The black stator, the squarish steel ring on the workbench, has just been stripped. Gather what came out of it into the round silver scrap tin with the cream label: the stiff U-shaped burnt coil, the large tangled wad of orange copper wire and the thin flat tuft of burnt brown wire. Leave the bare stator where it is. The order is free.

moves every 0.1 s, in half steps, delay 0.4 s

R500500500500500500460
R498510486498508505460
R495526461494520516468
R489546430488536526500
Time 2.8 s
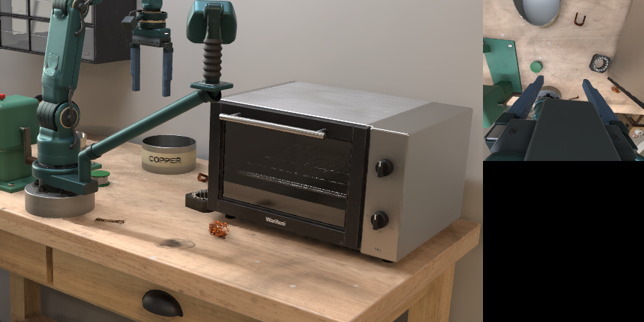C515 R451584704500600500582500443080

R485562403483550534500
R481574385478560542500
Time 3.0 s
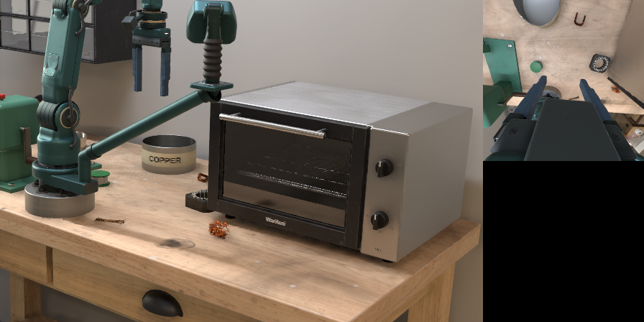C515 R451584704500600500582500443053

R478580373474566543500
R475584366472568544500
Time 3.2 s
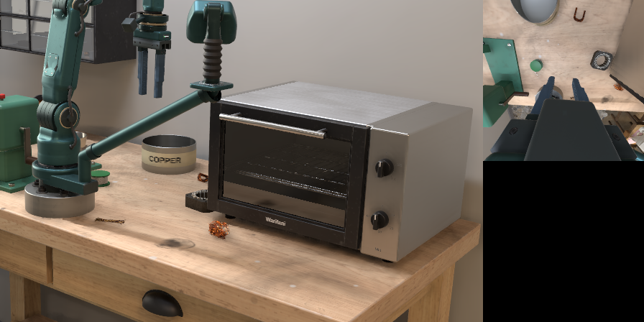C515 R451586701496600499579502439036

R471586363470570540500
R470588362470566539500
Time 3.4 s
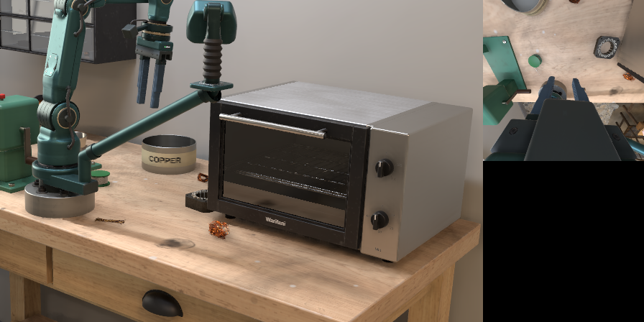C515 R450591694486599496570506429036

R466590361471562536500
R466590370473552532500
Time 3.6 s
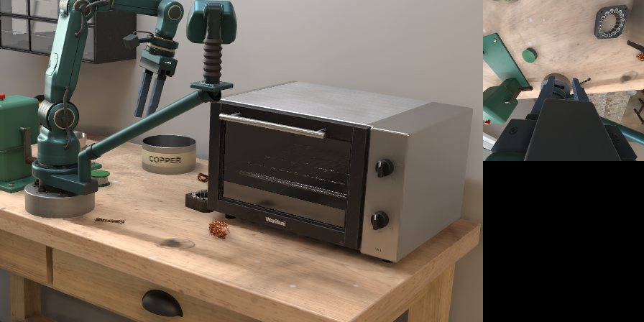C515 R448597684474596493556509417036

R463590385476542529500
R466586410481530526500
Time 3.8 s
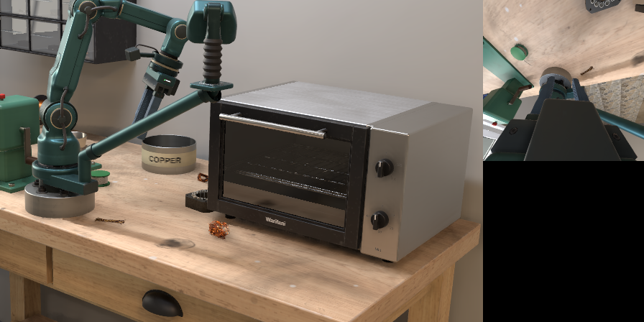C515 R446603674462592492538508408036

R468582438487518524500
R476564463493508519500
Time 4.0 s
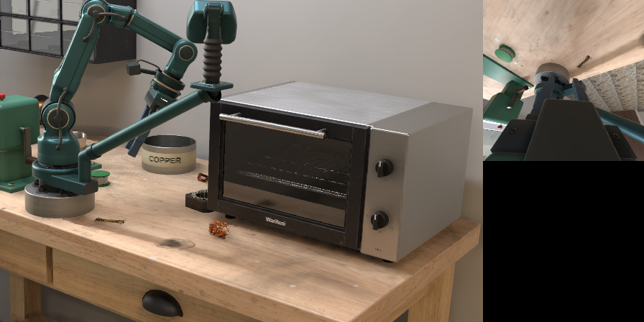C515 R444610663452587493522504403036

hold
R494520492
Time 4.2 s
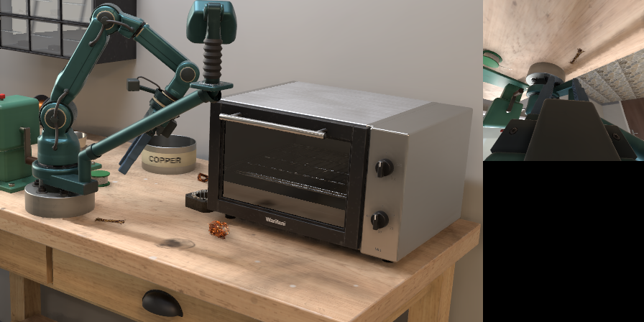C515 R441617655444583494510500401036

hold
hold
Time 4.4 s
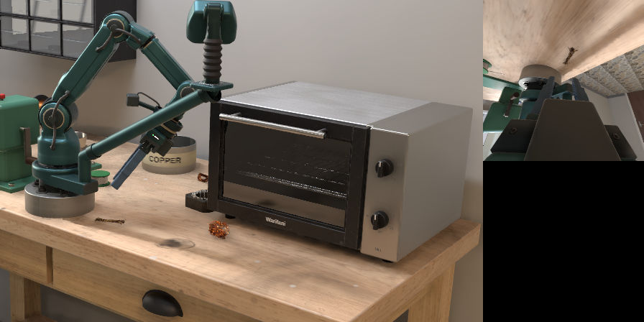C515 R439623650438579495505497400036

hold
R500504500
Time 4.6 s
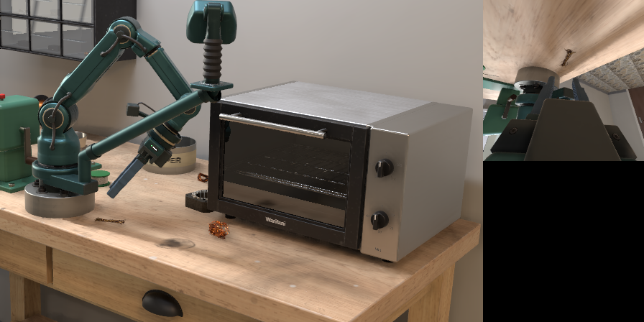C515 R437626649436577495505497400036

R493522499500502504500
R486544498500502509500
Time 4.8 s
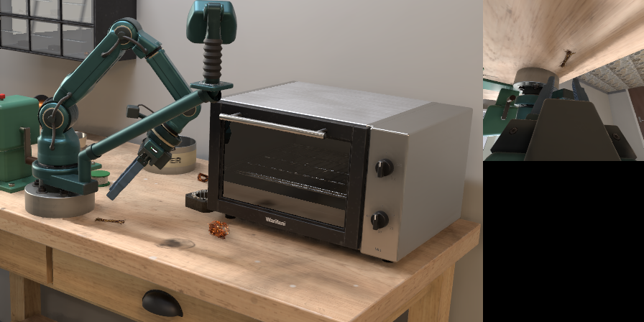C515 R437627649436577494505497400036

R479558499501502513500
R479562497501502513500
R479554499501502513500
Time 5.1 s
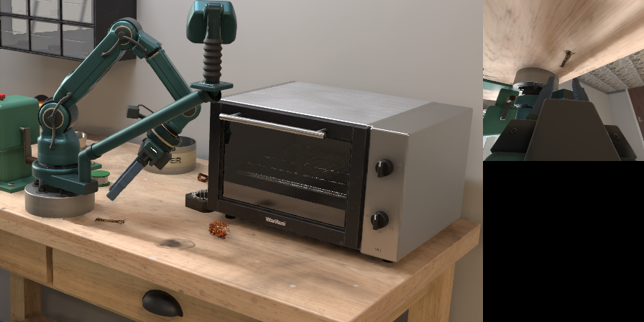C515 R437627648436577494505497400036

R484542499
R489528501501502506500
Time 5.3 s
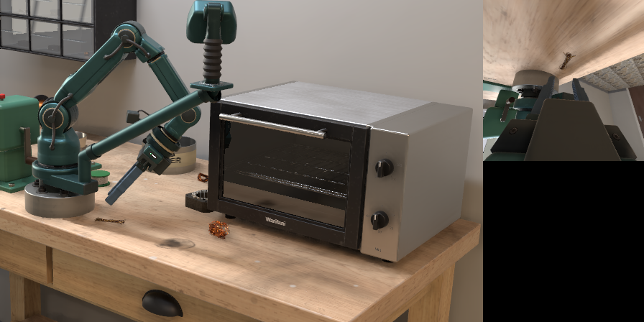C515 R436631648434575495505497400036

hold
hold
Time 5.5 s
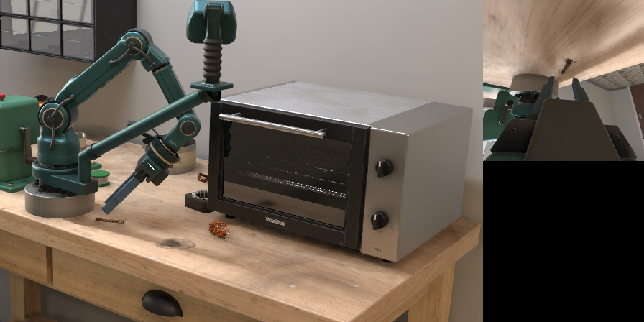C515 R435635648431572495504498400036

hold
hold
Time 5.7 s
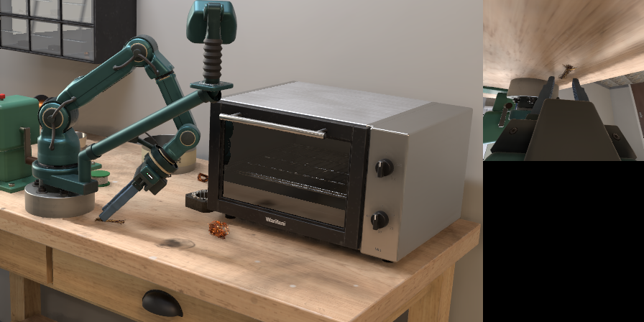C515 R433639648429571496504498400036

R500500500500500500464
hold
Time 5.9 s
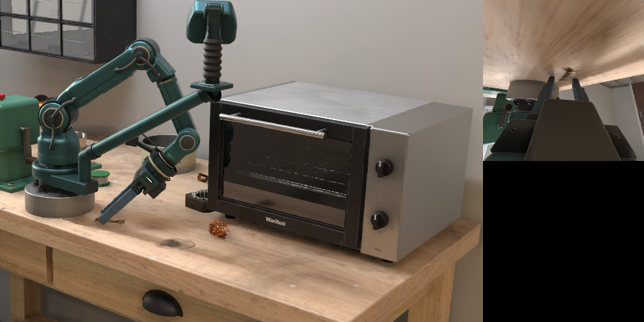C515 R433640648428570496503498400036

hold
hold
hold
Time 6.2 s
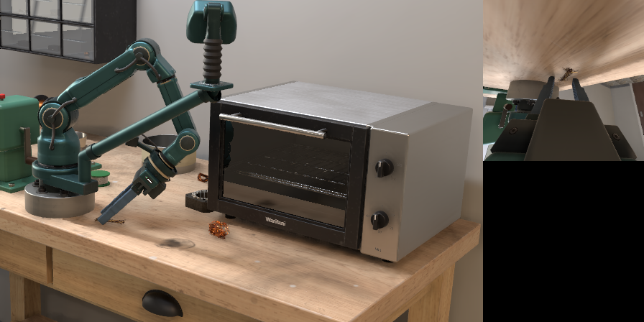C515 R433640648428570496503498400036

hold
R508480503498498492500
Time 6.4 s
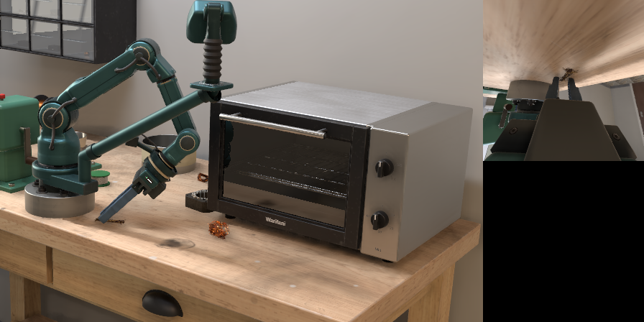C515 R433640648428570496503498400008

R515460508495500485500
R522434532495508476500
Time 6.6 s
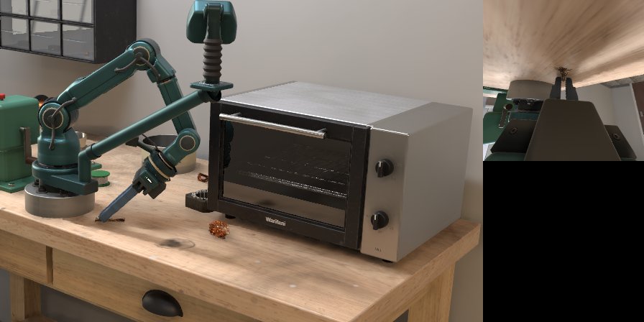C515 R433640648428570496503498400008

R525418559498516472500
R529416590501522473500
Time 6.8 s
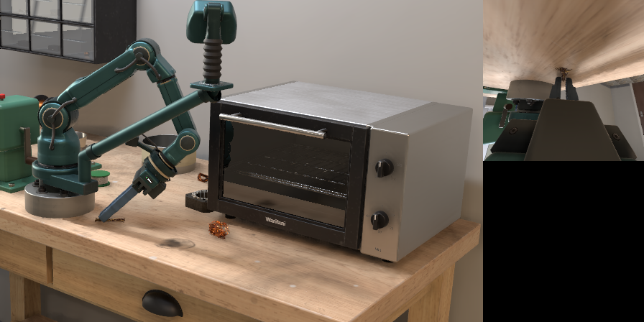C515 R433640648428570496503498400009

R532422615505522478500
R534434632508520485500
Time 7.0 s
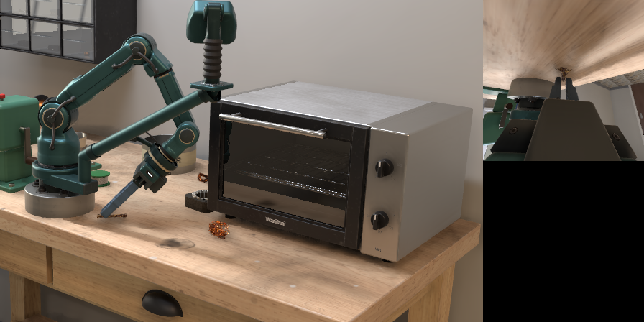C515 R434636649432573495504497400009

R534442643510516489500
R533450650512512492500
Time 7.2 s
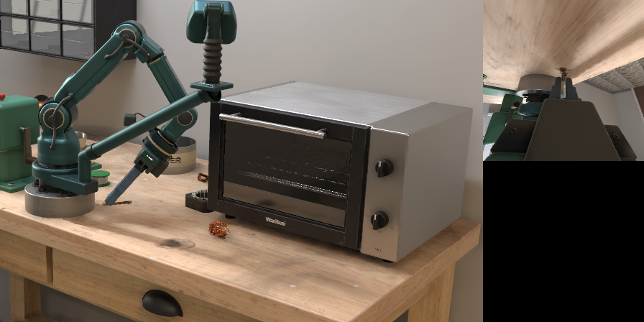C515 R436630653438578497499495400009

R534458652512508492500
R533464655513506494500
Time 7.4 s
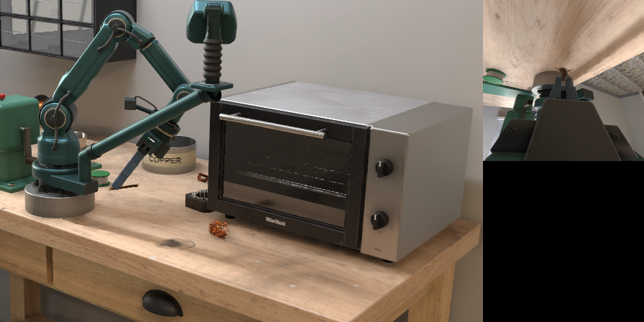C515 R439624662443582501493496400009

R533468655513504494500
R531472656514502491500
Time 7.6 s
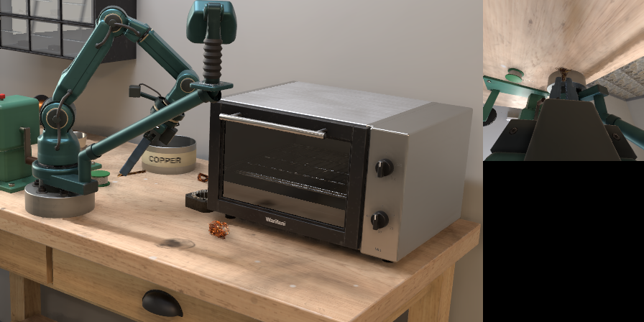C515 R442620672445584505489498401009

R530476658513500490500
R528482659512500488500
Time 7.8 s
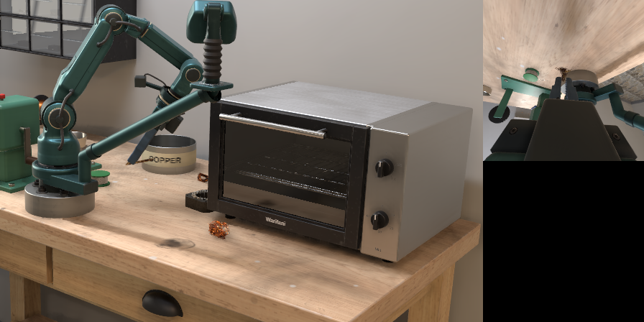C515 R444617684447585508488501401009

R527486660511498486500
R524494659510498484500
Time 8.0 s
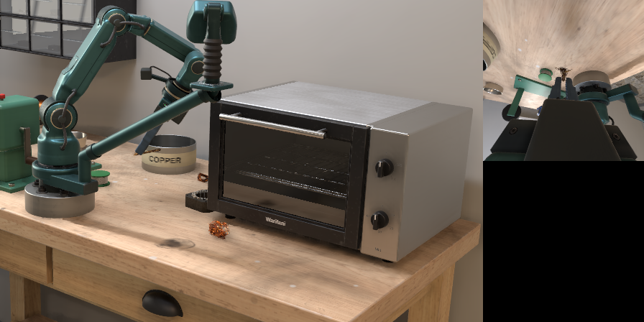C515 R447614695449585510487504401009

R519504659510496480500
R513520655508492479500
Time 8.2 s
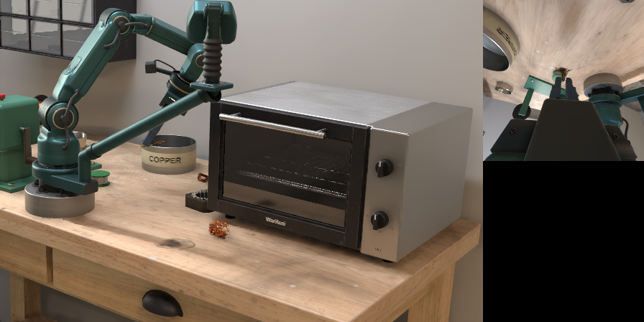C515 R450613707452587512487507401009

R508540649507486477500
R499566629501480478500
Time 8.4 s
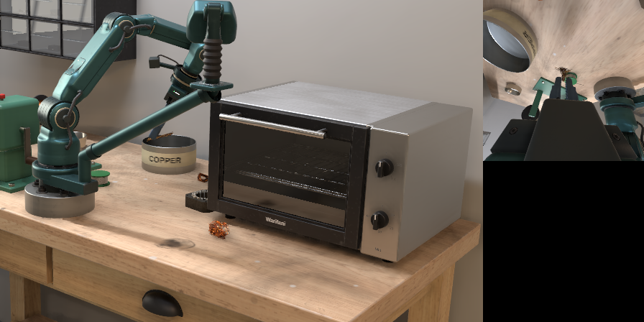C515 R452611718455588514488510401009

R491590604495476480500
R487602570491478486500
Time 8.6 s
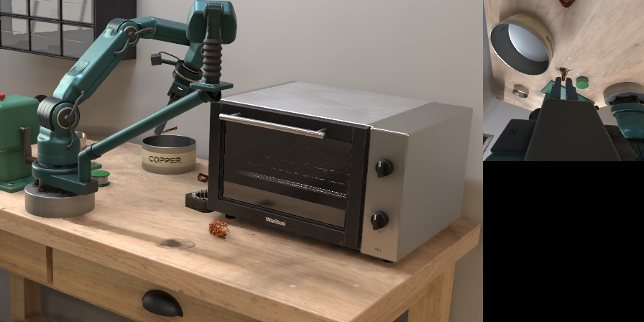C515 R453612730459590515490512401009

R487604544488482493500
R492588521
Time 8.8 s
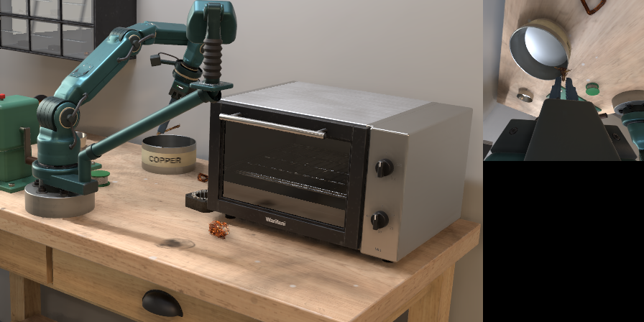C515 R454614741464592515495514401009

R495570509491494500500
R499544503
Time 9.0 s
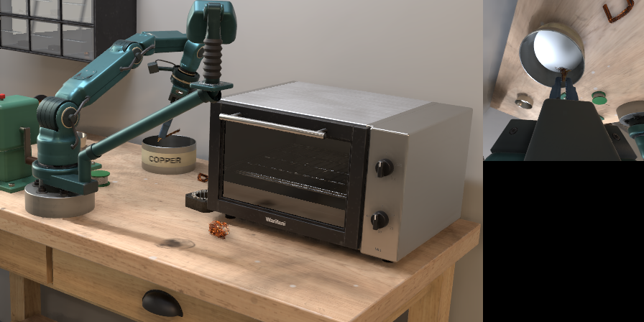C515 R453621749468594511502512401009

hold
hold
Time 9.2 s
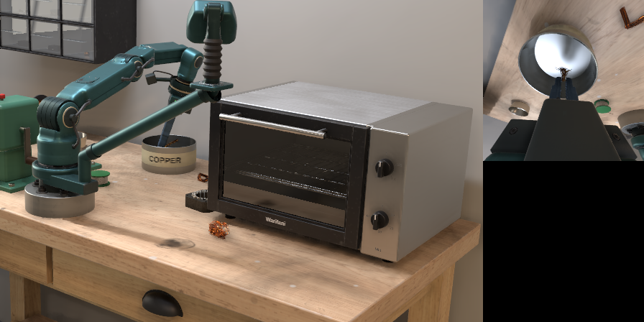C515 R452629752469595506507509401009

hold
hold
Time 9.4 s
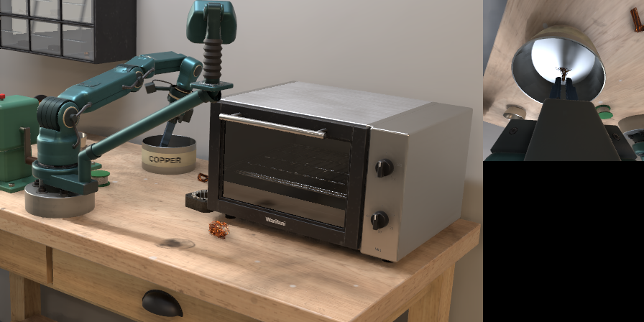C515 R452634753469595504508507401009

hold
R501476502501498497540
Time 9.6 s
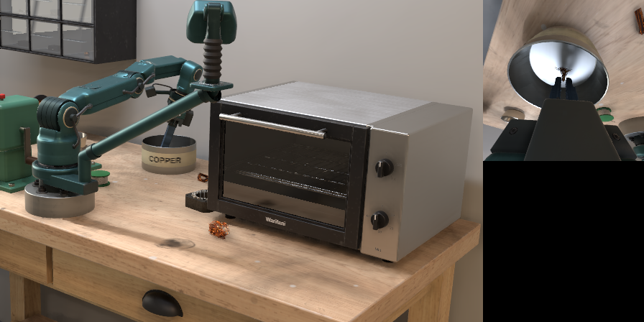C515 R452636753469595503508506401009

R502452504504496494540
R510420506510490489540
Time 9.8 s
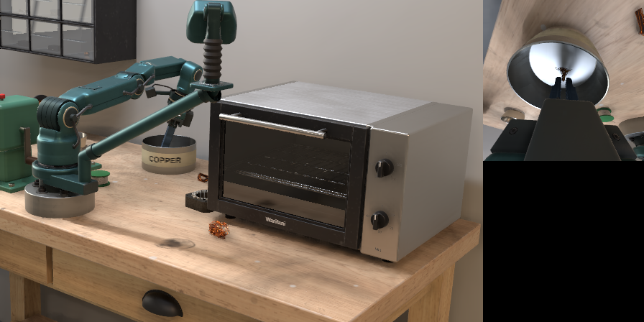C515 R452636753469595503508506401009

R519404507516484482512
R537402494518474478500
R555412476519466474500
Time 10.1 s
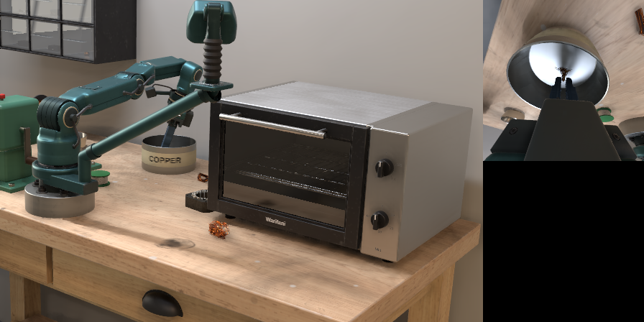C515 R452636753469595503508506401011

R579436447511460473500
R596462422505456473500
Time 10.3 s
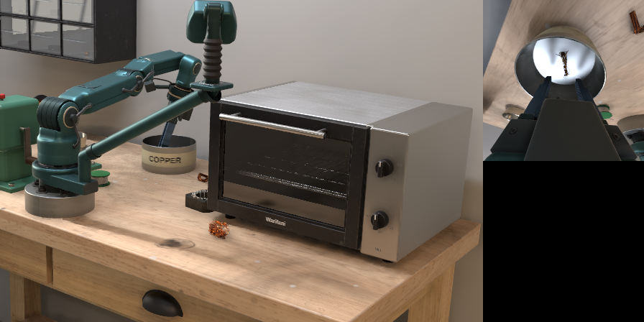C515 R453630753471596504510508401051

R605490404499454474500
R605512395495454476500
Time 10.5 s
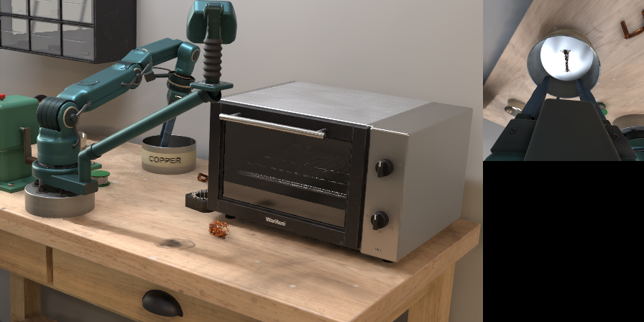C515 R455623754476597507516511402054

R594532403492456477500
R576548418489460481500
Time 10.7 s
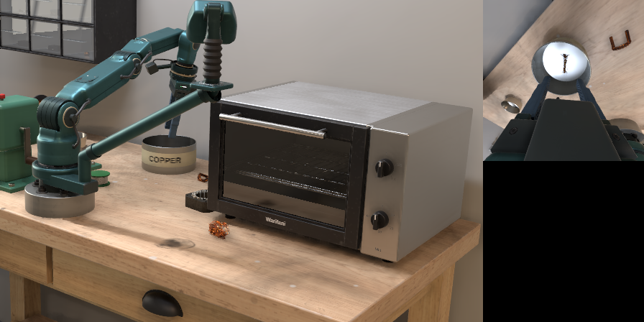C515 R460617751482598510527514405054

R552560442489468485500
R531566463490476489500
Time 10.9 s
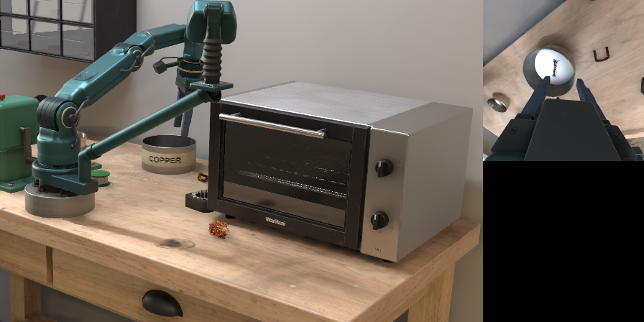C515 R467615744488599509538513409054

R517552479
R506532490
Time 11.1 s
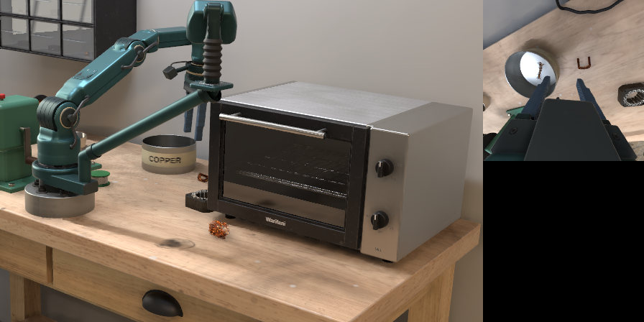C515 R475617736493600506550509414054

hold
hold
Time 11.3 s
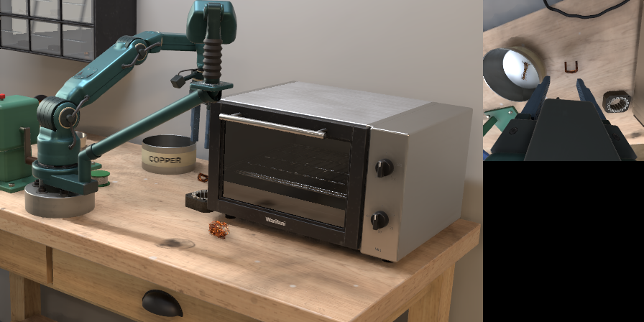C515 R480621731497600503558504419054

R500502500
hold
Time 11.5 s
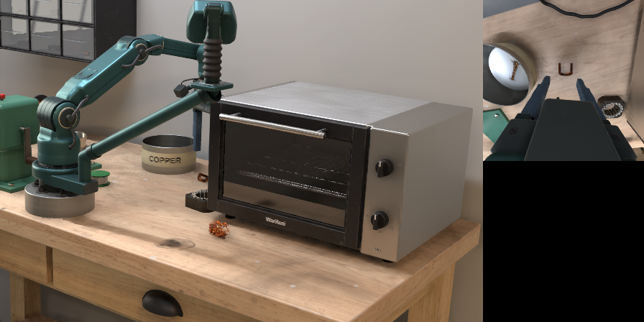C515 R482626729499600501562501422054

R500504500500498500500
R503524501500494500500
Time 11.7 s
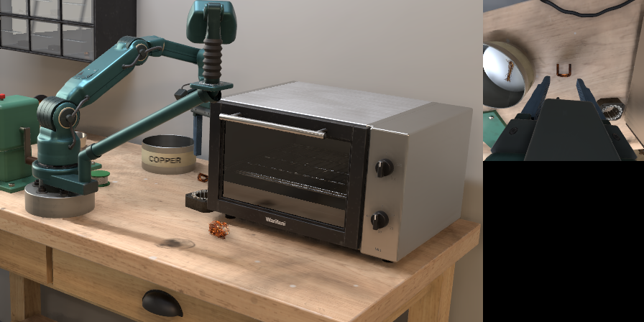C515 R482627728500600500563500422054

R503548501500490500500
R503562501500488500500
R502564499500490500500
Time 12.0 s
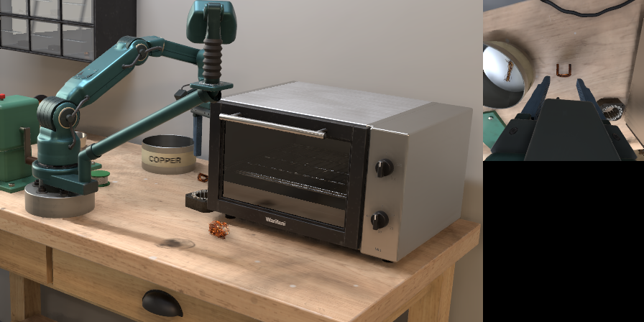C515 R482627728500600500563500422054

R500556500
R500546500
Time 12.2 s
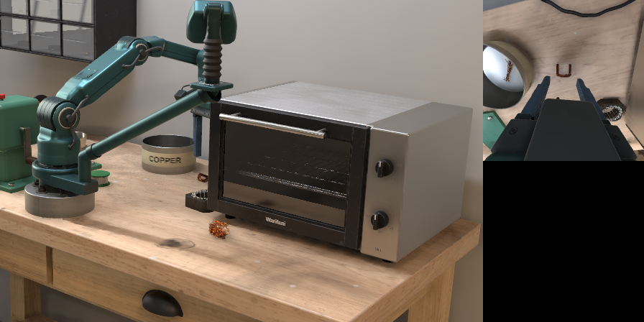C515 R482628728500600500564500423054

R500530500
hold
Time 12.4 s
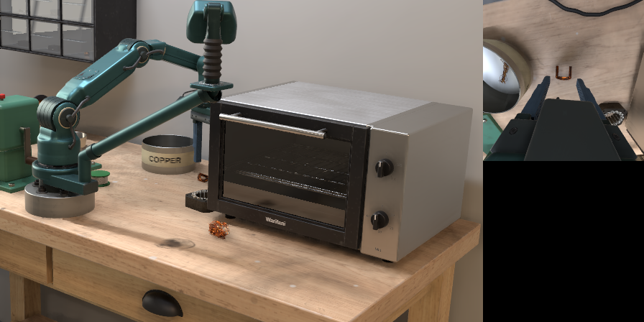C515 R482633729500600500566500425054

R500506500
hold
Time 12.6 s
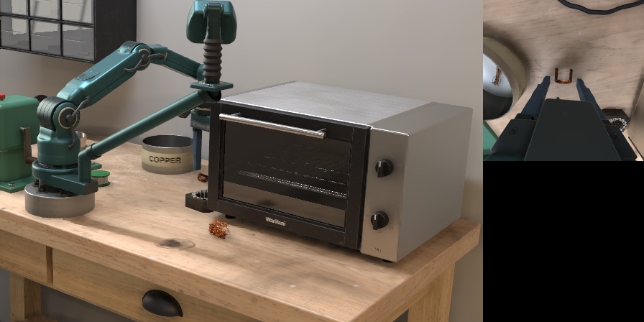C515 R483637728500600500568500426054

hold
hold
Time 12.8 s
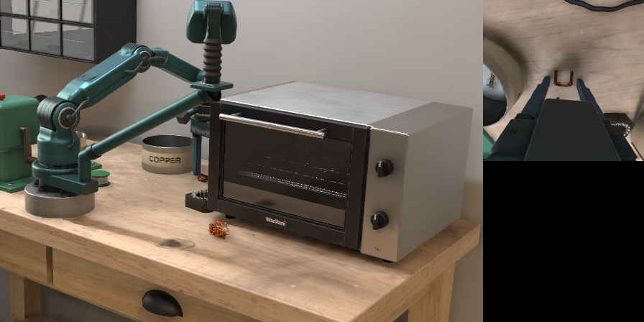C515 R483640728500600500568500427054

R500500500500500500460
R500500500500500500460
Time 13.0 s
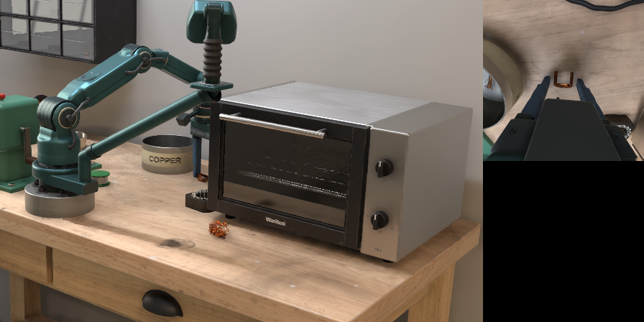C515 R483641728500600500568500427054

R500500500500500500460
R500500500500500500490
R500500500500500500490
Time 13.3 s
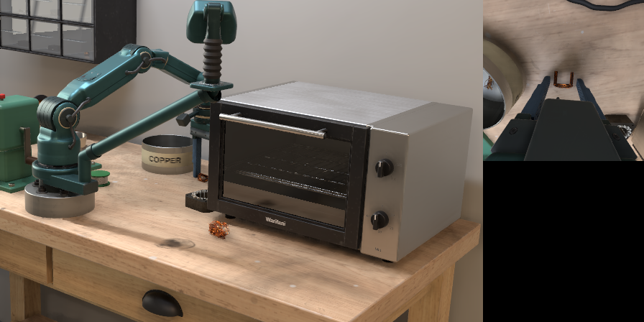C515 R483641728500600500568500427054

R500500500500500500490
hold
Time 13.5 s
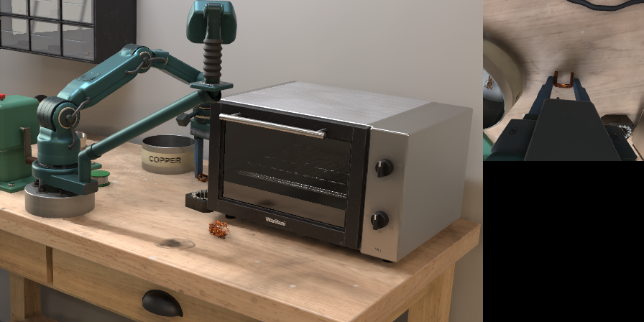C515 R483641728500600500568500427037

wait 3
R500480500
R499456503500502500500
R498428505502512499500
R494412511503522501500
R488406517505534502500
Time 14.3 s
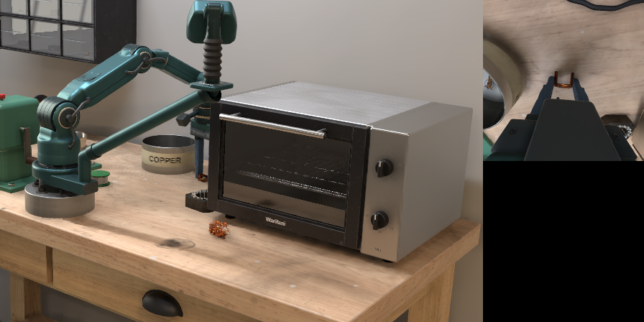C515 R483641728500600500568500427036

R481410526505542502500
R466416540505546502500
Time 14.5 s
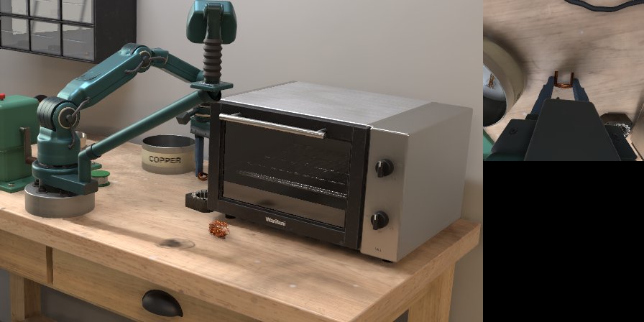C515 R483639728500600500568500427036

R449426557503544501500
R431444574500536500500
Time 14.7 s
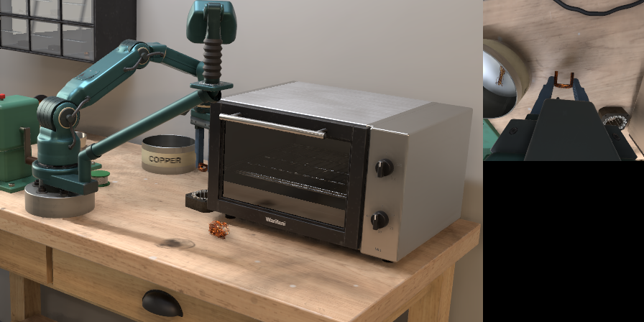C515 R482633729500600501565500424036

R417468587496526500500
R408500592493518499500
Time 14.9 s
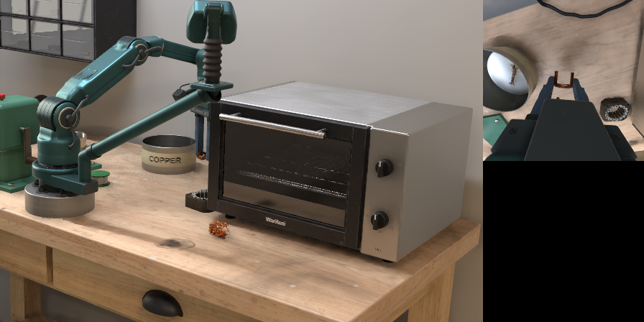C515 R481626731500600502557502418036

R409530589493512499500
R420560575491508500500
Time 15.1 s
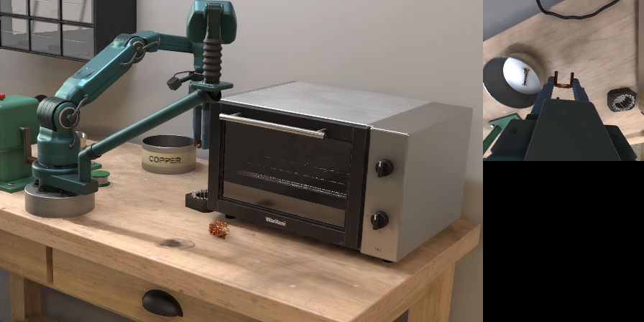C515 R478619734500600503546503411036

R439582558492506502500
R460592537493504503500
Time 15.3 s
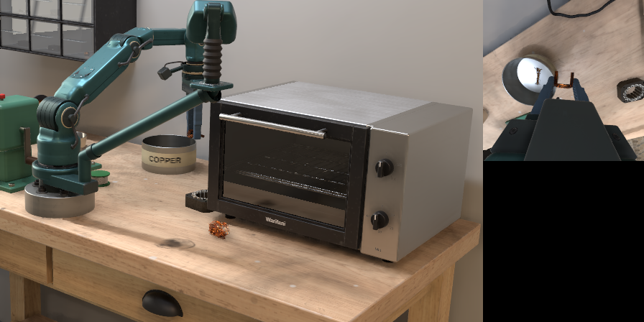C515 R473616741501600502539502408036

R477590522493502503500
R488580512
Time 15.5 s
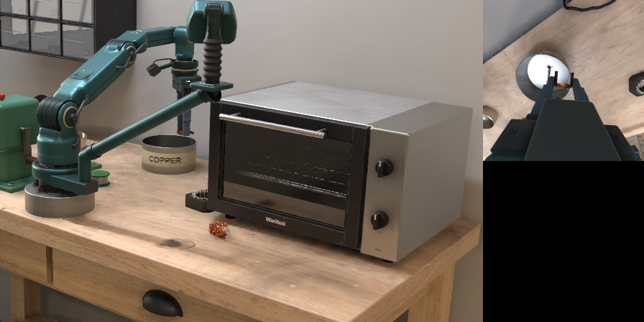C515 R466617748501600500535499406036

R495566504495500503500
R499544503
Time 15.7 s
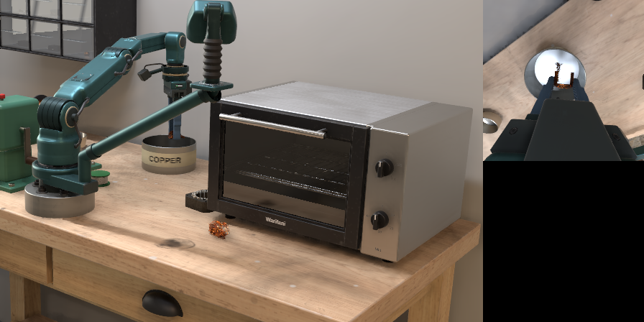C515 R460622753501600497534497406036

hold
hold
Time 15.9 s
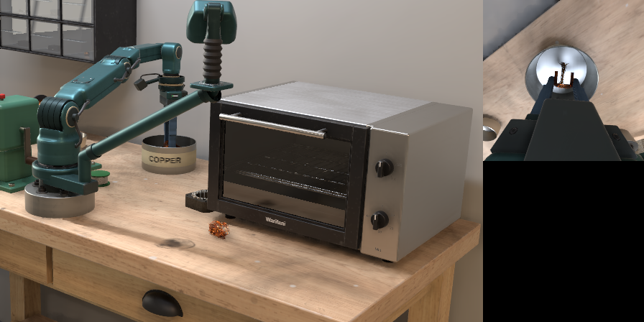C515 R458630755500600495533496406036

hold
hold
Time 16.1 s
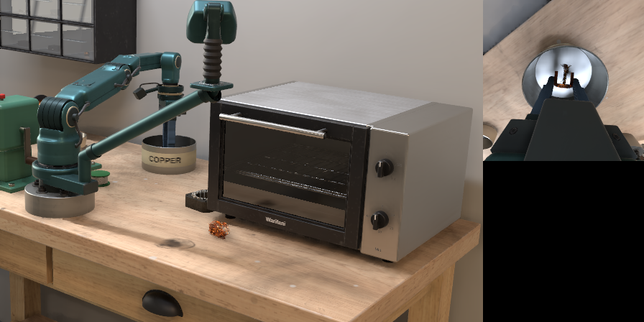C515 R457635756500600494533494406036

hold
R500486500502500499512
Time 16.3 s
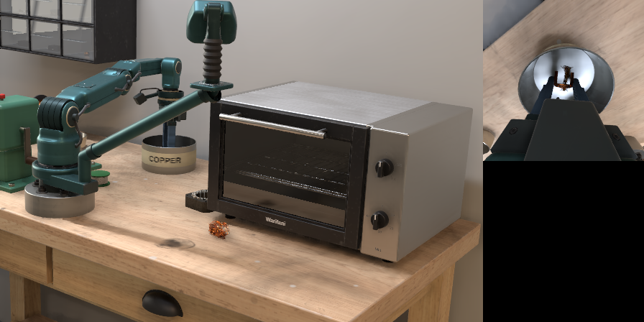C515 R457638756499600493533494406036

R499468498503500496500
R501436493505496491500
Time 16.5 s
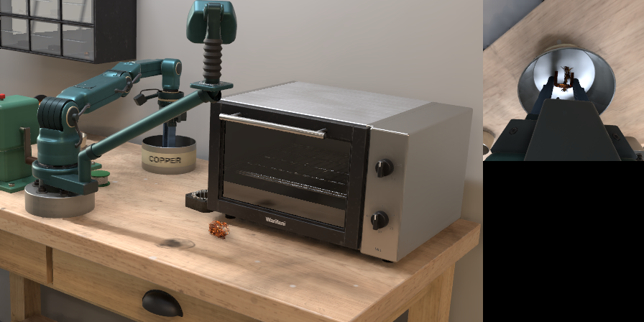C515 R457638756499600493533494406036

R501410484505492487500
R504398461504490485500
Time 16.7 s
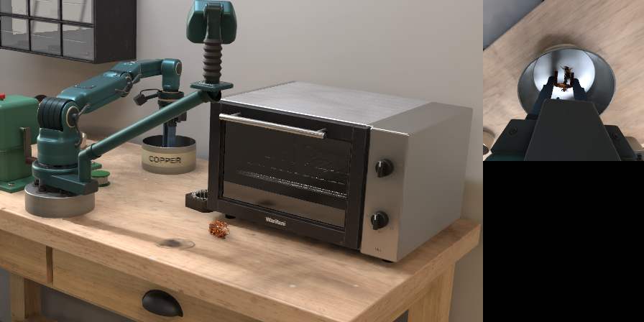C515 R457638756499600493533494406036

R507398435500492487500
R512416404498498490500
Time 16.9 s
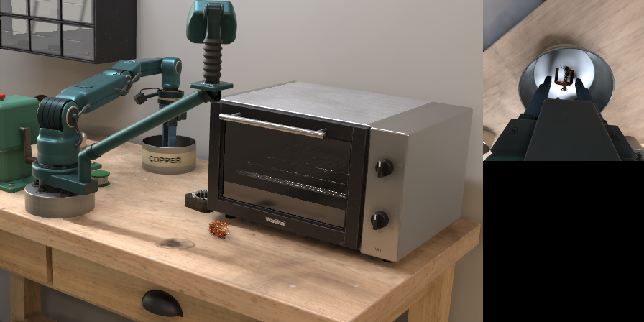C515 R457637756499600494533494406048

R518436379495506494500
R522458359494514496500
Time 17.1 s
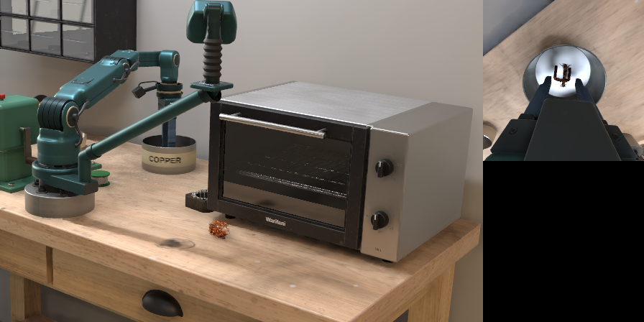C515 R457631755502600495534494406048

R524476349494522496500
R526488344496526495500
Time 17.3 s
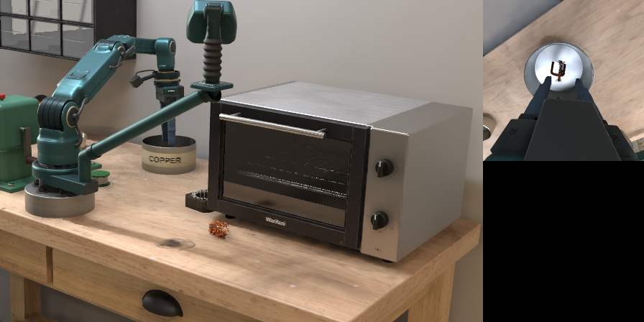C515 R458623752507600496536494407048

R525498342497530495500
R525504342497534493500
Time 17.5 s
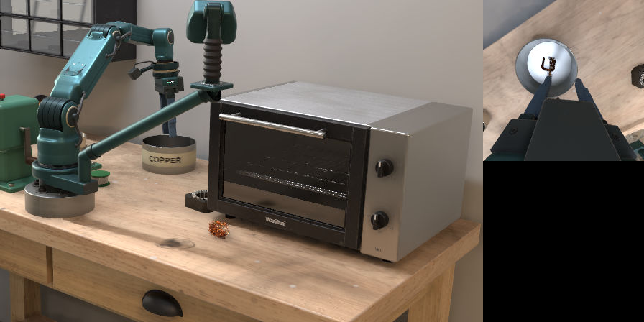C515 R459617744509600496536493407048

R525508342498536490500
R525512342499538487500
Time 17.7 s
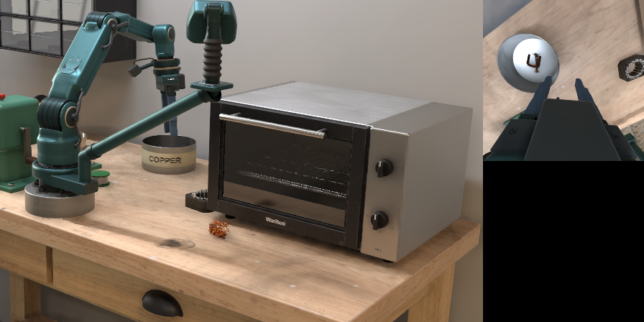C515 R461614733510599494531491405048

R525514342498540486500
R525516342499542483500
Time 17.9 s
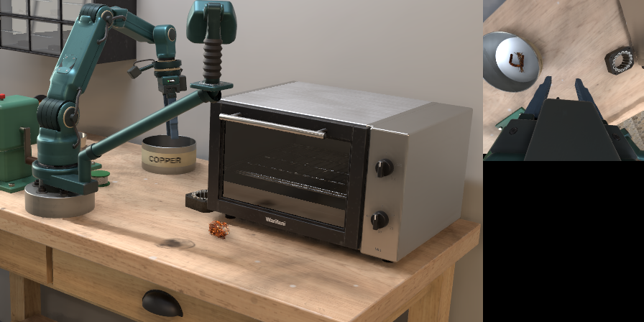C515 R463613721511599493524491403048

R526518344497544479500
R528520343498544477500
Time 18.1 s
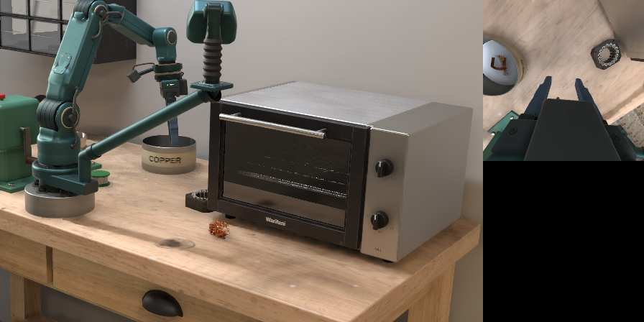C515 R465614709512599492515490402048

R530520342497544475500
R532520343496544473500
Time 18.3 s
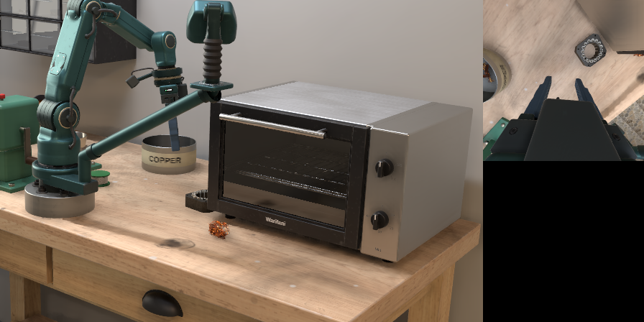C515 R467615697515599491505490401048

R538520345496544473500
R547524350496544473500
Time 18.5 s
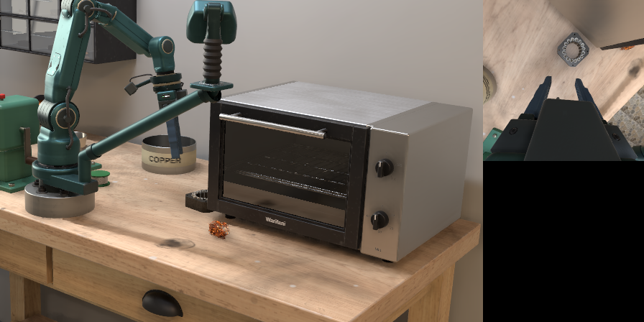C515 R469616685518598489493490401048

R558528356497544475500
R571534374497542479500
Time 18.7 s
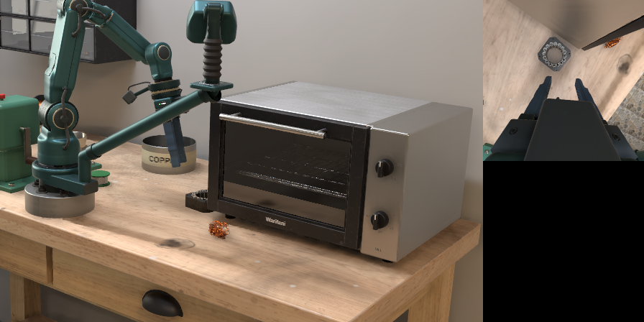C515 R471618674523596487482491402048

R582538397497538484500
R579544428499534489500
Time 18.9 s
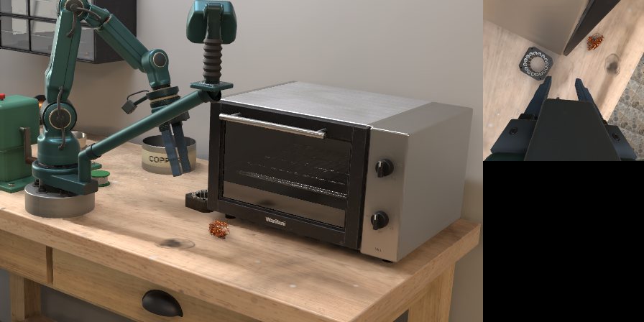C515 R474619662528594483470492405048

R565546454502530495500
R543538473503524496500
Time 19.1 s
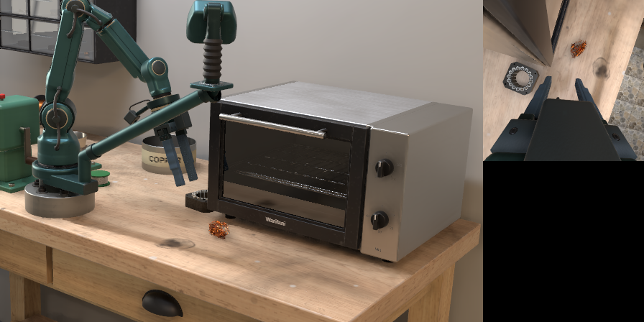C515 R478621651532592479459494409048

hold
R512510492500508500500
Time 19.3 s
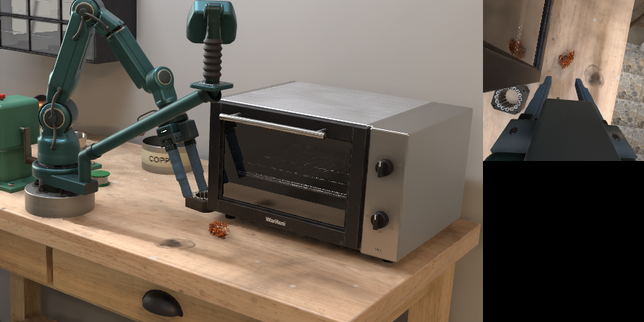C515 R483624642534591476449496414048

hold
hold
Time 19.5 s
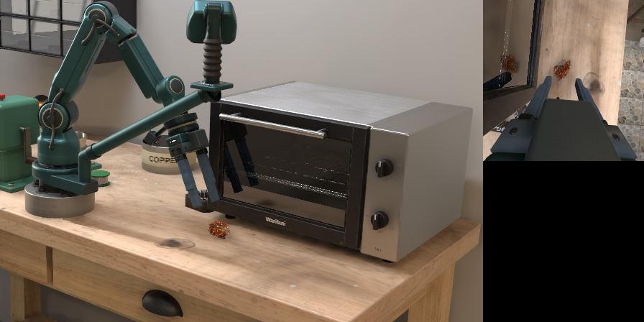C515 R489627638534590473443497418048

hold
hold
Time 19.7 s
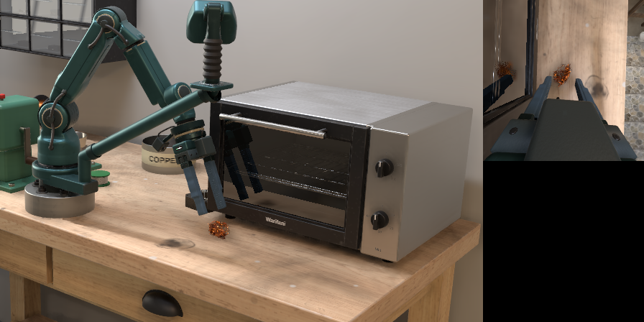C515 R491630637533590472438498421048

R504514498504508500500
R506526495510516502500
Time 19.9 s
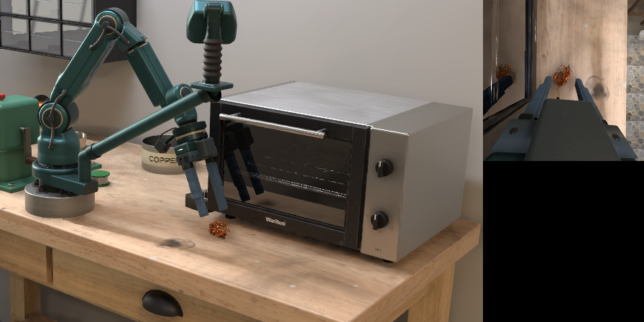C515 R492630636532590471437498422048

R510540493511520506500
R509546491512520507500
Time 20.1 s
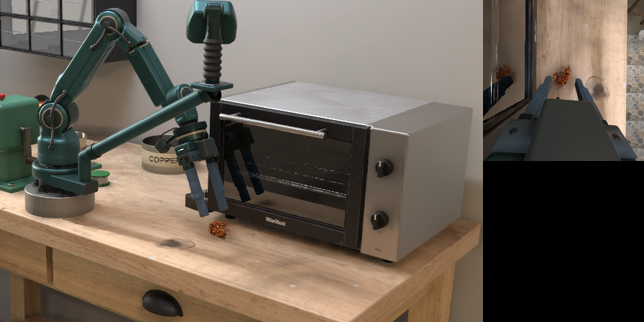C515 R492630636532590471437498422048

R508544494511514508500
R505538497509510509500
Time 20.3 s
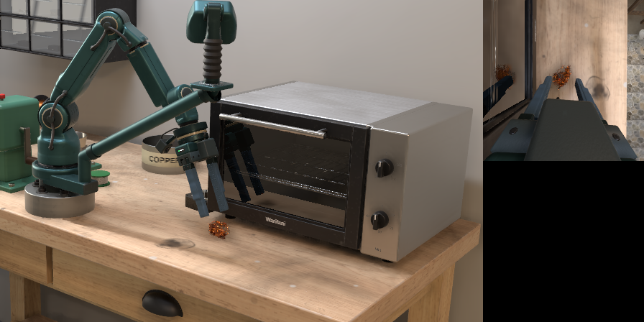C515 R492631636532591472436498423048

R504524500
hold
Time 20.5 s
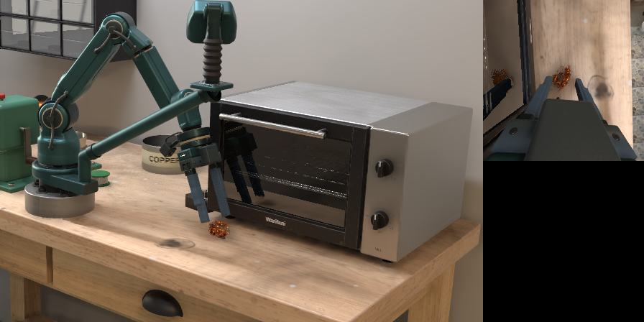C515 R493634635529592473432500427048

hold
hold
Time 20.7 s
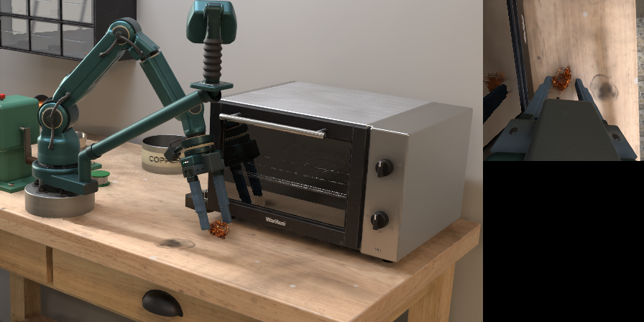C515 R493638635526593475429500430048

hold
R500500500500500500460
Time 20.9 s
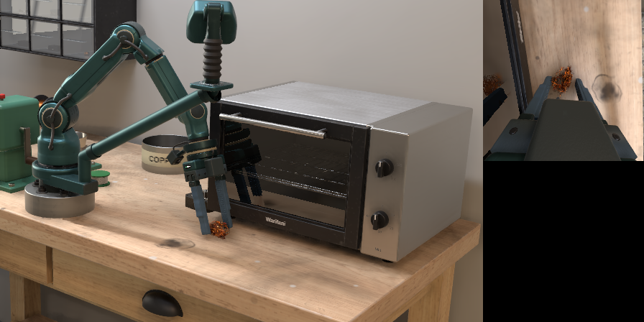C515 R494640635523594476428500431048

R500500500500500500460
R500500500500500500464
hold
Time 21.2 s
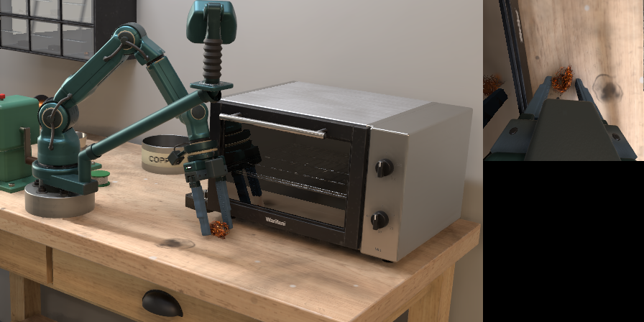C515 R494640635523594476428500431048

hold
hold
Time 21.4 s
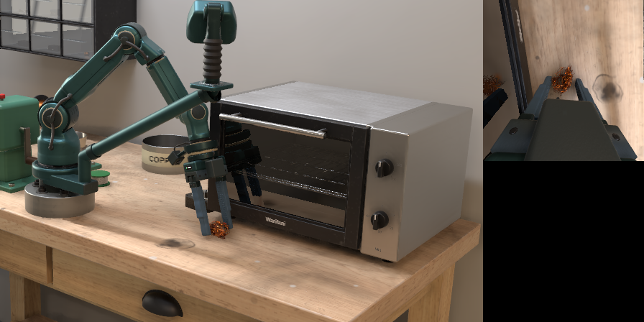C515 R494640635523594476428500431036

R491480504500496496500
R479460512498492492500
R456438529502492490500
R433430551505494491500
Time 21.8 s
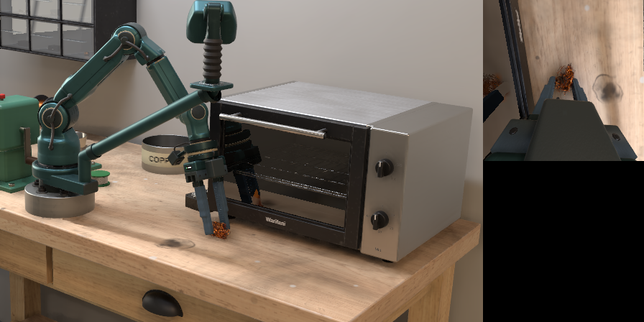C515 R494640635523594476428500431032

R419428576513504494500
R411434597518512496500
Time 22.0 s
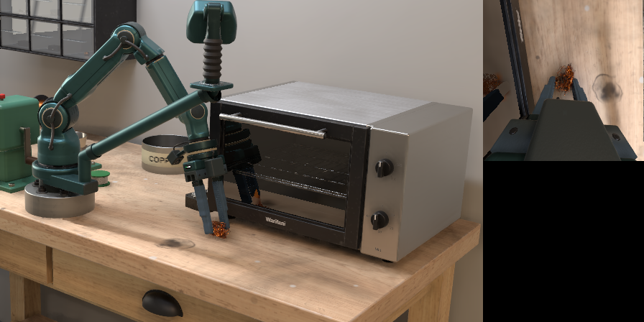C515 R493639635524594476428501430032

R414444618521512503500
R423452631522506509500
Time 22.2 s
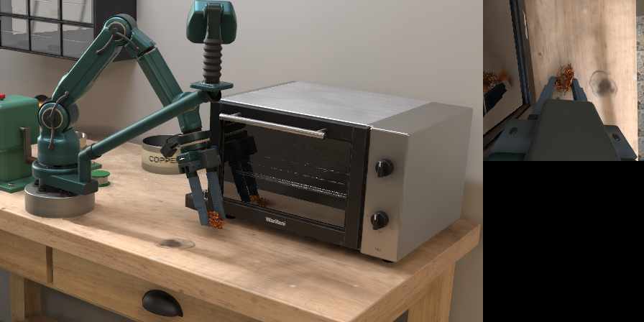C515 R490634637528593477430503429032

R433460644520500515500
R444464653519494517500
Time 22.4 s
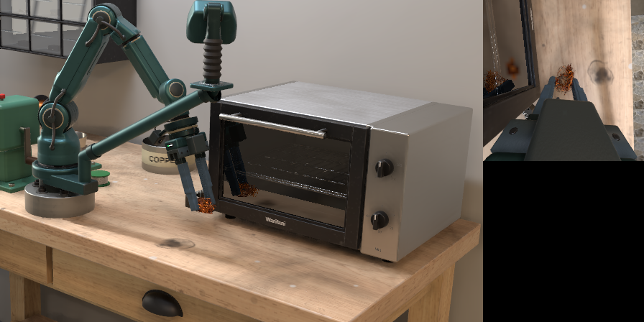C515 R484628643530593479430506429032

R453468659517490518500
R459470661517486518500
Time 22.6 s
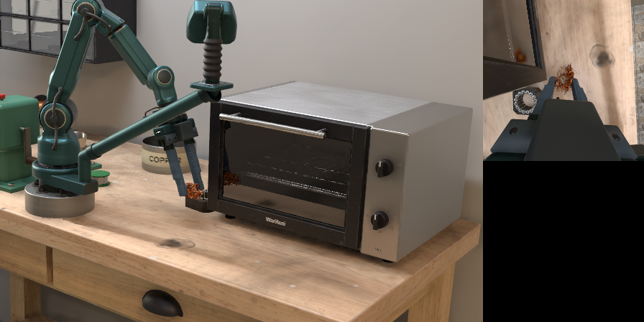C515 R478623651529594482427510432032

R463472661515484517500
R466472662515484517500
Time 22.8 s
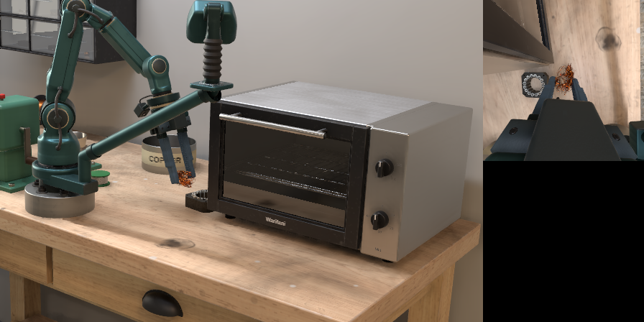C515 R473620662526596487427511433032

R468474663511484515500
R470476662510486513500
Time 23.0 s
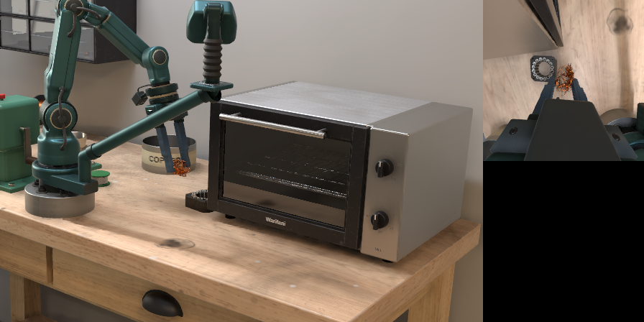C515 R470618674522597491428510431032

R470480662509488509500
R472484661508490507500
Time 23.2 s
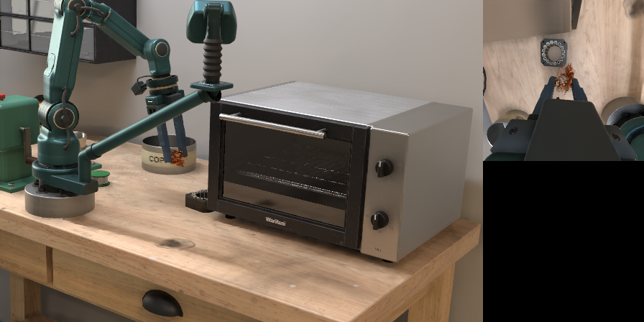C515 R468616686519598495430510429032

R473492663507492506500
R475498662508496503500
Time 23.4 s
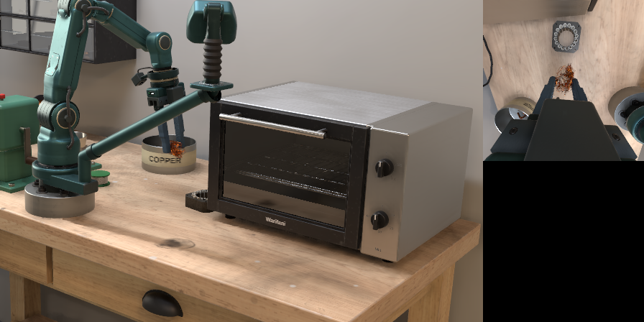C515 R465613698515599499433509426032

R476512661508502503500
R480528655507510501500
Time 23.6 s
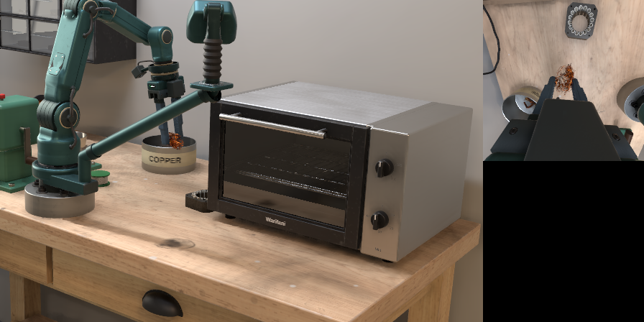C515 R464612710513599501435509425032

R487558632504520505500
R494584605499530507500
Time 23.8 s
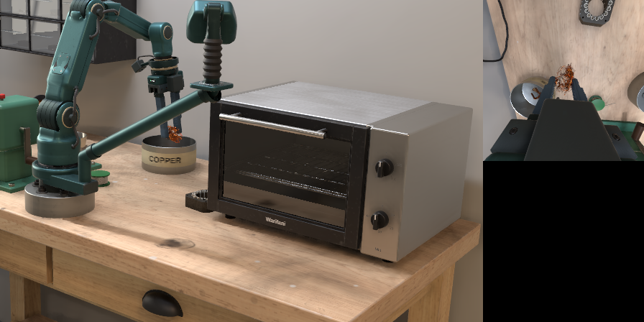C515 R462611722512599502436509423032

R502602565496530511500
R507606534492526511500
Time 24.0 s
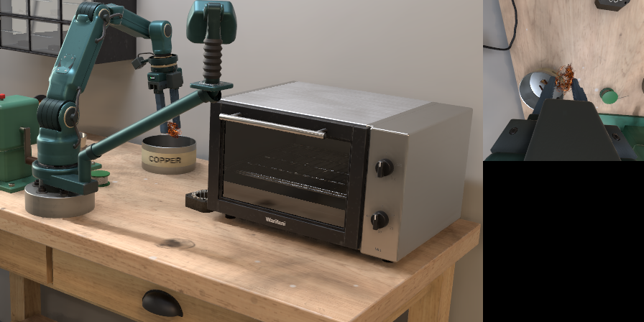C515 R460612734512599504436510424032

R508594512492518511500
R505578502493510508500
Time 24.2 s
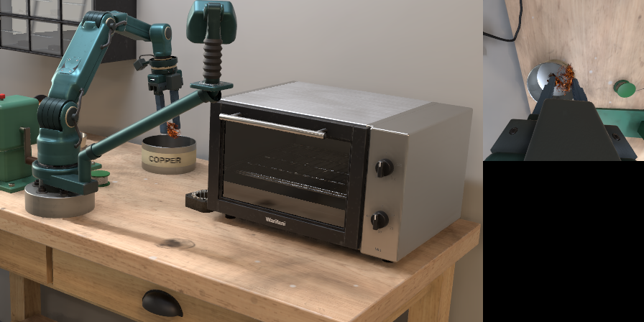C515 R459616744511599504432510427032

R504552498
hold
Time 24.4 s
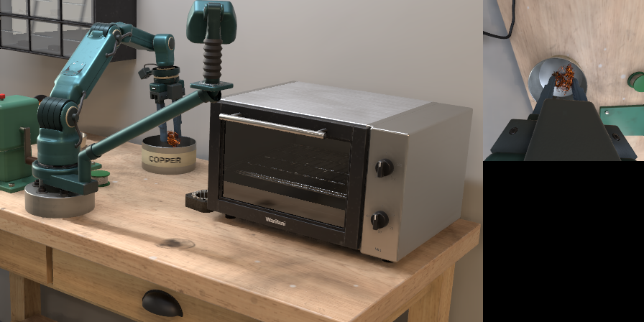C515 R460623749508600501426507433032

hold
hold
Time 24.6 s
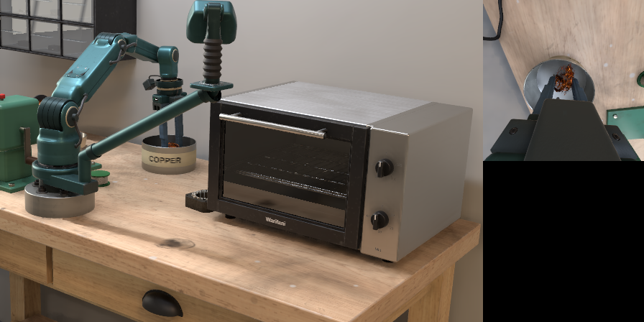C515 R460631750506600498423503437032

hold
hold
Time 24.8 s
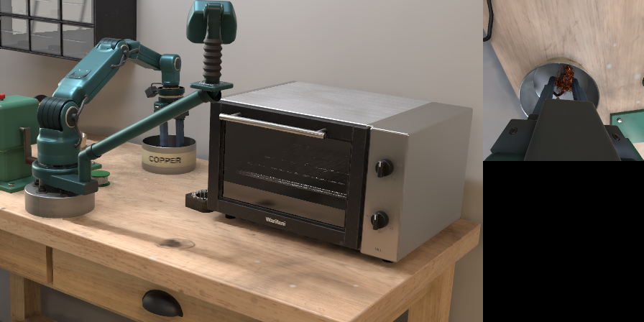C515 R461635750504600497422502438032

R499478503498502501523
R498454505
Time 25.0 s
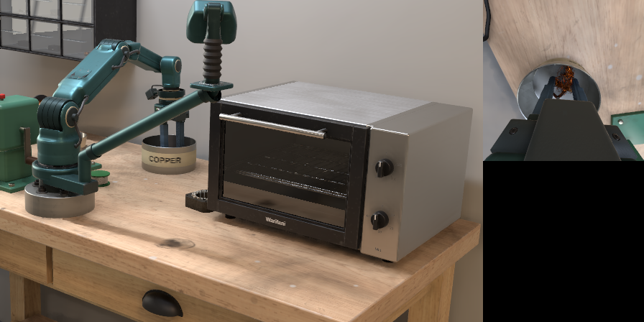C515 R461635749504600497422501438032

R495418513501504497500
R491394519505504496500
R494386516
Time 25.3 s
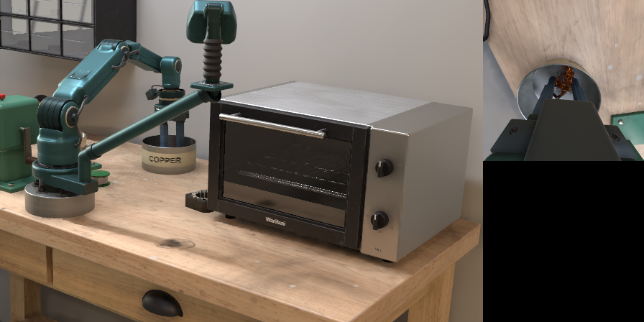C515 R461636749504600497422501438032

R498394505504500498500
R502420490499498503500
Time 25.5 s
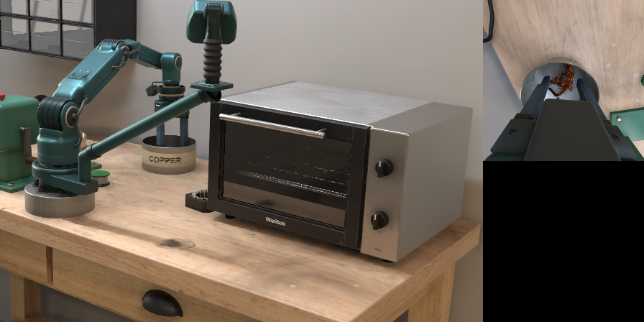C515 R461632750504600497421501438055

R504444480497496504500
R504470480
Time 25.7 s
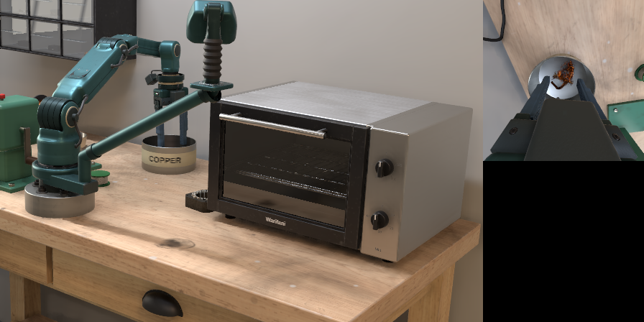C515 R460624751505600498421503439055

R503486488496498502500
hold
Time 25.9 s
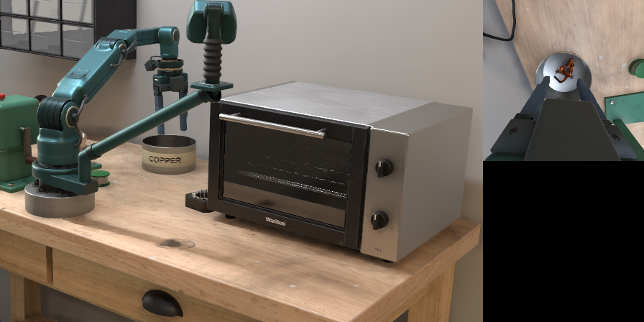C515 R460615752506600499421504439055

hold
hold
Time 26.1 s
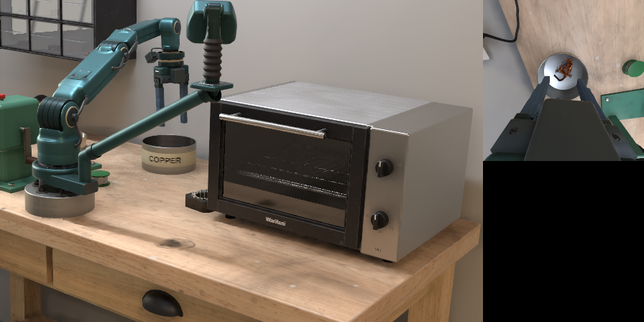C515 R460611751505600498421503438055

hold
hold
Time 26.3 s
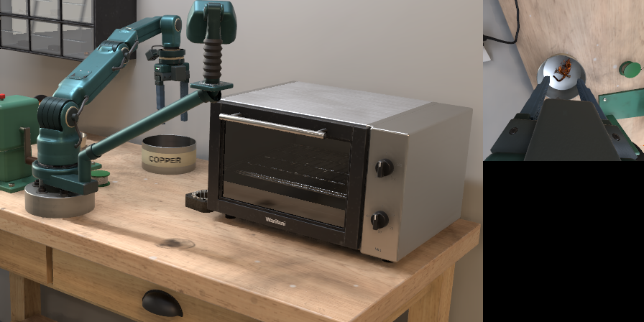C515 R460610750504600498422502438055

hold
hold
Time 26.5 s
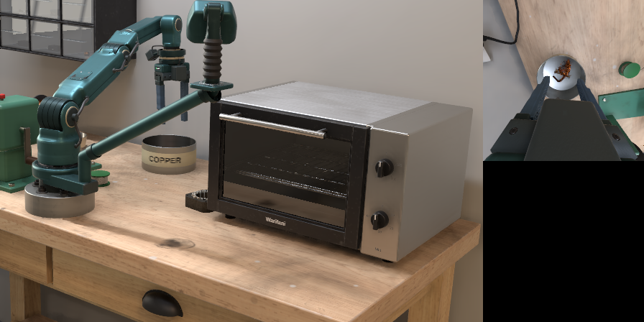C515 R460610749504600497422502438055

hold
hold
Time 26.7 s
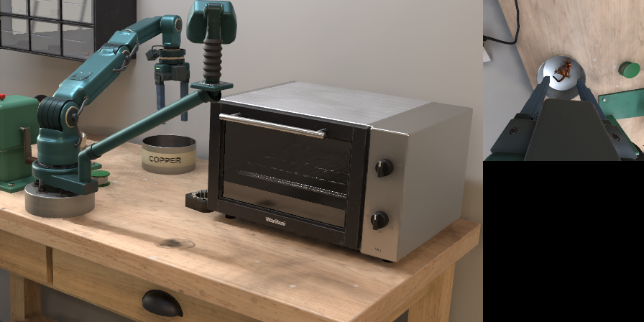C515 R460610749504600497422502438055

hold
hold
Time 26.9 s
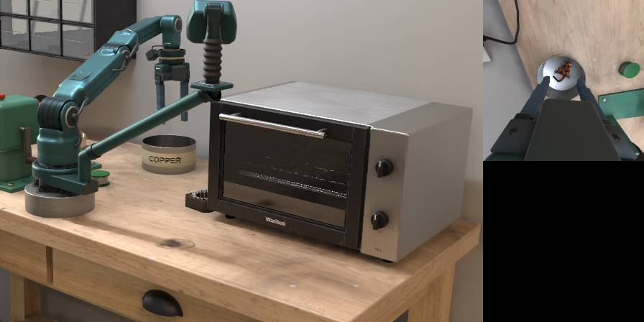C515 R460610749504600497422502438055

hold
hold
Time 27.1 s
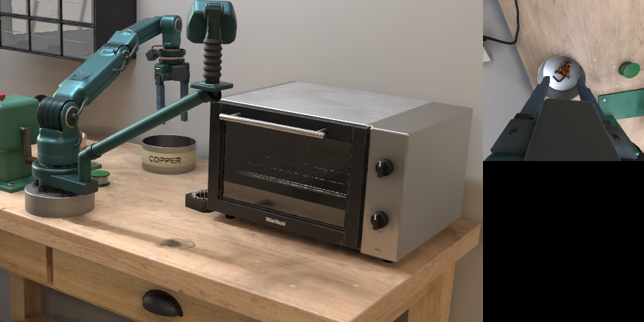C515 R460610749504600497422501438055

hold
hold
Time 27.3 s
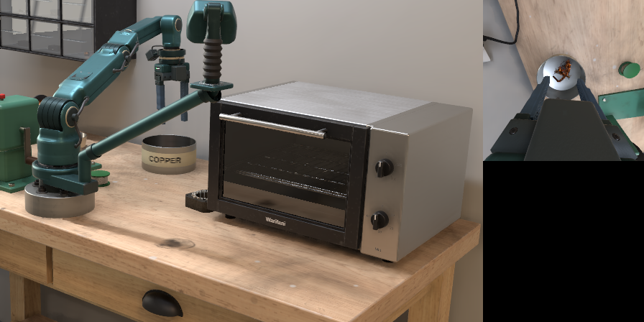C515 R460610749504600497422501438055

done
